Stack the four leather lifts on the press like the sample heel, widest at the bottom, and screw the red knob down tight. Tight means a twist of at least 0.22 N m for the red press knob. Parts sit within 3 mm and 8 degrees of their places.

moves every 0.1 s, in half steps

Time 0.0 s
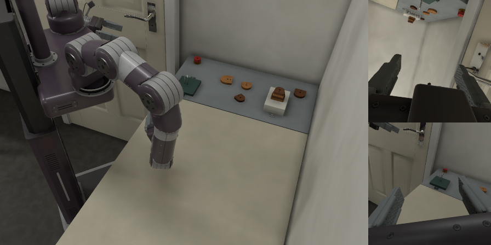C546 R485715475499506600593464503094e488643414 L432705585595529494504509599094e365627619

hold
R500490500
R500478500
R500456500
R500430500
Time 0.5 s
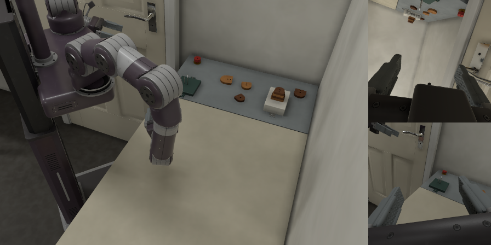C546 R485708475499507600593464503094e488638415 L432705585595529494504509599094e366627619

R498410499
R498402499
R500398500
R500396500
R500400500
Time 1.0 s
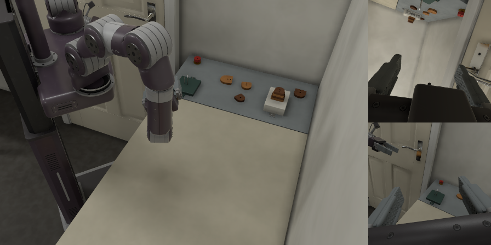C546 R485682476499507600593464503094e481612420 L432705585595529494504509599094e366628619

R498406499
R498424499
R500446500
R500470500
R501488498 L500498500
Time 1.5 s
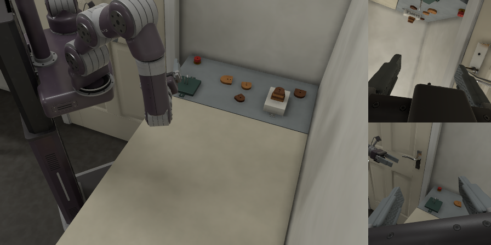C546 R485667476499507600593464504094e474597427 L432705585595529494504510599094e366627619

hold
hold
hold
B500498496
B502491486
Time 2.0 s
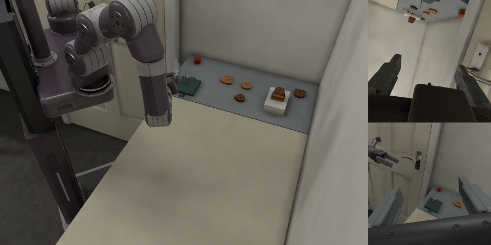C546 R485667475500506600593464503094e474597426 L433705585595529493504510599094e366627619

B503482471
B504473457
B505466446
B506460437
B506456430
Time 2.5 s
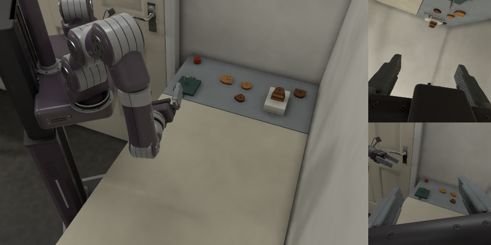C546 R488667443518506598592464485094e468597401 L457705561592529475523510597094e394627609

B506454426
B505454425
B505455428
B505459434
B505464442
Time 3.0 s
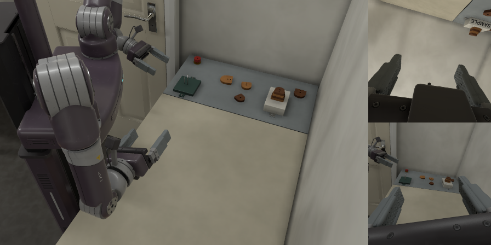C546 R481667400543506590585464461094e451597365 L482705522583530452548509587094e434627585

B505470452
B504478464
B502487478
B502496490
B506504488
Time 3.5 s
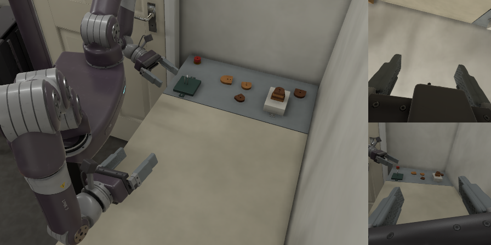C546 R475667386552506585581464453094e440597351 L489705507578529444556509582094e450627571

B513512475
B521518458
B528523445
B534526436
B536528431
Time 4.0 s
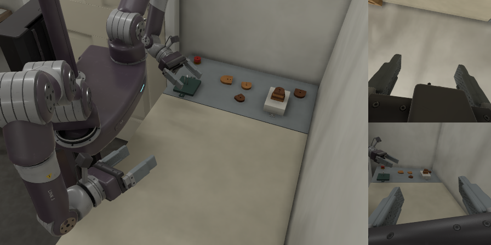C546 R477667385567506574571464439094e436597356 L513705502566529431570509571094e482627572

B536528430
B534526434
B529523443
B523518455
B515512470
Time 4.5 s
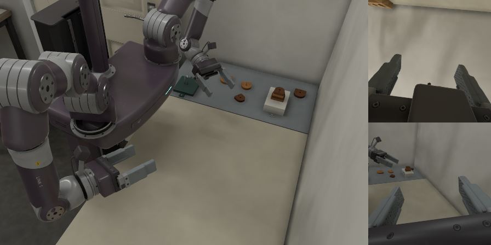C546 R479667383581506558556464426094e432597364 L538706490550529418583510554094e524627564

R492500497500500500500 B507506486
hold
R493498500
hold
hold
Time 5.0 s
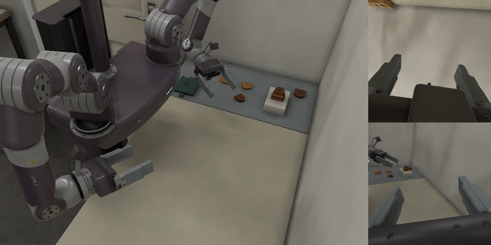C546 R478667383582506557555464425094e432597365 L538705489549529418584509553094e529627563

hold
L502502501
L503508507507500497500
L507520519520502491500
L512538534536502485500
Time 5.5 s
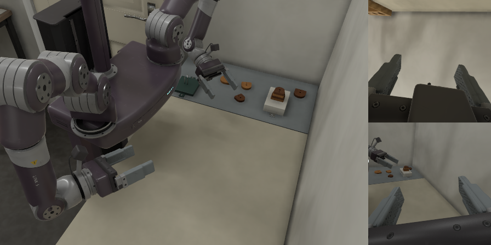C546 R478667383582506557555464425094e432597365 L540709491549535420585500553094e529627562

L518554550549504479500
L521564568563510476500
L523568588573514475500e494478494
L520570603580518478500e495478497
L516568617584524482500e495476497
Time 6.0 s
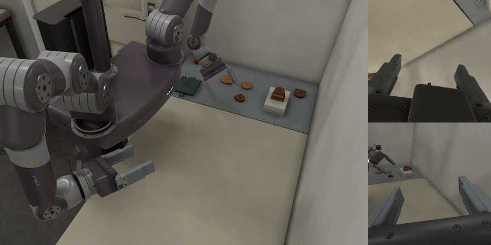C546 R478667383582506557555464425094e432597365 L545727513552566446585454526094e527623562

L510560627587530489500e494472494
L500548630585534497500
L493534631579536505500
L487522625571538512500
L483512612561536515500e493474489
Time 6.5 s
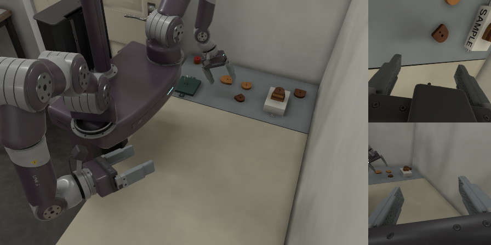C546 R478667383582506557555464425094e432597365 L544737547541590486583457463094e524616560

L480502596550534518500e496478491
L480496580540530518500e495480492
L482494562531526518500
L486492548524520515500
L491492532516514512500
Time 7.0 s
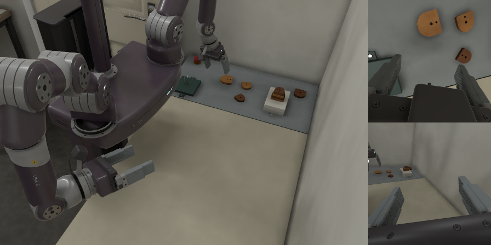C546 R478667383582506557555464425094e432597365 L540736565527596506574483435094e522612558

L494494517509508508500
hold
L499498502
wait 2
L500500500
L499500502502502501500
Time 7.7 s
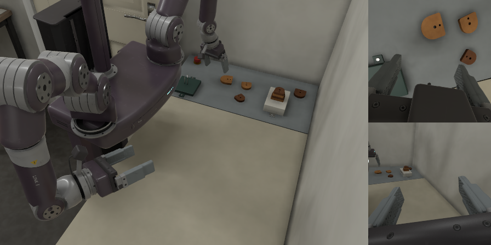C546 R478667383582506557555464425094e432597365 L539736566525597508573487432094e522611557

L496498510503504502500
L494494517507510507500
L490490527510516511500e498490496
L487486532512520515500e498486496
L485482535513526517500e495484492
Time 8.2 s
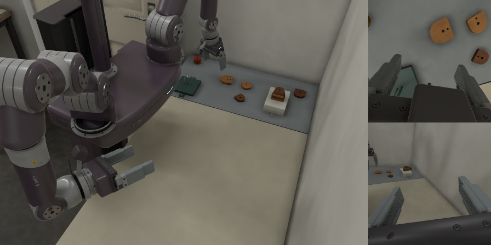C546 R478667383582506557555464425094e432597365 L537734572517598513563499423094e521609556

L486478534510530518500e494484491
L490474531507534519500e493480489
L496470526503536518500e493480489
Re502500501 L503466518498540515500e489480484
L511462512495542508500e488478485
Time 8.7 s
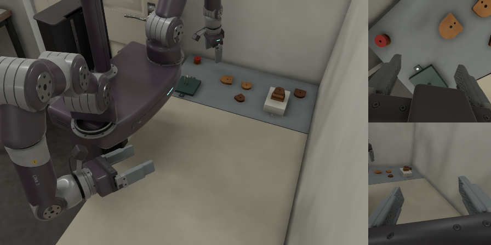C546 R478667383582506557556464425094e432597365 L536726579508599511533508406094e519604553

L522460502492544502500
L532460499492544495500
L541458495490544489500
L544458495491540485500
L544460495495536482500
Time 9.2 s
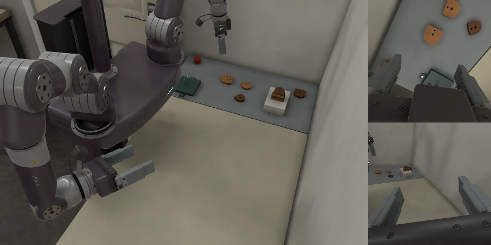C546 R478667383582506557555464425094e432597365 L546715578518598498495499400094e516599549

L541462495497532482500
L535468496499526483500
L525476497499518487500e496494500
L513488499500510493500e499496502
L504496500e501498503
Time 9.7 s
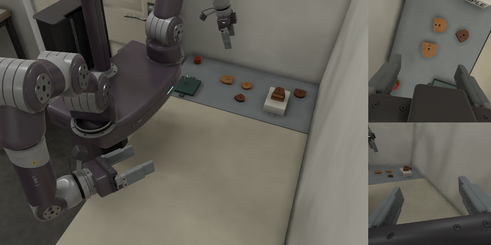C546 R478667383582506557555464425094e432597364 L553709577528596494478500402094e514597548

Le499502502
hold
hold
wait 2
R500502500e500504504 L500502500e502502501
R500512500e500514504 L500510500e502510501
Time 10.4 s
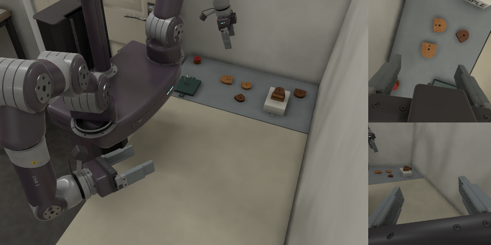C546 R478667383582506557555464425094e432597365 L553709578529596494478500402094e514597548

R500524500e501526503 L501524498e502524501
R500536500e500536500 L500536500e500536500
R500546500e499546497 L500546500e501546503
R498554499e498552492 L500554500e502552504
R498548499e499548494 L500548500e501548503
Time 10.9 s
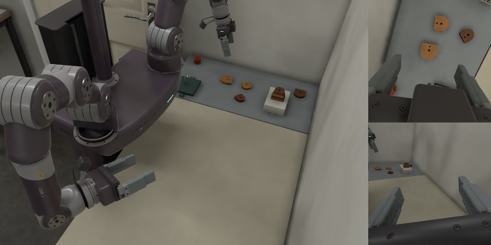C546 R478677383582506557555464425094e431608364 L553719578528596494478500402094e515608549

R501542498e500542500 L498540499e500542500
R500540500e501540503 L500538500e498540499
R500540500e499542502 L500542500e500542500
R500540500e500542500 L500542500e500542500
R500542500e500542500 L500540500e500542500
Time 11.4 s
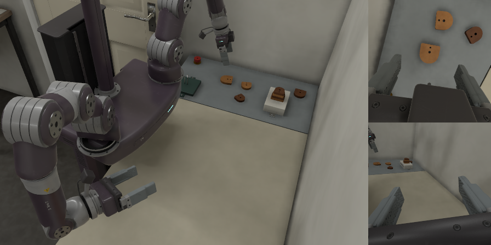C546 R478690383582506557555464425094e432619364 L553732578528596494478500402094e515619549

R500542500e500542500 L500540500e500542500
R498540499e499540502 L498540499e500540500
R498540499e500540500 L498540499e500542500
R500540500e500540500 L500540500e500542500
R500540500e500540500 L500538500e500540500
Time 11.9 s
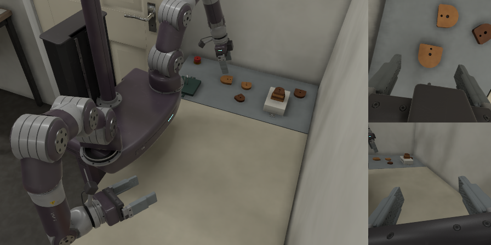C546 R478701383582506557555464425094e431631364 L553743577528596494478500402094e515630549

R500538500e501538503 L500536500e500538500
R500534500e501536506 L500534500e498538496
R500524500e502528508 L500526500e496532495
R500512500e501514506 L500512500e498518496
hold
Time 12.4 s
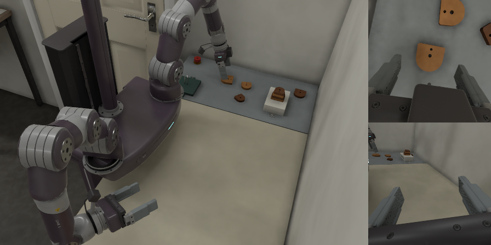C546 R478708383582506557555464425094e432638365 L553751578528596494478500402094e514639548

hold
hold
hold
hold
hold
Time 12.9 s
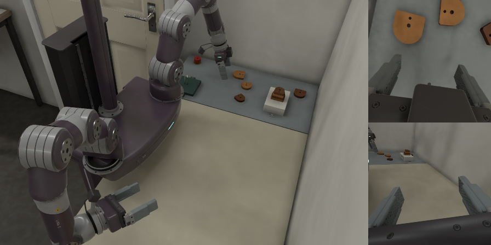C546 R478709383582506557555464425094e432639365 L553751578528596494478500402094e514639548

L511504505499502497495
L527506513499504497482
L550512522498506496500
L563516531499506494495
R500500500 L554514527500504493500
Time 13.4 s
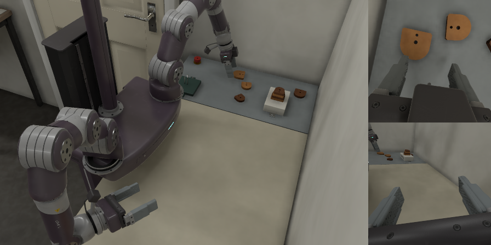C546 R478709383582506557556464425094e432639365 L562753582531595491474499403071e519644552

L537508516499502494500
L519500507500502496500
hold
hold
hold
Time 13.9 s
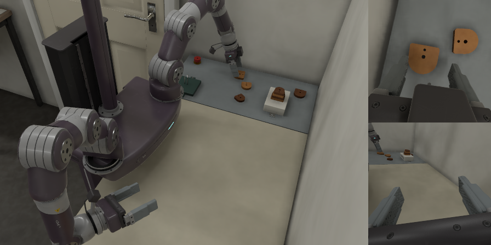C546 R478709383582506557555464425094e432639365 L567754584533594491473500404071e522647553

L508504505
L517510511
L522520509
L523530505
L516528501500500500500
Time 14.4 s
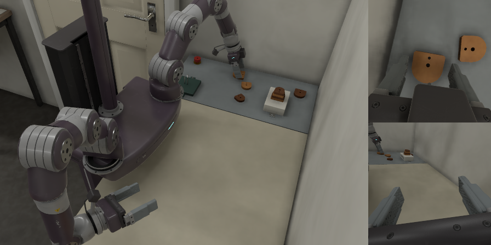C546 R478709383582506557556464425094e432639365 L572759586533594491473500404071e525652555

L507518500
L503506499
hold
hold
L498498499500500500470
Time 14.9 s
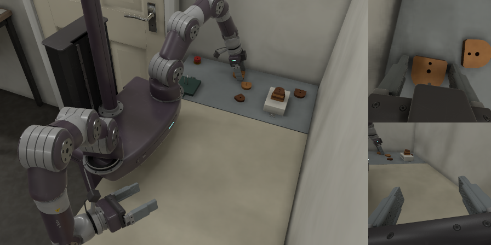C546 R478709383582506557555464425094e432639365 L573761586533594491473500404071e526654556

hold
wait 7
L498498499
hold
hold
L498482499500498500500
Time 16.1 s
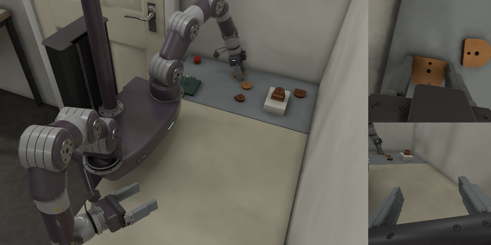C546 R478709383582506557555464425094e432639365 L572761586533594491473500404057e526654556

L494468498501494503500
L483462497501482506500
L474464496500472507500
L468472494500466507500
L465484495499462509500
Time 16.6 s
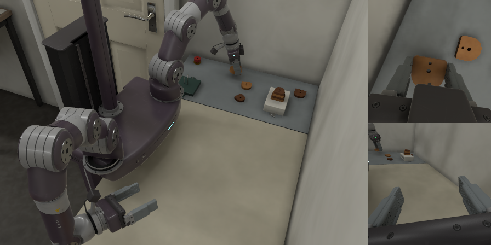C546 R478709383582506557555464425094e432639365 L567753585529596498495500400057e523645551

L465490495501462510500
L468490494501464510500
L467490493499464509500
L467490493497462508500
L467492493496462507500
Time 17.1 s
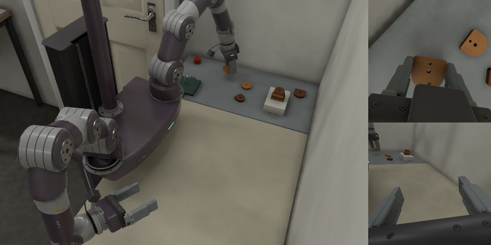C546 R478709383582506557555464425094e432639365 L558750583520598506530500405057e520639547

L467492493496462507500
L467490493496462507500
L466490490496462507500
L466490490497462505500
L468492491497462505500
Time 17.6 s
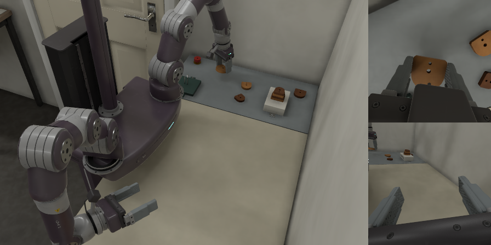C546 R478709383582506557555464425094e432639365 L549748581512599509561500421057e517634545

L467492493497462505500
L467490493495462504500
L466490490496462502500
L468490491497462501500
L468490491497462501500
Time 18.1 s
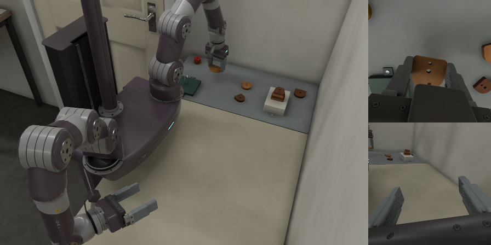C546 R478709383582506557555464425094e432639365 L540746579507599510585499447057e514631542

L468490491497462501500
L466490490499462502500
L468490491499462502500
L468490491499462502500
L467490493500462500500
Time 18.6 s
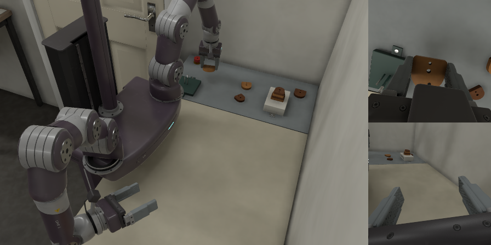C546 R478709383582506557555464425094e432639365 L531743577502599510598500481057e509628539

L467492493501462498500
L468490491503462499500
L468490491503462502500
L468492491503462502500
L467492493504462500500
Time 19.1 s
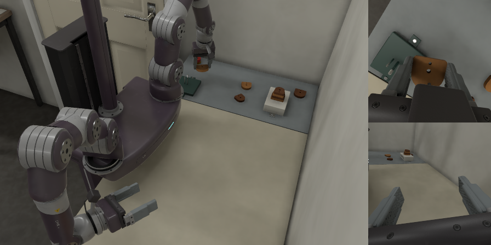C546 R478709383582506557555464425094e432639365 L522741575498599514599500516057e505625536

L468492494504462500500
L467492493503462502500
L467492493505462503500
L468494491505462503500
L468494491505462503500
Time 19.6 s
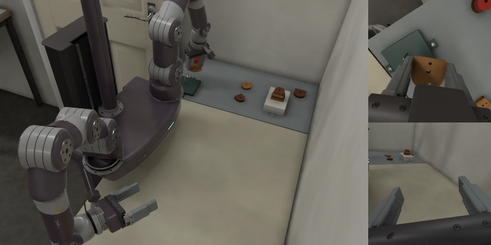C546 R478709383582506557555464425094e432639365 L513739573491598516587500550057e501624531

L467494493507462504500
L467494493507462504500
L467494493506462506500
L466494490505462508500
L468494491505462508500
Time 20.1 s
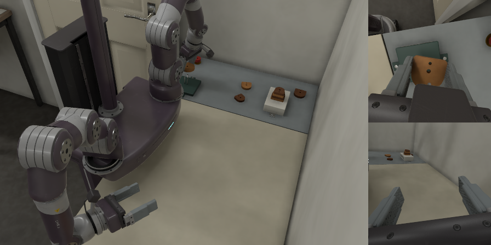C546 R478709383582506557555464425094e432639365 L504738571479596517564500577057e498624527

L468496491505462508500
L468496491505464508500
Re499500502 L469496492505466508500e500496504
L475496494503474507500e502496508
L486498496502484504500e500498507
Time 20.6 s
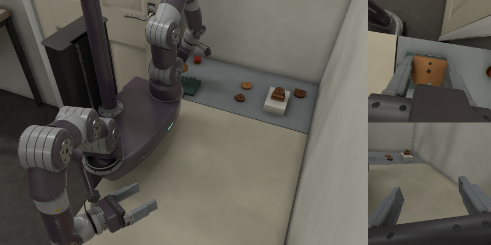C546 R478709383582506557555464425094e432639365 L496737569469594513539500592057e498624527

Re500500500 L494498498e502498504
L498498499
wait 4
L502500501
hold
hold
hold
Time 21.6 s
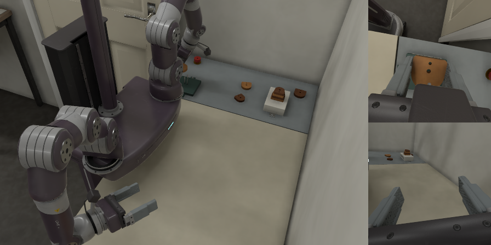C546 R478709383582506557555464425094e432639365 L496737569469594513538500592057e498623528

L509502496500498500500
L521506492
L536512485497498501500
L544518483
L535520486
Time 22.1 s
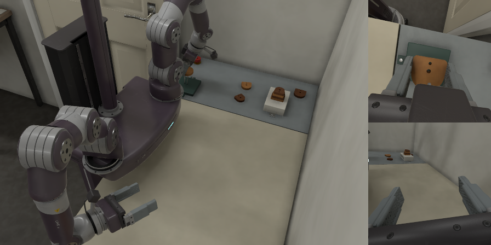C546 R478709383582506557555464425094e432639365 L504740566467594512537501593057e502625529

L517520492
L505512496
hold
hold
L502504501
L502512501
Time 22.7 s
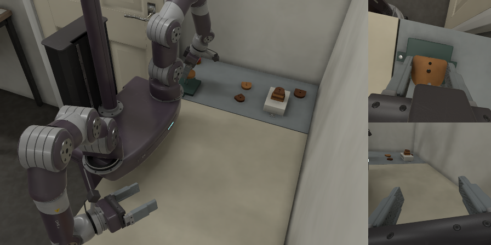C546 R478709383582506557555464425094e432639365 L505742565468594512537501593057e505627531

L499522502
L502528501
L502532501
L500536500
L500538500501500498500
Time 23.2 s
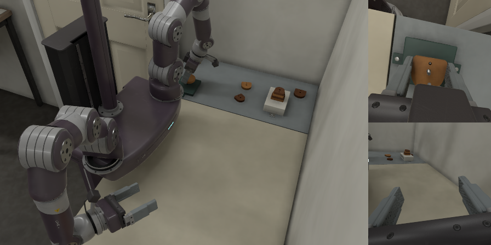C546 R478709383582506557555464425094e432639365 L505750565468594512537501593057e508632535

L500536500
L501528498
L500518500500500500512
L502508501
hold
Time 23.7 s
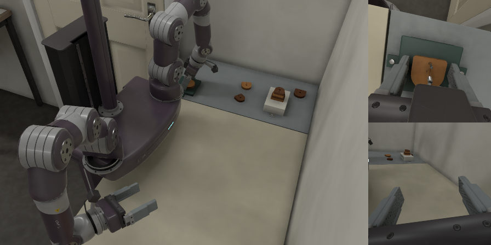C546 R478709383582506557555464425094e432639365 L505757565468594512537500593069e510638538

hold
hold
hold
L500484500
L500464500
L500436500
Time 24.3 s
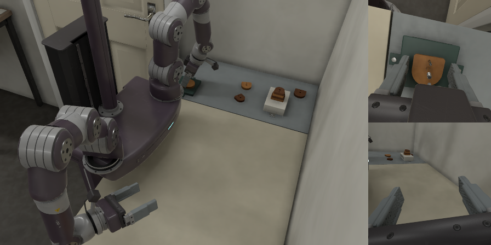C546 R478709383582506557555464425094e432639365 L505752565468594512537500593069e509635536

L508418498502504501500
L541430495502516501500
L575454493501528503500
L597478493500534504500
L604492493501536503500
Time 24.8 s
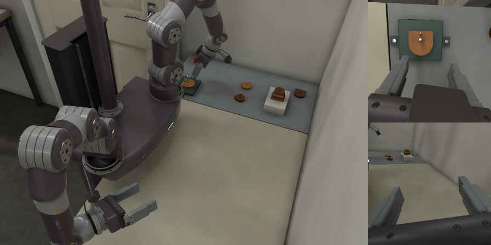C546 R478709383582506557555464425094e432639365 L519738564470593519552499585069e509626526

L605496491501538503500
L605496491502538501500
L605498491502538501500
L607498492502538501500
L608496490500540500500
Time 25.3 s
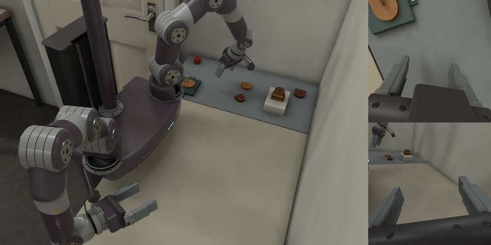C546 R478709383582506557555464425094e432639365 L549737561477592531580500560069e522630524

L605496491500540500500
L607498492503538499500
L608498490503538499500
L608496490503540499500
L608496490503538499500
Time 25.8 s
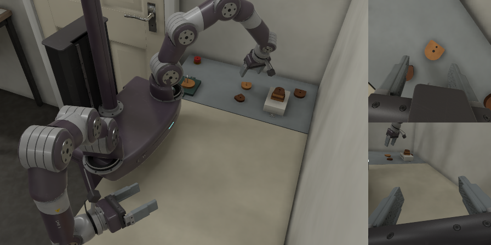C546 R478709383582506557555464425094e432639365 L578736559488591539596501528069e535636521

L608496490503538499500
L608496490504540498500
L606498489504540498500
L607500487504540498497
L609502489504538498500
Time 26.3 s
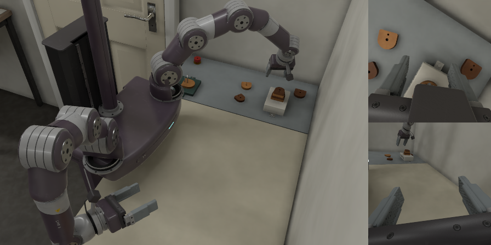C546 R478709383582506557555464425094e432639365 L606736556502590543600501493069e547646518

L608508490504538498500
L606524489504538498500
L602540489502538497500
L588558492502532497500
L568568493502526497500
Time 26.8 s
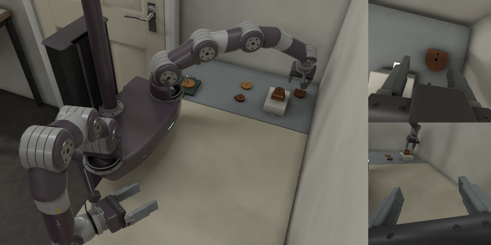C546 R478709383582507557556464425094e432639365 L632746553516590542593501463066e559665518

L541560495502516497500
L518542497502508497500
L504520500
L500506500
hold
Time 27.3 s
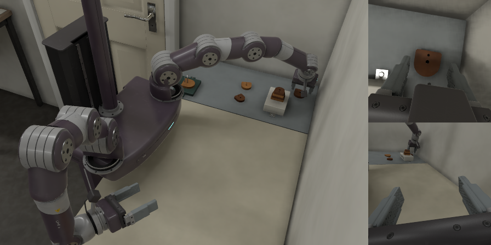C546 R478709383582506557556464425094e432639365 L636754552519589542591500458066e562675517

hold
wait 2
L497496501
L496496502
hold
L497498501
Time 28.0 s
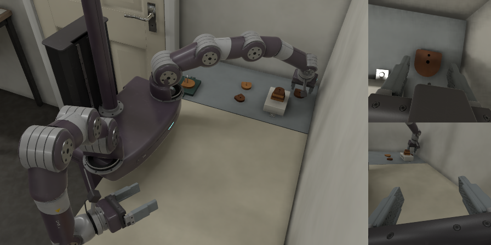C546 R478709383582506557556464425094e432639365 L636754553519589542591500458066e562675518

hold
hold
L498504503
L499514509
L501524513
L505528515
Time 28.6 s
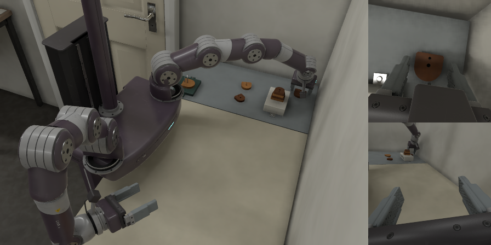C546 R478709383582506557556464425094e432639365 L636758554519589541591500458066e563678518

L503522514
L502514508
L500504504
hold
hold
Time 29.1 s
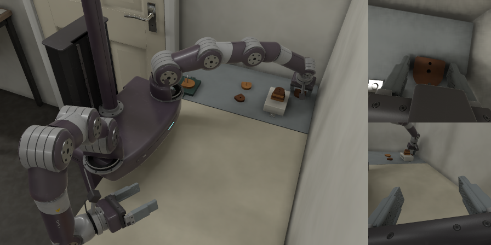C546 R478709383582506557556464425094e432639365 L637761556519589541591500458066e563682520

L498498499499500502470
hold
hold
hold
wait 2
L497484501
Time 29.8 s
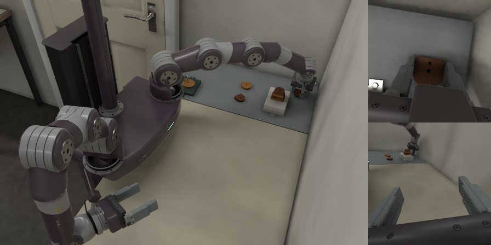C546 R478709383582506557556464425094e432639365 L637761556518589541591500458051e563682520

L494464501
L482436503500494500500
L462418504500488500500
L436418507500480500500
L414428509500472500500
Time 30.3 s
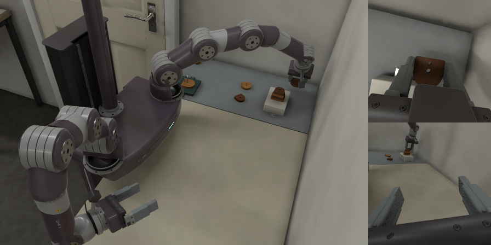C546 R478709383582506557556464425094e432639365 L627744557515589543595499468051e558665519

L399444510499466502500
L391458511498464503500
L388476512499462502500
L384488512499460502500
L382496511499460502500
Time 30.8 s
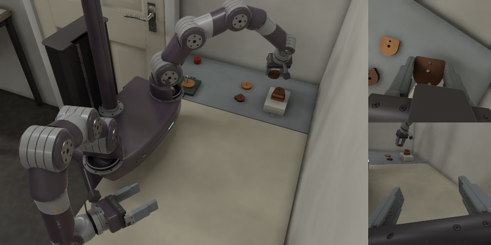C546 R478709383582506557556464425094e432639365 L601736559502589545600499497051e545645519

Re499500502 L384498512499460502500e461456506
L384498512499460502500
L384500512498460503500
L382500511498460503500
L383500509501460503500
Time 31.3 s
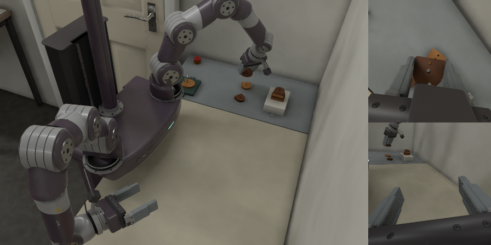C546 R478709383582506557556464425094e432639365 L568736562485589542593499536051e533635521

L383500509501460503500
L385500510499460502500
L385498510500460500500
L386498508499460502500
L386500508499462502500
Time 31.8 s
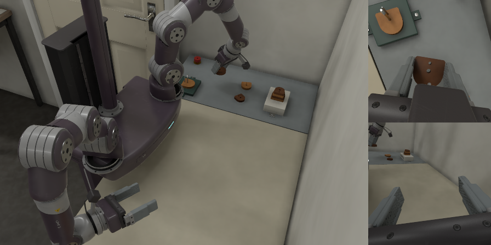C546 R478709383582506557556464425094e432639365 L538736565471590533575500566051e520629523

L386500508501462503500
L386498508501460503500
L386498508501460503500
L391500507501462503500
L401498506502466501500
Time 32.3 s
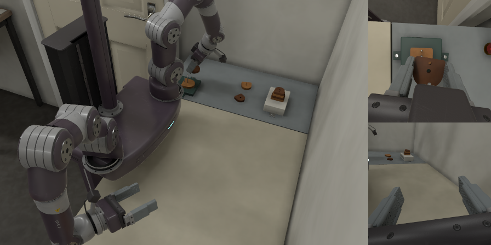C546 R478709383582506557556464425094e432639365 L508736566461589522548500588051e507626526

L423498506500474500500
L450498504499482502500
L476500501
hold
hold
hold
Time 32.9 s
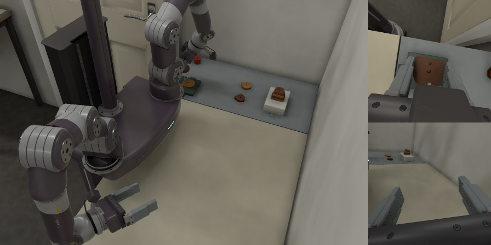C546 R478709383582506557555464425094e432639365 L499736567458589517538500592051e503625527

hold
hold
L502500501
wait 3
L506502499500498500500
L514506497
L523514493500498500500
L528520489
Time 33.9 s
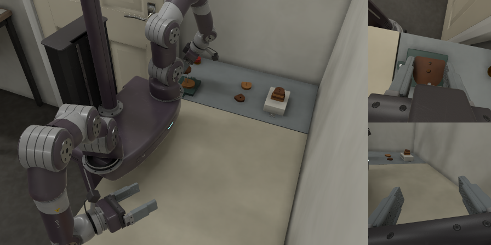C546 R478709383582506557555464425094e432639365 L502737566458589517537500593051e505627528

L520520491501498498500
L509518496
hold
L500502500
hold
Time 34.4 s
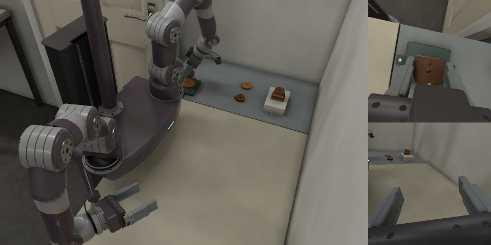C546 R478709383582506557555464425094e432639365 L505741565458589517536500593051e508629530

hold
L500504500
L500512500499500502500
L502518501
L502522501
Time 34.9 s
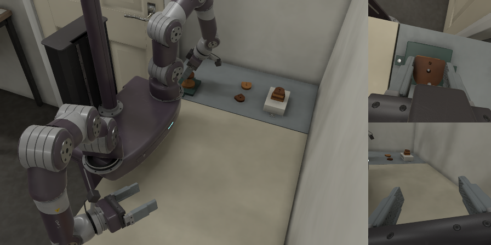C546 R478709383582506557555464425094e432639365 L505744565457589516536500593051e509630531

L500526500
L501530498
L501540498
L501552498
Re500500504 L500546500e516524527
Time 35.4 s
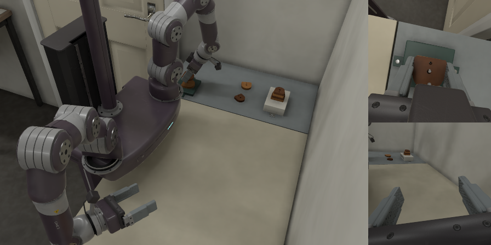C546 R478709383582506557555464425094e432639365 L505747565456588517536500593052e512634533

L504502505500500500500
hold
R502498501
hold
hold
hold
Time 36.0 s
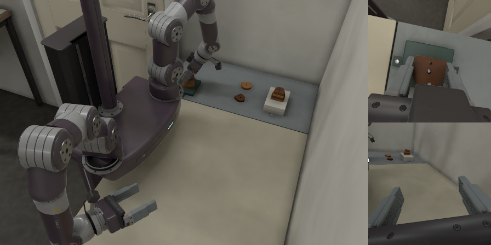C546 R478709383582506557555464425094e432639365 L505747565456588517536500593052e512634533

L501500503
L499498502
hold
L500496500499502497500
L500498500498504496500
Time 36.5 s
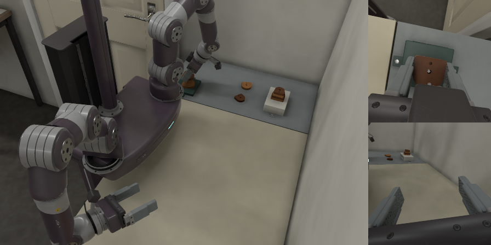C546 R478709383582506557555464425094e432639365 L505747565458589517537500593052e511633533

R500500500 L498502499
L498506499
L500510500
L502510501
L500510500
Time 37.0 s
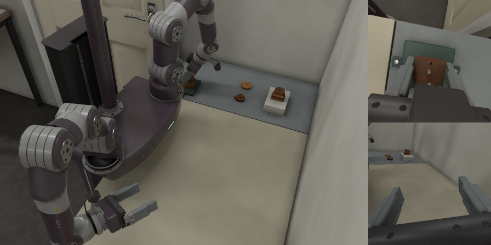C546 R478709383582506557555464425094e432639365 L505749565458589517538500593052e511634534

L500508500
L500508500
L500510500
L500510500
L500510500
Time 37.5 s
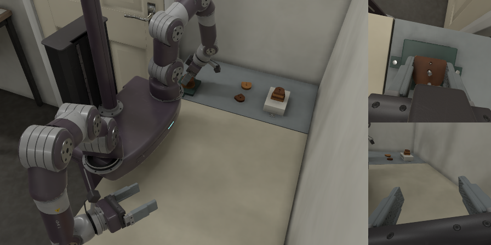C546 R478709383582506557555464425094e432639365 L505752565458589517538500593052e512636535

L500510500
L500508500
hold
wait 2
L500500500
L500500500500500500512
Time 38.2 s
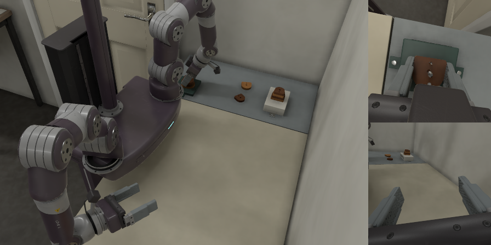C546 R478709383582506557555464425094e432639365 L505753565458589517538500592052e513637536

hold
L500500500
hold
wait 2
L500484500
L502466501
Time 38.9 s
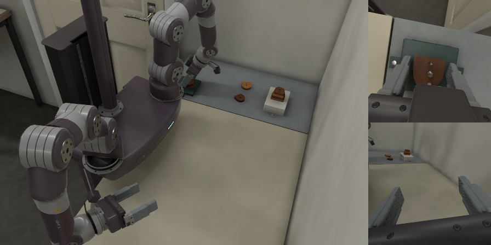C546 R478709383582506557555464425094e432639365 L505752565458589517538500592064e512637535

L509440501500504500500
L517426499500510500500
L538444500498520499500
L557474503498530499500
L570496506498536499500
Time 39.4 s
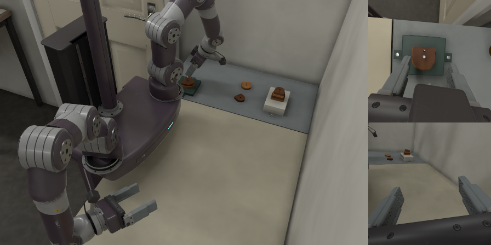C546 R478709383582506557555464425094e432639365 L512739565462590523551500586064e509628527

L572506506498538496500
L572512503498538496500
L570516502498536496500
L570518502498536496500
L572518503498538496500
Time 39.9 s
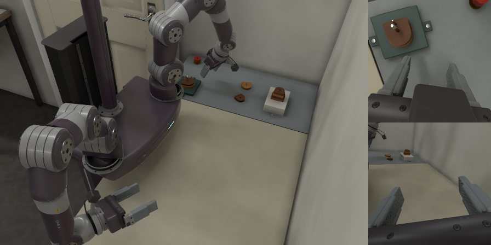C546 R478709383582506557555464425094e432639365 L531742566473591532577500564064e517631526

L572518503497538498500
L572518503497538498500
L570518502497538498500
L571518500498538496500
L571518500498536496500
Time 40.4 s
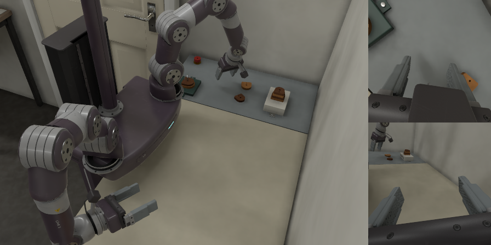C546 R478709383582506557555464425094e432639365 L548747567485592536593501537064e526636527

L571518500497538498497
L570518502497538498500
L570518502497538498500
L568518501497536498500
L561516501497532498500
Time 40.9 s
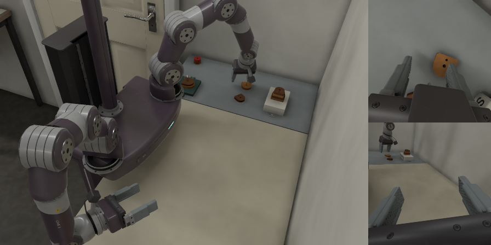C546 R478709383582506557555464425094e432639365 L569752567499593536600501501061e534641528

L548512499497524498500
L531506500498516499500
L514502500500508500500
hold
hold
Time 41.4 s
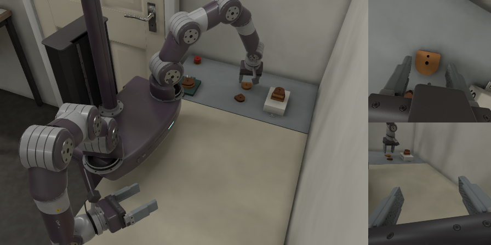C546 R478709383582506557556464425094e432639365 L577754566504594534599500488061e538644529

hold
hold
hold
L497498501
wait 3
L497506505498502499500
L495514508
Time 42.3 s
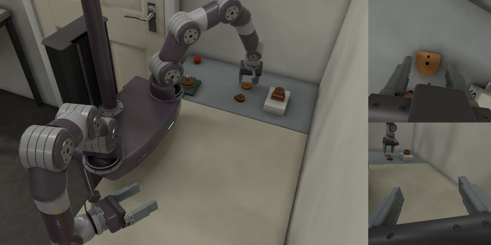C546 R478709383582506557556464425094e432639365 L576755567504594534599500487061e537644529

L495524511
L500528512
L499524509
L498514506
L498506503
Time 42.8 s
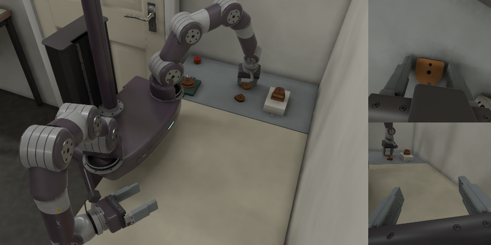C546 R478709383582506557556464425094e432639365 L576761569504594533599500487061e539648532

hold
hold
L500498500500500500470
hold
hold
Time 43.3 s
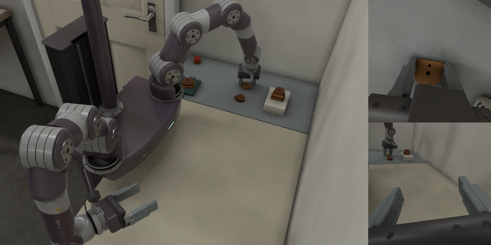C546 R478709383582506557556464425094e432639365 L576761569504594534599500487046e539649532

hold
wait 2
L497484501
L490468501500496500500
L467456500500484500500
L443454500500472500500
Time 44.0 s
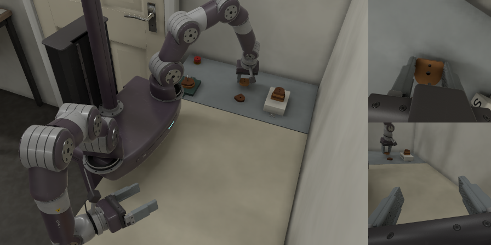C546 R478709383582506557556464425094e432639365 L571754569502594534600499495047e536644531

L427464499500466500500
Re499500502 L422474500500462500500e466466497
L419480501499462502500
L420480499499462502500
L420480499499460502500
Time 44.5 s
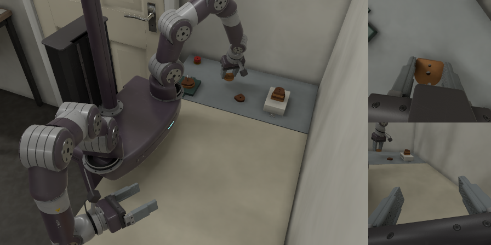C546 R478709383582506557556464425094e432639365 L553748569493594533597499525047e526635530

L420480499499460502500
L420480499499460502500
L420480499499460502500
L420480499501462503500
L421480497502462501500
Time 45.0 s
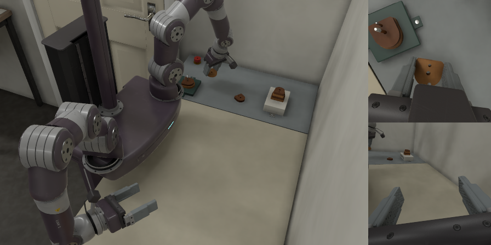C546 R478709383582506557555464425094e432639366 L530742569480594528580499560047e515629529

L421480497500460500500
L421482497499460502500
L421484497499460502500
L421484497499462502500
L423486498501462503500
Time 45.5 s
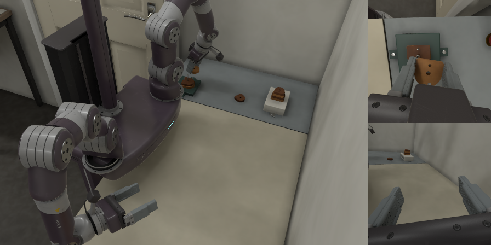C546 R478709383582506557555464425094e432639366 L509738568472594518554499584047e504625527

L430488498501464503500
L447492497499474502500
L465494499500482500500
L484496499
L496498500
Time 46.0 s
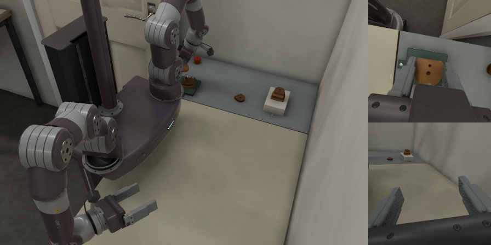C546 R478709383582506557555464425094e432639366 L499736567469594513538499592047e499623527

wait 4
L502500501
hold
L502500501
hold
hold
L513508494499498502500
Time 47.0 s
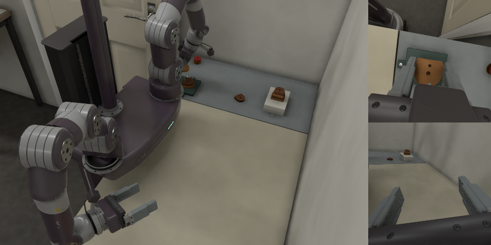C546 R478709383582506557555464425094e432639366 L500736567469594513538500592047e499624527

L524518489
L523526491
L516526494
L508516495
L503504499
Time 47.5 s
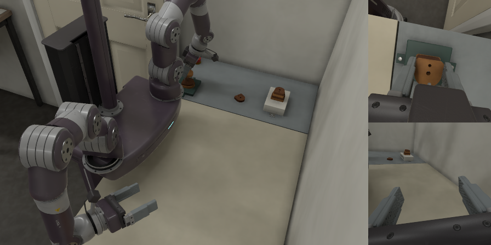C546 R478709383582506557555464425094e432639366 L504742565468594513538500593047e504627530

L500500500
L500500500500498500500
hold
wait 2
L500502500
L500506500
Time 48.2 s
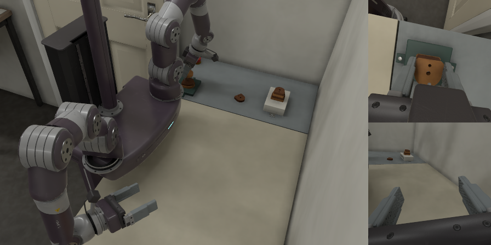C546 R478709383582506557555464425094e432639366 L504742565468594513537500593047e504627530

L500508500
L500510500
L500510500
L500510500
L500510500
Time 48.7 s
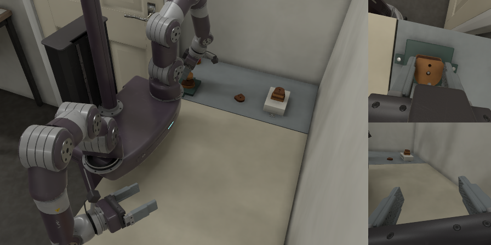C546 R478709383582506557555464425094e432639366 L504745565468594513537500593047e505629531

L500510500
L500510500
L500510500
L500510500
L500510500
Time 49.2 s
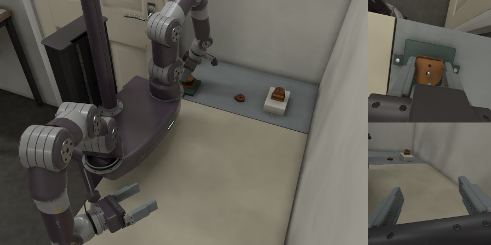C546 R478709383582506557555464425094e432639366 L504748565468594513537500593047e506631533

L500508500
L500508500
L500510500
L500510500
L500510500500500500513
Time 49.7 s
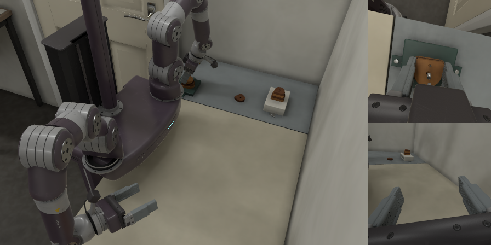C546 R478709383582506557555464425094e432639366 L504751565468594513537500593051e507633534

hold
hold
hold
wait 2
L502484501
L504466500
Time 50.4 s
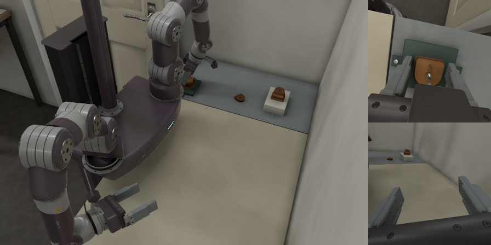C546 R478709383582506557555464425094e432639366 L504750565468594513537500593060e507633534

L518446495500506500500
L537436486498512499500
L567458476498520499500
L593492469498528499497
L604516466497532498500
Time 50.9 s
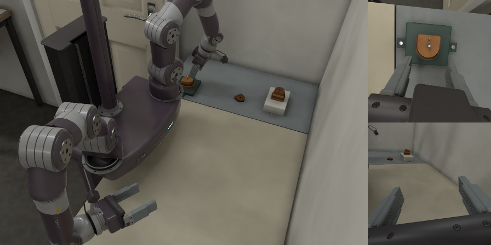C546 R478709383582506557555464425094e432639366 L517740561470594517550500587058e508626526

L607526466498532496500
L605532465498532496500
L603532464496530495500
L602532465496530495500
L602532465498532496500
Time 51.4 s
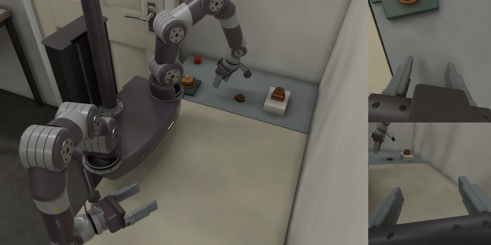C546 R478709383582506557555464425094e432639366 L545747552478595522572501569057e525633523

L600532466498532496500
L592530466498528496500
L571522474498522496500
L546514484497514498500
L523506493498508499500
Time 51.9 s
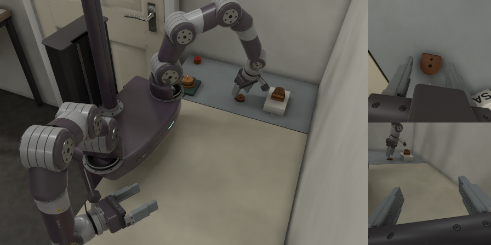C546 R478709383582506557556464425094e432639366 L565754544484595525586501552057e537641519

hold
hold
L497500501
hold
hold
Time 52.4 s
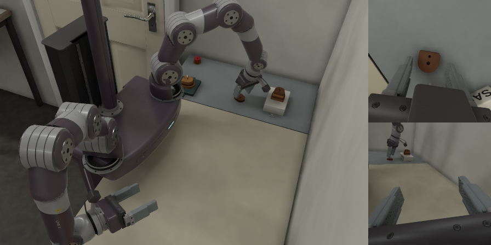C546 R478709383582506557556464425094e432639365 L566754544485596525586501551057e537642519

hold
L497498501
hold
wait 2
L497506505
Re499500502 L495514508499500497500e509504508
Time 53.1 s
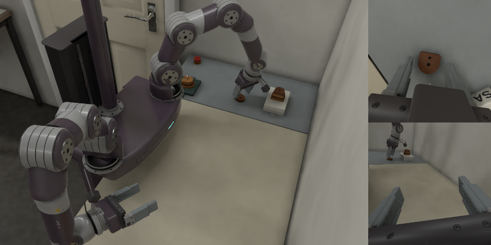C546 R478709383582506557556464425094e432639366 L566755545485596525586500551057e537642519

L494524510
L494530510
L493524507
L497514505
L499506502
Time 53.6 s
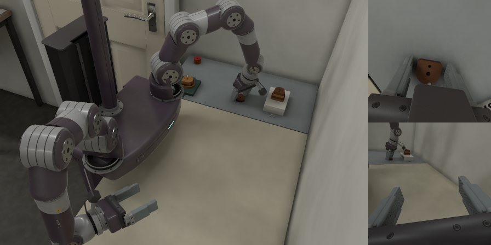C546 R478709383582506557556464425094e432639366 L565761547486596525586500551057e540645521

hold
hold
L497498501500500500470
hold
hold
L500500500
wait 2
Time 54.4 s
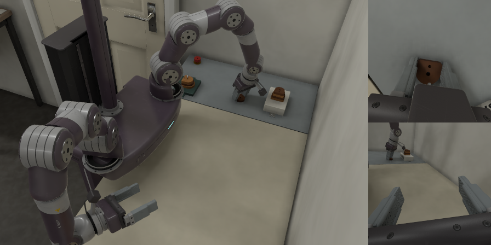C546 R478709383582506557556464425094e432639366 L564761546486596525586500551042e540645521

L499484502
L491468504500498500500
L466456512500490500500
L438450520500482500500
L416454527500476500500
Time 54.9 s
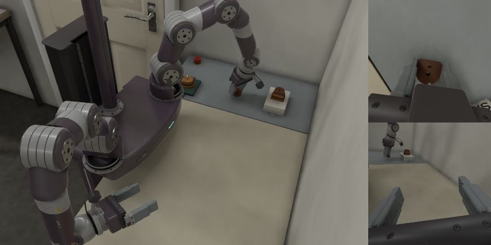C546 R478709383582506557556464425094e432639366 L558753549485596524583499556042e533638522

L404462532501472503500
L399466533501470503500
L399466533501470503500
L399468533501470503500
L399468533501472503500
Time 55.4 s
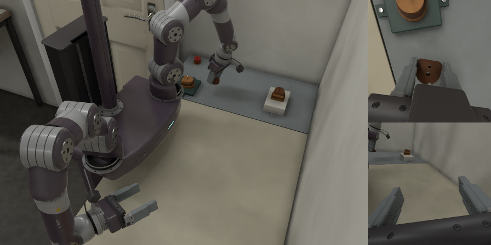C546 R478709383582506557556464425094e432639366 L532743557479596519565499576042e515628525

L397472532502472501500
L399474533502470501500
L401480532501470503500
L407484531501472503500
L428488523501480503500
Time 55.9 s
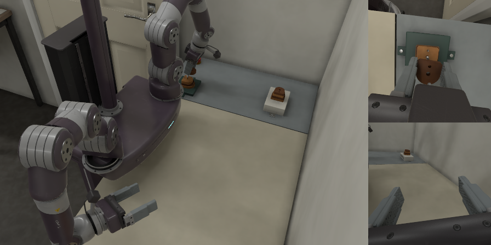C546 R478709383582506557555464425094e432639366 L506738565475596512543499590042e500623526

L455492514501486503500
L479496508
hold
hold
hold
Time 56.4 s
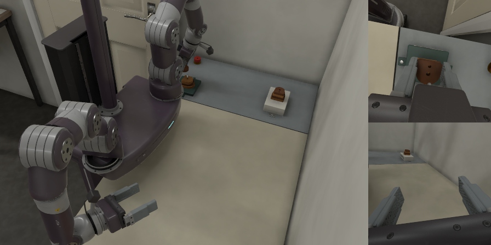C546 R478709383582506557555464425094e432639366 L500736567473596511537500593042e498623527

hold
hold
hold
L503500499
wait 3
L509508496500498500500
L519516493
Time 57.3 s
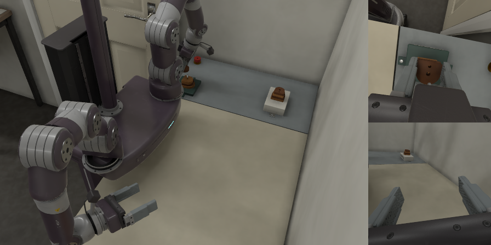C546 R478709383582506557555464425094e432639366 L500737567473596511537500593042e499623527

L519522493500498500500
L513524494
L507516497
hold
hold
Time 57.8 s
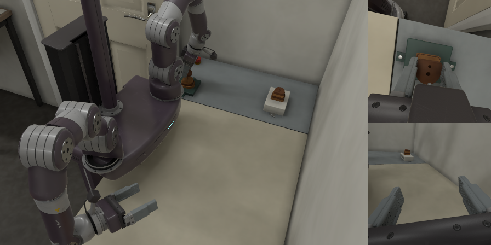C546 R478709383582506557555464425094e432639366 L504742565473596511536500593042e502626530

hold
L500500500
L501502498
L501504498497500501500
L500508500
L500510500
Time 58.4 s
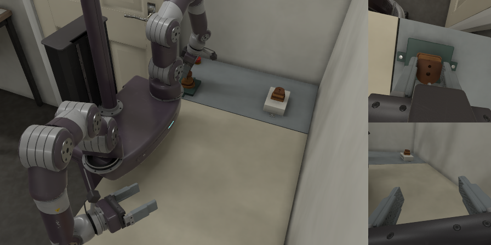C546 R478709383582506557555464425094e432639366 L504743565473596510536501593042e502627531

L500510500
L500508500
L500510500
L500510500
L500508500
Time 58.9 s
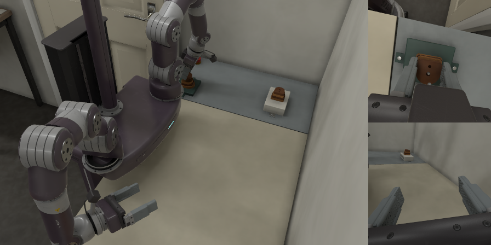C546 R478709383582506557555464425094e432639366 L504746565473596510536501593042e503628532

L500508500
L501510498
L502500501
L500500500
hold
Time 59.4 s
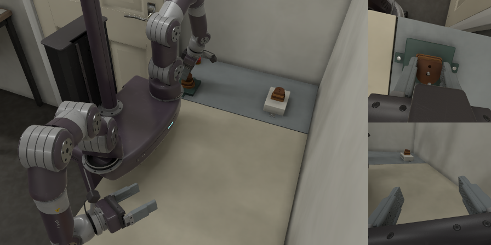C546 R478709383582506557555464425094e432639366 L504746565473596510536501593042e503629532

hold
hold
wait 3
L502498501
L502502501
L502506501
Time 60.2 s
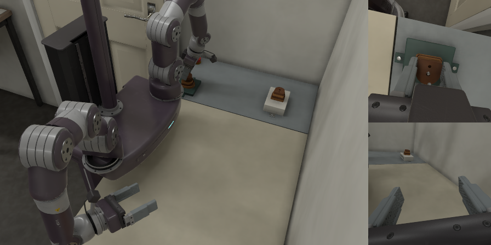C546 R478709383582506557555464425094e432639366 L504746565473596510536501593042e503629533

L500508500
L502500501
hold
L502500501
hold
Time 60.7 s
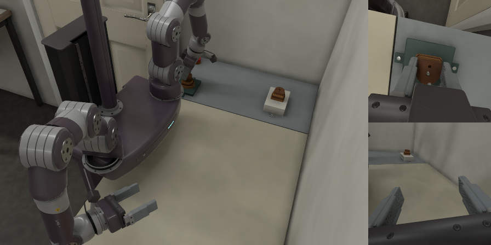C546 R478709383582506557555464425094e432639366 L504746565473596510536501593042e503629533

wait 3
L500500500
hold
L498502499
L500506500
L500508500
L500500500
hold
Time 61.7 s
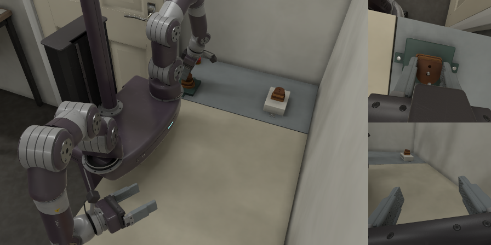C546 R478709383582506557555464425094e432639366 L504746565473596510536500593042e503629533

hold
hold
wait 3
L500498500
L497498501
hold
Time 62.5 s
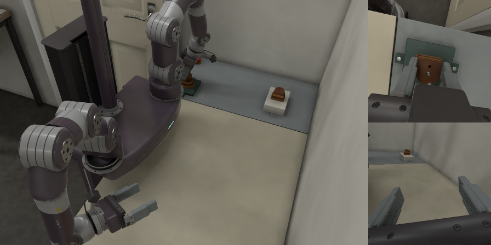C546 R478709383582506557555464425094e432639366 L503746565473596510536501593042e503629532

hold
L500504500
L502508501
L502508501
L500508500
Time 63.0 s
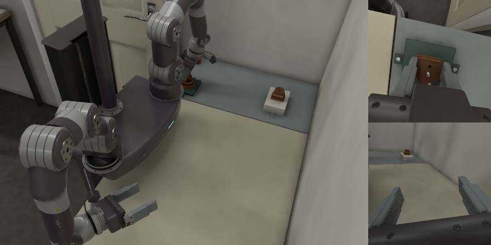C546 R478709383582506557555464425094e432639366 L503747565473596510536501593042e504630533

L500508500
L500508500500500500512
hold
hold
hold
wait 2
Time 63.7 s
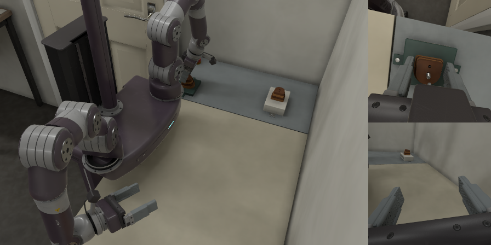C546 R478709383582506557555464425094e432639366 L503749565473596510536501593054e504631534

L500486500
L501470503
L505456518502510501500
L513452536502522501500
L519470552502530501500
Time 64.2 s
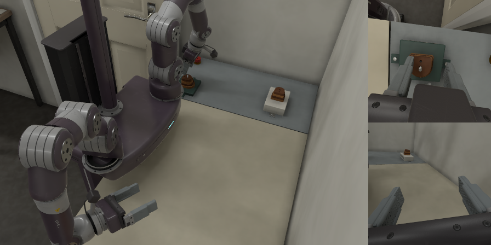C546 R478709383582506557555464425094e432639366 L505740570474596514546500589054e502626531

L521492561501534503500
L521506563502536504500
L521512563503536502497
L521518563503536502500
L521522563503536502500
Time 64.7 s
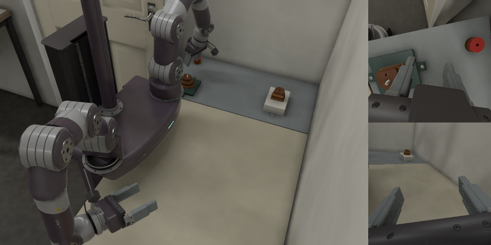C546 R478709383582506557556464425094e432639366 L511743587478595522572501569051e505630539

L523524564503536499500
L524524563503538499500
L524524563504538500500
L524524563504536500497
L524524560504536500497
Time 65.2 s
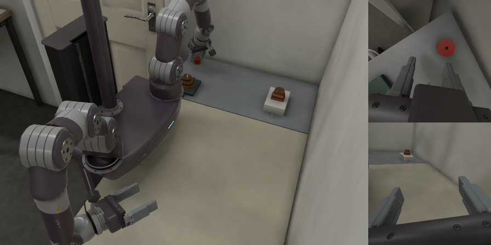C546 R478709383582506557556464425094e432639366 L517749604486594530591500541048e508637550

L521522556504532500500
L517516541503524499500
L512510526503516499500
L504504512
L501500503501502498500
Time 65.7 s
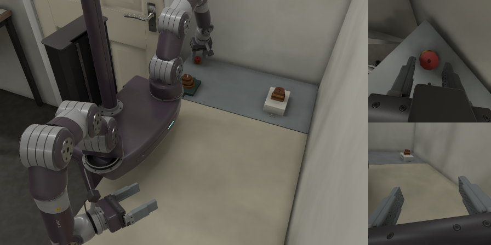C546 R478709383582506557555464425094e432639366 L520753612491594533597500526048e509642556

L500498500
hold
hold
L500506500500502500500
L499514502
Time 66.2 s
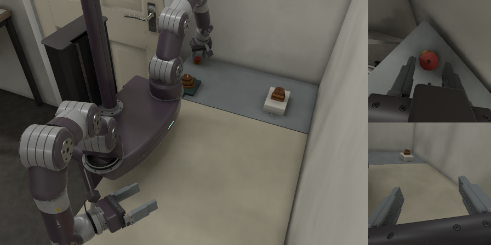C546 R478709383582506557555464425094e432639366 L520754612492594533597500525048e509642556

L496524507
L496528510
L497522508
L500514504
hold
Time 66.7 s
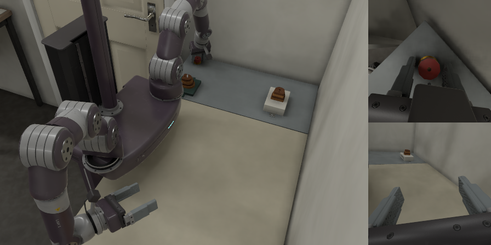C546 R478709383582506557555464425094e432639366 L519760614492594533597500525048e509647559

hold
hold
L500500500499500502471
hold
L500500500500500500500
hold
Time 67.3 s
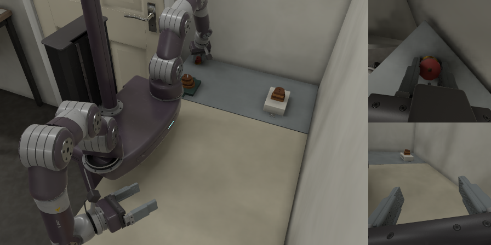C546 R478709383582506557555464425094e432639366 L519760614492594533597500525034e509648559

hold
hold
L499486497
L498470492500498500500
L491452473500490500500
L483442452500482500500
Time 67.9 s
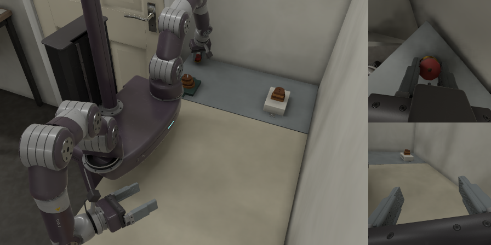C546 R478709383582506557555464425094e432639366 L519756613491594533597500526034e508643556

L475446427500474500500
L470454412499468502500
L471458408497464501500
L469460407497464501500e483456437
L469464407497464501500e480460438
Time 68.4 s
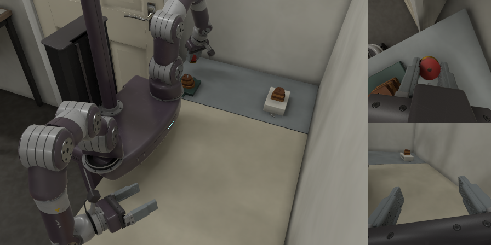C546 R478709383582506557555464425094e432639366 L512742593483594530586499551034e504630538

L469470407497464501500e480466438
Re499500502 L470476410497466501500e482470446
Re498500503 L473482419497468501500e486472458
L479488439497476501500
L487494461497484501500
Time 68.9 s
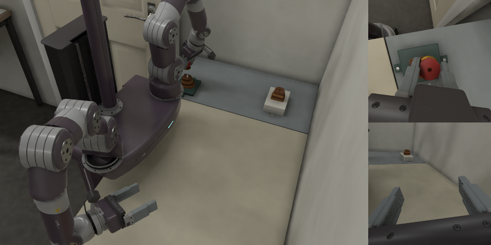C546 R478709383582506557555464425094e432639366 L504735569475594523566500575034e499622524

L493498481
L499500494500498500500
hold
hold
L508510495
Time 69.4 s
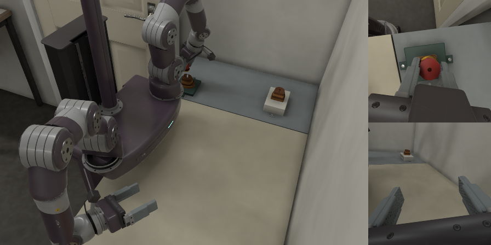C546 R478709383582506557555464425094e432639366 L503735566474594522564500577034e499622523

L513520491e516508515
L513524491e519510519
L509524494e515512514
L505516496e509510508
hold
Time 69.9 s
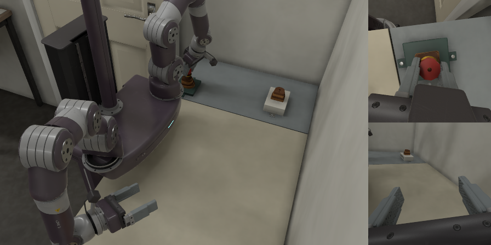C546 R478709383582506557555464425094e432639366 L506741565473594522564500577034e503625526

hold
hold
L499504502
L499510502
L501514503
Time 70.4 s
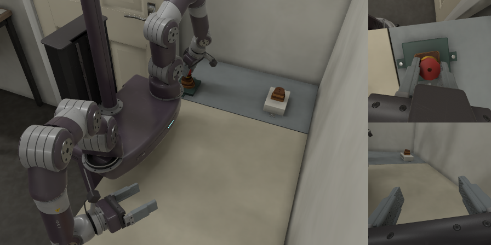C546 R478709383582506557555464425094e432639366 L506742565474594522564500577034e503625527

L500514500
L500508500
hold
hold
L499500502500500500511
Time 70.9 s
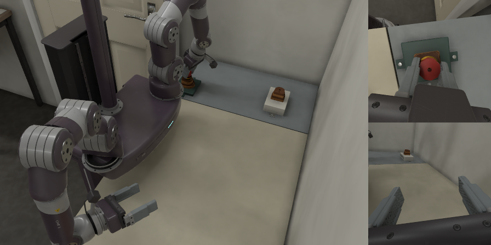C546 R478709383582506557555464425094e432639366 L506744565473594522564500577034e504627528

hold
hold
L500500500
L500500500498498496500
L500500500494498494500
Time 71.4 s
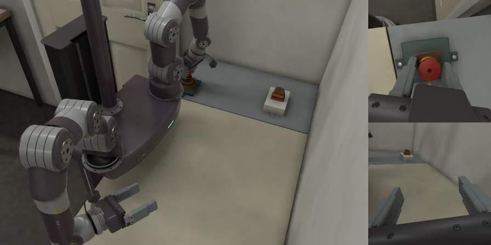C546 R478709383582506557555464425094e432639366 L506744565475595521563500577045e504627528

L500502500489500488500
L503502499484500480500
L503502499480500476500
L502500501478500474500
L500500504483500478500
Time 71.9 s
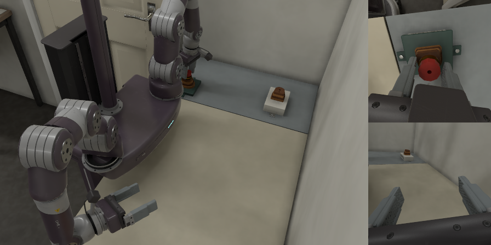C546 R478709383582506557556464425094e432639365 L506744564494600504563501578045e501622537

L499502502489500484500
L500500500494500491500
hold
hold
hold
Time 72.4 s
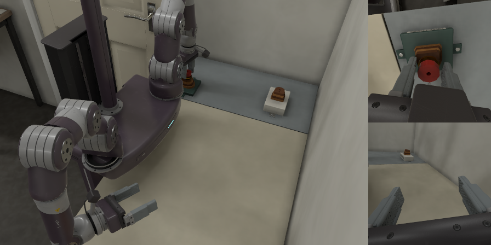C546 R478709383582506557555464425094e432639366 L506744564500600500563500578045e498622540

L503500499498454499500
L503498499499408497500
L504498498501388498500
L502498497500388500500
L504498498498388499500
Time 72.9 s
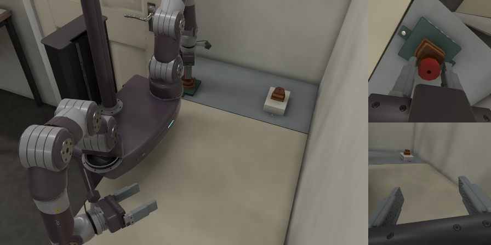C546 R478709383582506557555464425094e432639366 L507744564500600500483500599045e499622540

L503498499499394497500
L501498498500434500500
L501500498500476500500
hold
L500500500500500500473
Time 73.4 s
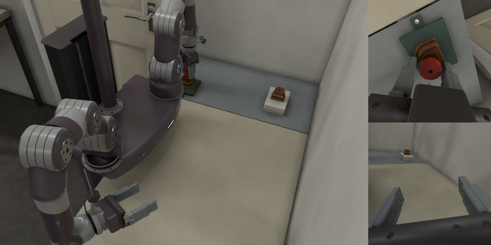C546 R478709383582506557555464425094e432639366 L507744564500600500445500584040e499622540

hold
hold
hold
L501498498500508500500
L501498498499548502500
L501498498499590502500
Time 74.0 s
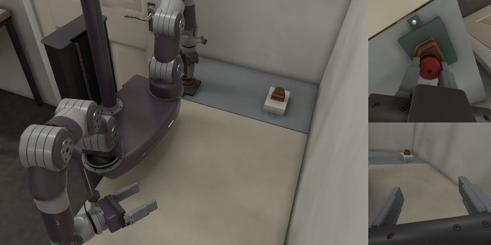C546 R478709383582506557555464425094e432639366 L507744564500600500458500591034e499622540

L501498498501610503500
L501498498501612503500
L501498498501612503500
L500498500502614501500
L502498501502614501500
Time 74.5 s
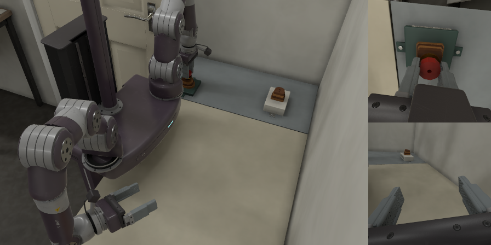C546 R478709383582506557555464425094e432639366 L507744564501600499556501583034e498622540

L502498501503612502500
L502498501503612502500
L502498501502612501500
L503498502502614501500
L503498502502614501500
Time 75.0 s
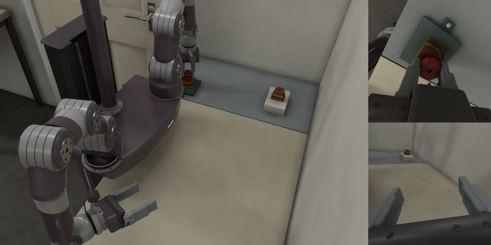C546 R478709383582506557555464425094e432639366 L507744563500600499600500493034e499622540

L503498502502612501500
L505498503502612501500
L505498503502612501500e503498502
L506498502504614500500
L506498502504614500500
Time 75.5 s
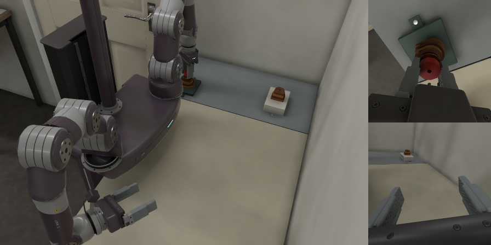C546 R478709383582506557555464425094e432639365 L506744564500600499544499410034e499622540

L506498502502612501500
L507498500502612501500
L507498500504614500500
L507498500504614500500
L506498499503614499500
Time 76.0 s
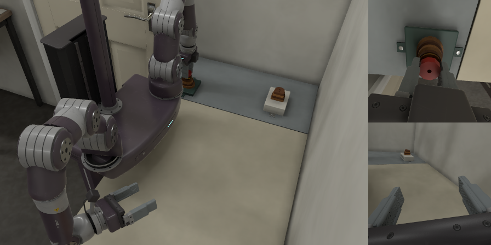C546 R478709383582506557555464425094e432639365 L506744564500600499453499412034e499622540

L507498497503612499500
L507498497503604499500
L507498497503566499500
L505498496503526499500
hold
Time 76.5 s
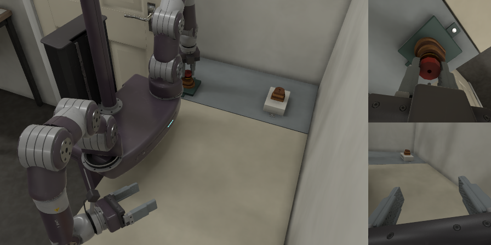C546 R478709383582506557555464425094e432639365 L507744564499600500403499475034e499622540

hold
L501500498500500500500
hold
hold
hold
L500500500500500500500
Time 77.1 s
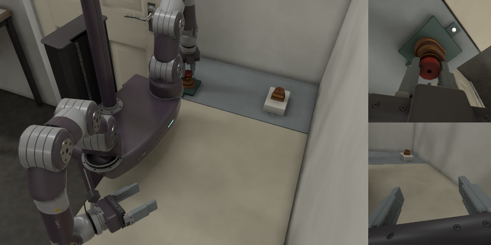C546 R478709383582506557555464425094e432639365 L507744564499600500403499476034e499622540

hold
hold
hold
L500500500500500500511
hold
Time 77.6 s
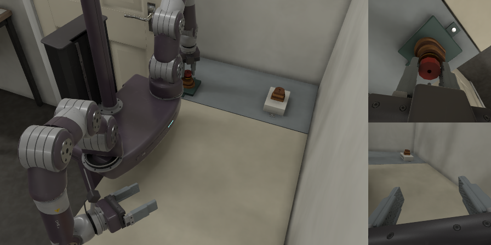C546 R478709383582506557555464425094e432639365 L507744564499600500403499476045e499622540

hold
hold
hold
L503498499501468498500
L504498498501422498500
L504498498501396498500
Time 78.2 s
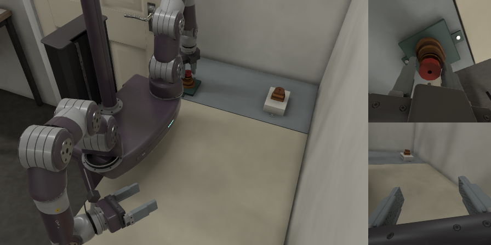C546 R478709383582506557555464425094e432639365 L507744564500600501418500442045e499622540

L503498499501388498500
L500500500499386497500
L500500500499388497500
L500500500498388499500
L500498500500388500500
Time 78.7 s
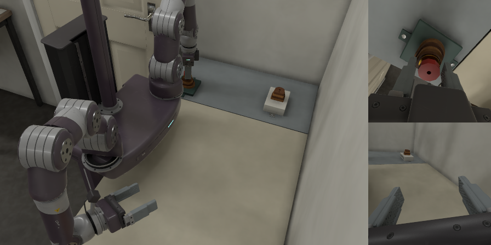C546 R478709383582506557555464425094e432639365 L507744564499600501509501400045e499622539

L500500500500386500500
L500500500499386497500
L500500500499388497500
L500498500501388498500
L503498499500386500500
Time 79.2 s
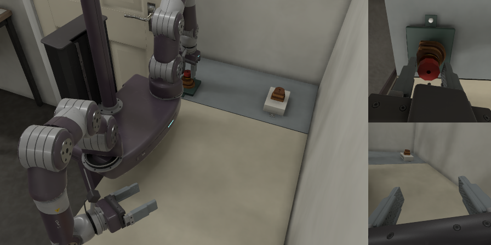C546 R478709383582506557555464425094e432639365 L507744564499600501586501449045e499622539

L503500499498388499500
L500500500499388497500
L500500500501388498500
L500498500501386498500
L500498500501388498500
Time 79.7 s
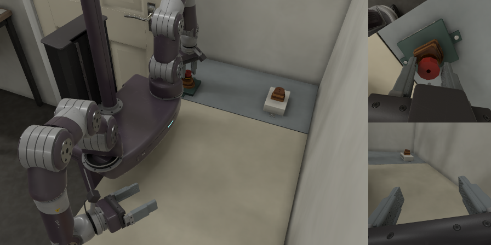C546 R478709383582506557555464425094e432639365 L507744564499600500582501558045e499622539

L500500500501388498500
L500500500499388497500
L502500501499388497500
L502498501500386500500
L501498498500386500500
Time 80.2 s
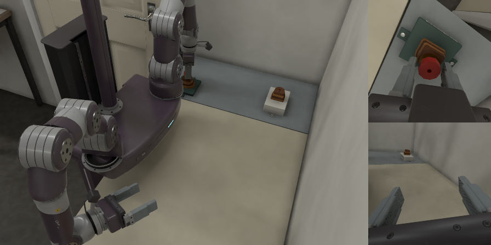C546 R478709383582506557555464425094e432639365 L507744564499600500491500600045e498623539

L500500500501388498500
L500500500501418498500
L500500500500462500500
hold
L500500500500500500473
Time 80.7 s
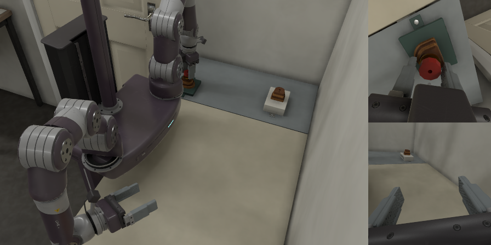C546 R478709383582506557555464425094e432639365 L507744564499600500445500584044e498623538

hold
hold
hold
hold
L501498498500530500500
L501498498499574502500
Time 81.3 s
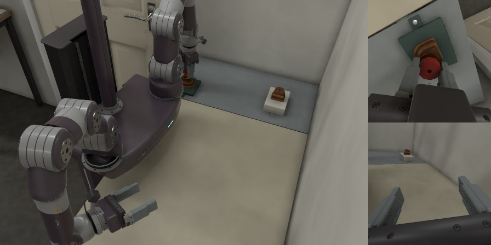C546 R478709383582506557555464425094e432639365 L507744564500600500453500588034e498623538

L501498498499604502500
L501498498499612502500
L500498500501612503500
L500498500501612503500
L500498500501614503500
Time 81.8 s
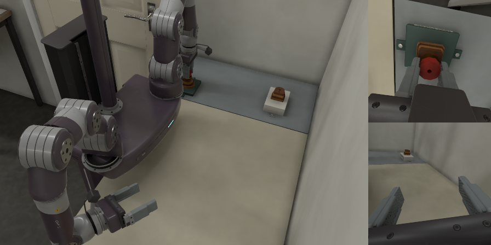C546 R478709383582506557555464425094e432639365 L507744564499600499549501587034e498623539

L502498501501614503500
L502498501501612503500
L502498501501612503500
L501498503501614503500
L502498504501614503500
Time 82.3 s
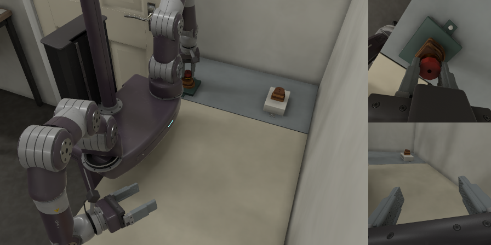C546 R478709383582506557555464425094e432639365 L507745563499600500600501501034e498622539

L503498502501612503500
L503498502501612503500
L505498503502612504500
L505498503502614504500
L505498503502614504500
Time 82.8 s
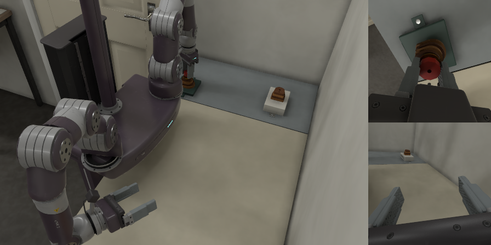C546 R478709383582506557555464425094e432639365 L506745564500600500551500414034e498622539

L506498502502612504500
L506498502503612502500
L506498502503614502500
L507498500503614502500
L507498500502614501500
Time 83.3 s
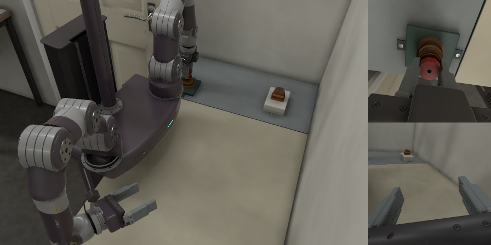C546 R478709383582506557555464425094e432639365 L506745564499600500451499413034e499622540

L506498499502612501500
L507498497502612501500
L507498497500584500500
L505498496500540500500
hold
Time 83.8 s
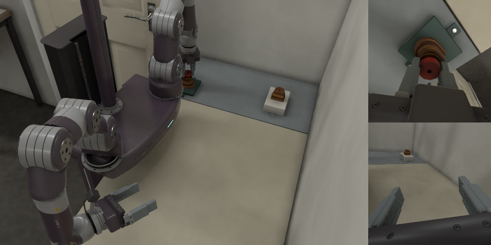C546 R478709383582506557555464425094e432639365 L507745564499600500403500474034e499622540

hold
L503500499500500500500
hold
hold
hold
L502500501500500500500
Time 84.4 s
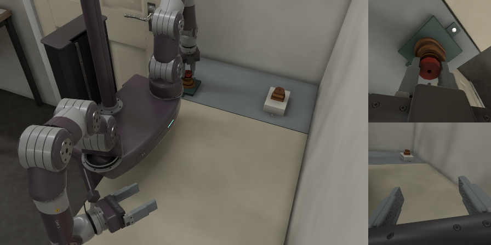C546 R478709383582506557555464425094e432639365 L507745564499600500403499476034e499622540

hold
hold
hold
L500500500500500500500
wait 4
L500500500500500500511
hold
hold
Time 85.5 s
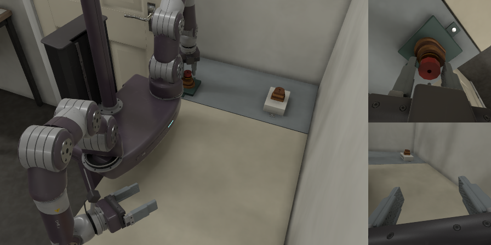C546 R478709383582506557555464425094e432639365 L507745564500600500403500476045e498622540

hold
L503498499500472500500
L504498498501426498500
L504498498501396498500
L501498498499388497500
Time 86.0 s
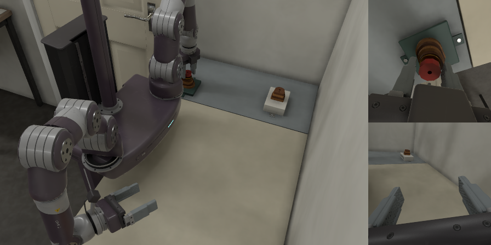C546 R478709383582506557555464425094e432639365 L507745564500600501423500436045e499622539

L500498500499388497500
L500500500500388500500
L502500501500388500500
L502500501501388498500
L500500500499386497500
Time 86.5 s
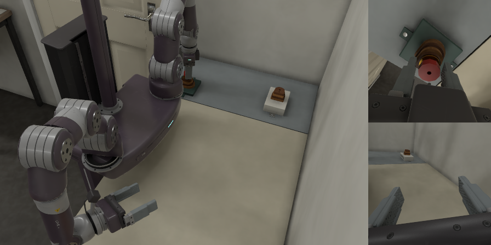C546 R478709383582506557555464425094e432639365 L507745564499600501517501401045e499622539

L501500498499386497500
L500498500498388499500
L500498500500388500500
L500500500501386498500
L500500500501388498500
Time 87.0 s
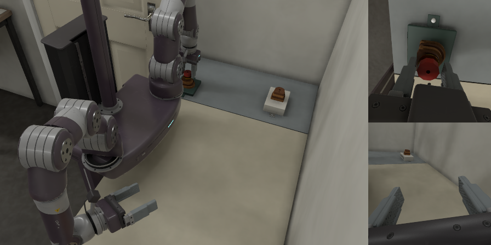C546 R478709383582506557555464425094e432639365 L507745564499600501594501466045e499623539

L500500500499388497500
L500500500499388497500
L500498500501388498500
L502498501500388500500
L503500499499386497500
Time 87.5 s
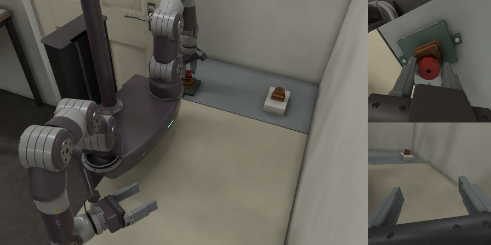C546 R478709383582506557555464425094e432639365 L507744564499600500583501556045e499623538

L501500498499386497500
L500498500501388498500
L500498500500388500500
L500500500498388499500
L500500500501388498500
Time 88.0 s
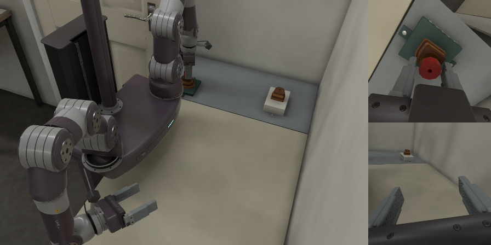C546 R478709383582506557555464425094e432639365 L507744564499600499483501599045e498623538

L500500500501412498500
L500500500500456500500
hold
hold
L502498501500502500473
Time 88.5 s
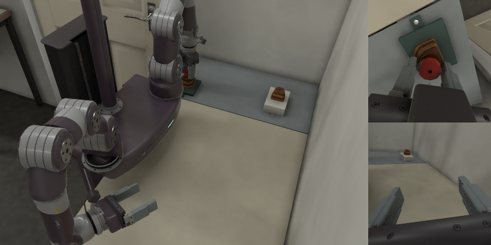C546 R478709383582506557555464425094e432639365 L507745564499600500445500584045e498623538

hold
L501500498
hold
L501500498500524500500
L501500498500570500500
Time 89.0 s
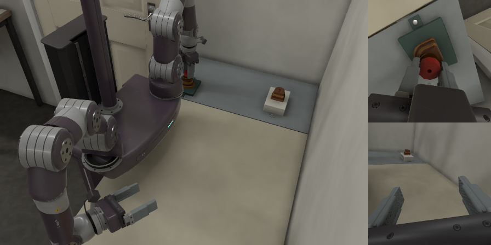C546 R478709383582506557555464425094e432639365 L507745564500600500451500587034e498623538

L501500498499602502500
L501500498501610503500
L500500500501612503500
L500500500502614501500
L500500500500614500500
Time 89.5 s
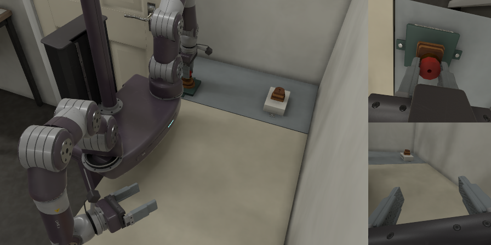C546 R478709383582506557555464425094e432639365 L507745564499600500538501593034e498623538

L502500501502612501500
L502500501501612503500
L501500503501612503500
L502500504499612502500
L502500504499612502500
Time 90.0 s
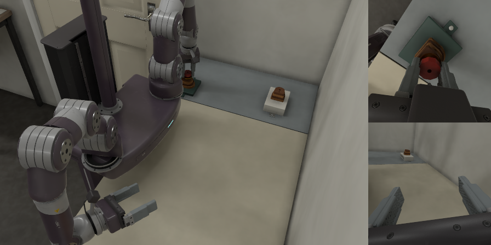C546 R478709383582506557555464425094e432639365 L507745563499600500600501503034e498623538

L503500502501612503500
L505500503501614503500
L505500503501614503500
L505500503501612503500
L505500503501612503500
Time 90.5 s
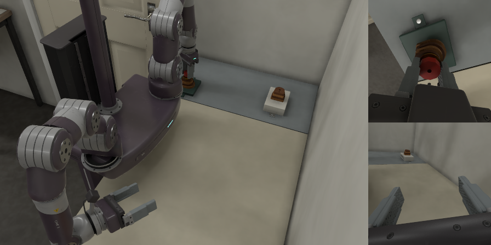C546 R478709383582506557555464425094e432639365 L506745564500600500553500415034e498623539

L506500502502614504500
L506500502503614502500
L507500500502612501500
L507500500502612501500
L507500500502614501500
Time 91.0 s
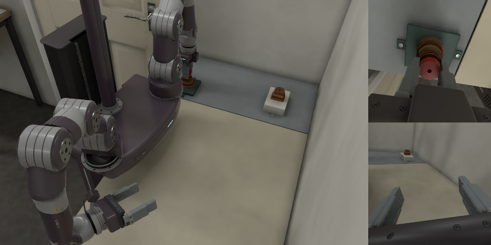C546 R478709383582506557555464425094e432639365 L506745564500600499463499407034e498623539

L507500500502614501500
L507500497502612501500
L507500497503588499500
L505500496501544498500
hold
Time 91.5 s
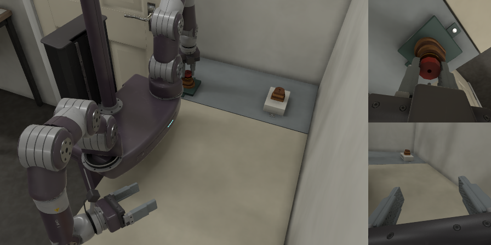C546 R478709383582506557555464425094e432639365 L507745564499600500403499474034e498623539

hold
hold
L501500498500500500500
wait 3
L500500500500500500500
hold
hold
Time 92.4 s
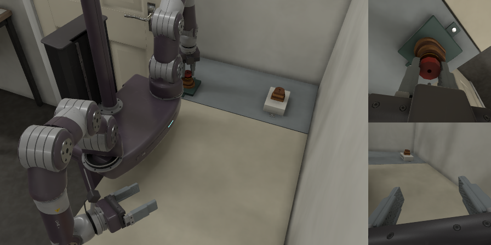C546 R478709383582506557555464425094e432639365 L507745564499600500403499476034e498623539

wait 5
L500500500500500500511
hold
hold
hold
L500498500500494500500
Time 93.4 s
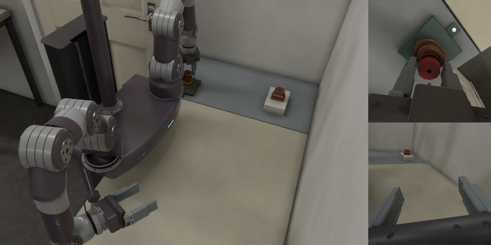C546 R478709383582506557555464425094e432639365 L506745564499600500403499475045e498623539

L503498499501456498500
L505498496501412498500
L504500498501392498500
L503500499499388497500
L500500500499386497500
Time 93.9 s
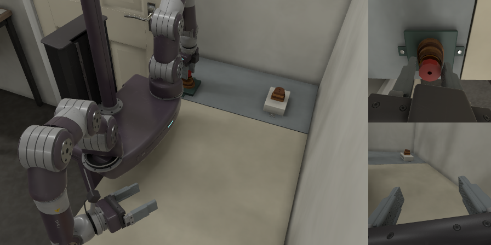C546 R478709383582506557555464425094e432639365 L507745564500600501445501417045e498623539

L500500500498386499500
L500500500500388500500
L500498500500388500500
L500498500499386497500
L500500500499388497500
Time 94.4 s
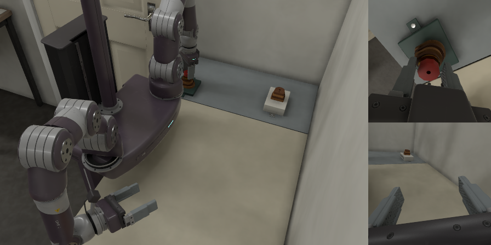C546 R478709383582506557555464425094e432639365 L507745564500600501554501416045e498623538

L500500500500388500500
L501500498500388500500
L501500498501388498500
L500498500499386497500
L500498500499386497500
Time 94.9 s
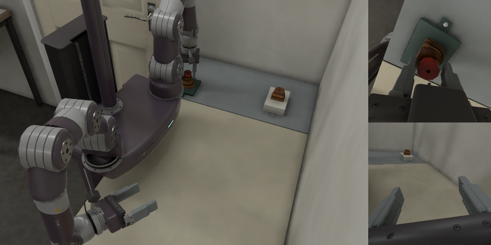C546 R478709383582506557555464425094e432639365 L507745564499600500600501505045e498623538

L500500500501388498500
L502500501500388500500
L502500501498388499500
L500500500499388497500
L500500500501388498500
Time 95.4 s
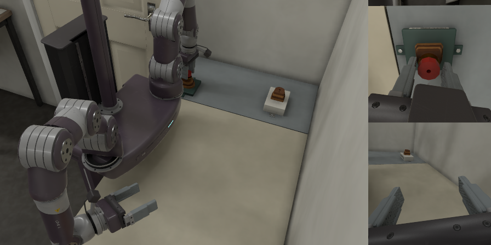C546 R478709383582506557555464425094e432639365 L507745564499600499546501589045e498623538

L500498500501386498500
L501498498500386500500
L501500498500388500500
L500500500501394498500
L500498500501430498500
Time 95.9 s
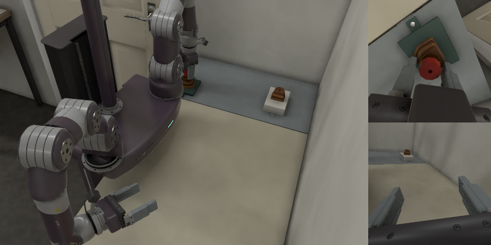C546 R478709383582506557555464425094e432639365 L507745564500600500450500587045e498623538

L500498500500472500500
hold
L502500501500500500473
hold
hold
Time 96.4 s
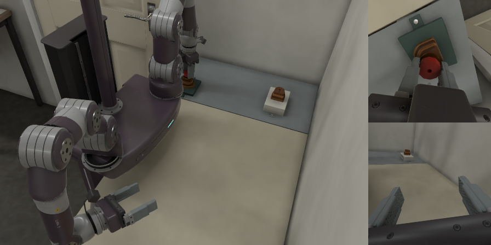C546 R478709383582506557555464425094e432639365 L507745564500600500445500584034e498623538

hold
L501500498500506500500
L501500498500544500500
L501500498499586502500
L501500498499608502500
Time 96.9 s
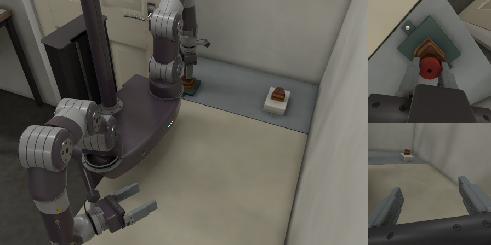C546 R478709383582506557555464425094e432639365 L507745564499600499484501599034e498623538

L501500498499612502500
L500500500501612503500
L500500500501612503500
L500500500500612500500
L502500501500614500500
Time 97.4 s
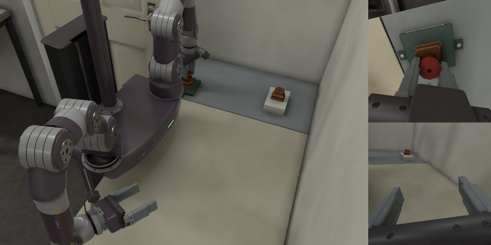C546 R478709383582506557555464425094e432639365 L507745564499600500570501571034e498623538

L501500503499614502500
L501500503501612503500
L502500504501612503500
L502500504501614503500
L503500502501614503500
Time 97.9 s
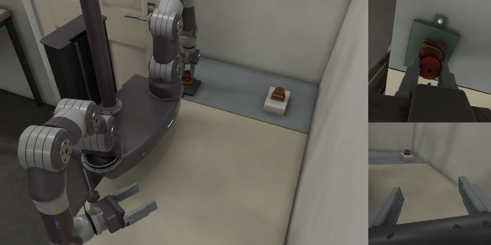C546 R478709383582506557555464425094e432639365 L506745563500600500593500464034e498623538

L505500503501612503500
L505500503501612503500
L505500503501612503500
L506500502501614503500
L506500502502614501500
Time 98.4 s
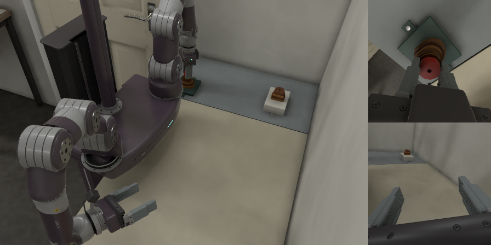C546 R478709383582506557555464425094e432639365 L506745564499600499516500401034e498623539

L506500502502612501500
L507500500502612501500
L507500500502614501500
L507500500502614501500
L507500497502614501500
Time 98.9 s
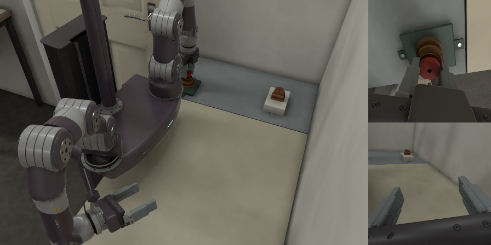C546 R478709383582506557555464425094e432639365 L506745564499600500429499429034e498623539

L507500497502608501500
L507500497500570500500
L505500496501528498500
hold
hold
L501500498500500500500
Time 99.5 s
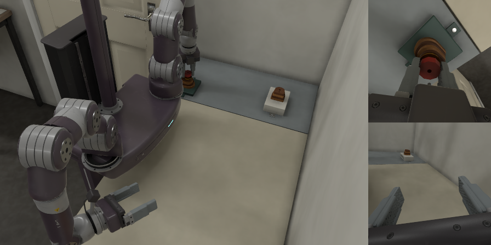C546 R478709383582506557555464425094e432639365 L507745564499600500403499475034e498623539

hold
hold
hold
L500500500500500500500
hold
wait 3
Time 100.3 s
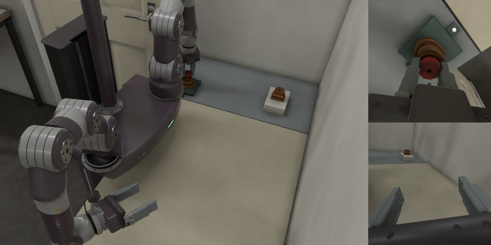C546 R478709383582506557555464425094e432639365 L507745564499600500403499476034e498623539

L500500500500500500511
hold
hold
hold
L503498499501472498500
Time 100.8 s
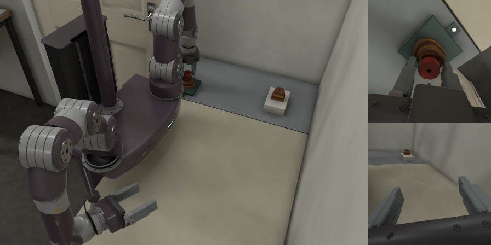C546 R478709383582506557555464425094e432639365 L506745564500600500404500474045e498623539

L504498498501428498500
L504500498499398497500
L503500499499388497500
L500500500500386500500
L500500500500388500500
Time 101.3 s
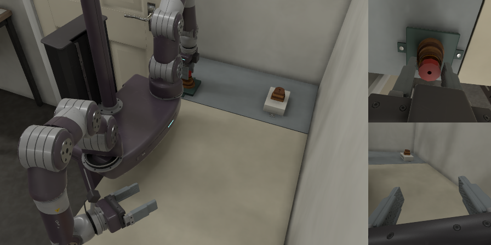C546 R478709383582506557555464425094e432639365 L507745564499600501466500406045e498623539

L500498500499388497500
L500498500499386497500
L500500500500386500500
L501500498500388500500
L501500498501388498500
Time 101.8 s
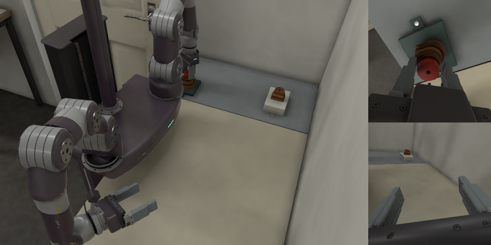C546 R478709383582506557555464425094e432639365 L507745564499600501564501423045e499623538

L500500500499388497500
L502500501499388497500
L502498501501388498500
L500498500501386498500
L500500500499386497500
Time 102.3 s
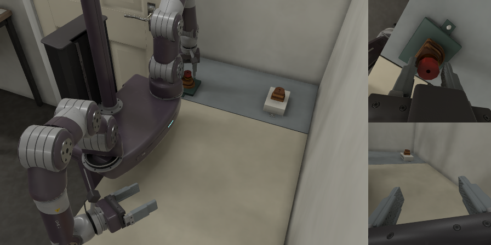C546 R478709383582506557555464425094e432639365 L507745564499600501598501518045e498623538

L500500500499388497500
L500500500500388500500
L500498500500388500500
L501498498499388497500
L500500500501386498500
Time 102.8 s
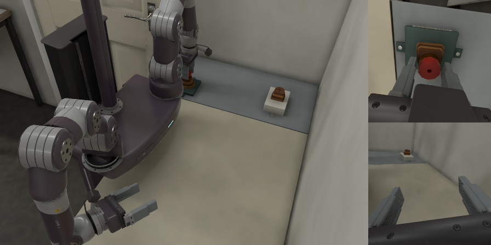C546 R478709383582506557555464425094e432639365 L507745564499600500534501594045e498623538

L500500500501386498500
L502500501501388498500
L502498501501388498500
L500498500500412500500
L500500500500458500500
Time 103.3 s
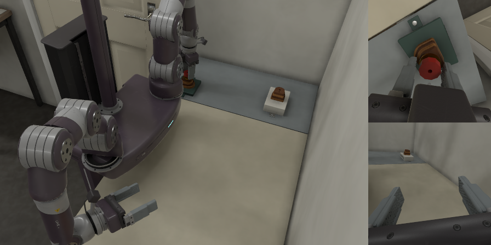C546 R478709383582506557555464425094e432639365 L507745564499600500450500586045e498624537

L500500500500490500500
hold
L500500500500500500473
hold
hold
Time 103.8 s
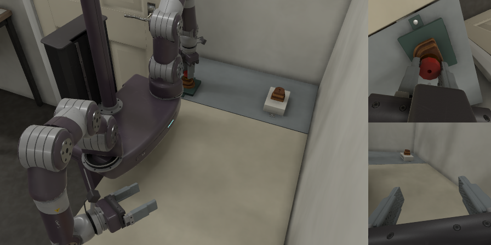C546 R478709383582506557555464425094e432639365 L507745564499600500446500584034e498624538

hold
L501498498500524500500
L501500498500568500500
L501500498499598502500
L501500498499608502500
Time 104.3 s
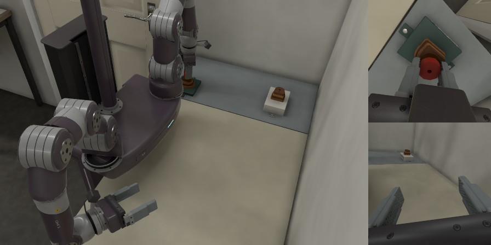C546 R478709383582506557555464425094e432639365 L507745564499600500495500600034e498624538

L501500498499608502500
L500500500499608502500
L502500501501610503500
L502500501501610503500
L502500501499608502500
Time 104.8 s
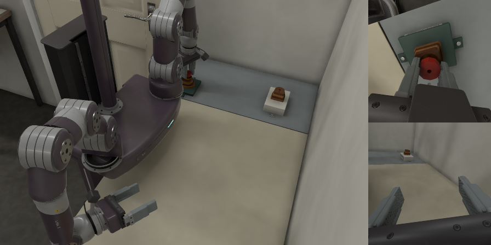C546 R478709383582506557555464425094e432639365 L507745564499600500582501557034e498624538

L502500501499608502500
L502498501499610502500
L503498502499610502500
L503500502501608503500
L503500502501608503500
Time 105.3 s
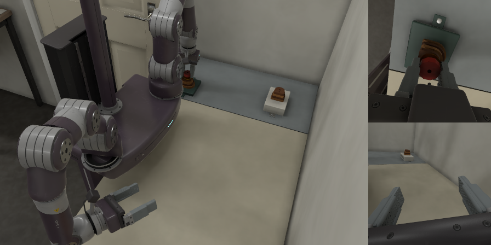C546 R478709383582506557555464425094e432639365 L507745564500600500592500461034e498623538

L503498502501610503500
L505498503501610503500
L505498503502608504500
L506498502502608504500
L506498502502610504500
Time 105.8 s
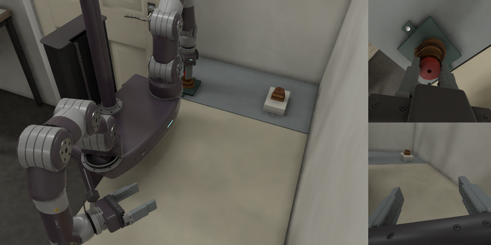C546 R478709383582506557555464425094e432639365 L506745564500600500516500401034e498623539

L506498502503610502500
L506498502502600501500
L507498500502586501500
L506498499503570499500
L506498499503556499500
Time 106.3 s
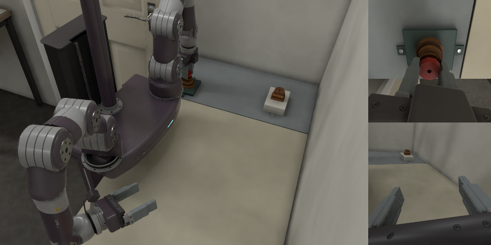C546 R478709383582506557555464425094e432639365 L506745564500600499440499420034e498623539

L506498499503544499500
L506498499503536499500
L506498499503528499500
L506498499503522499500
L506498499501514498500
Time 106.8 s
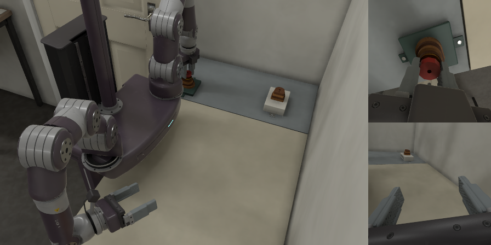C546 R478709383582506557555464425094e432639365 L506745564500600500422500437034e498623539

hold
hold
hold
L503500499500500500500
hold
hold
hold
L503500499500500500517
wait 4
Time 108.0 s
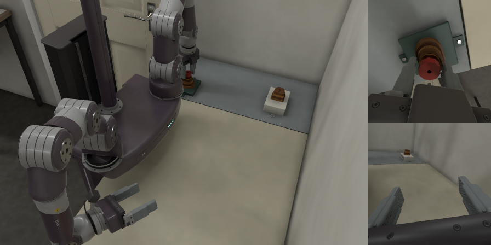C546 R478709383582506557555464425094e432639365 L507745564500600500421500439051e498623539

hold
L500494500500498500500
L501480498501496498500
L502460497501490498500
L499434487500480500500
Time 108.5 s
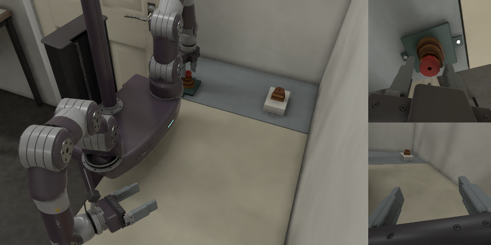C546 R478709383582506557555464425094e432639365 L507742564500600500422501437051e497621535

L493418477500474500500
L486416463500472500500
L485428457497476501500
L488448466497482501500
L494470480497490501500
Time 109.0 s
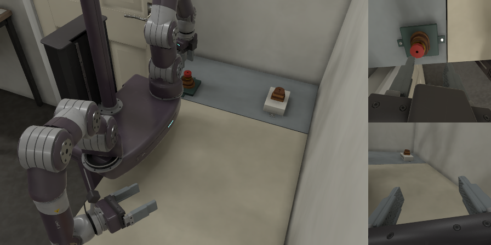C546 R478709383582506557555464425094e432639365 L504722555500600501438501421051e489612512

L498488492497496501500
hold
hold
hold
hold
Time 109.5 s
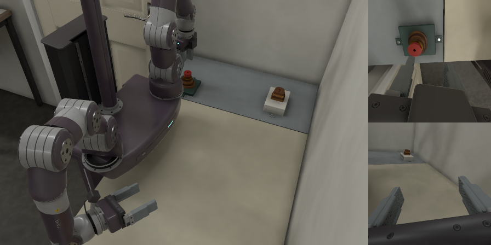C546 R478709383582506557555464425094e432639365 L504720554500600500440500420051e488611510

hold
hold
hold
hold
hold
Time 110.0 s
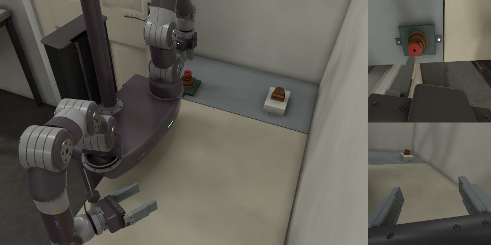C546 R478709383582506557555464425094e432639365 L504720554500600500440500420051e488611510

hold
hold
hold
hold
hold
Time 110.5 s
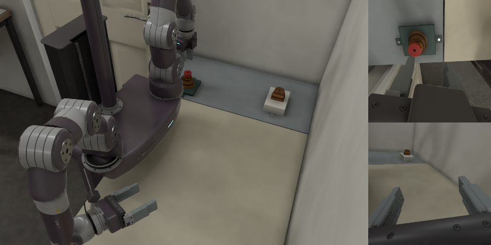C546 R478709383582506557555464425094e432639365 L504720554500600500440500420051e488611510

done
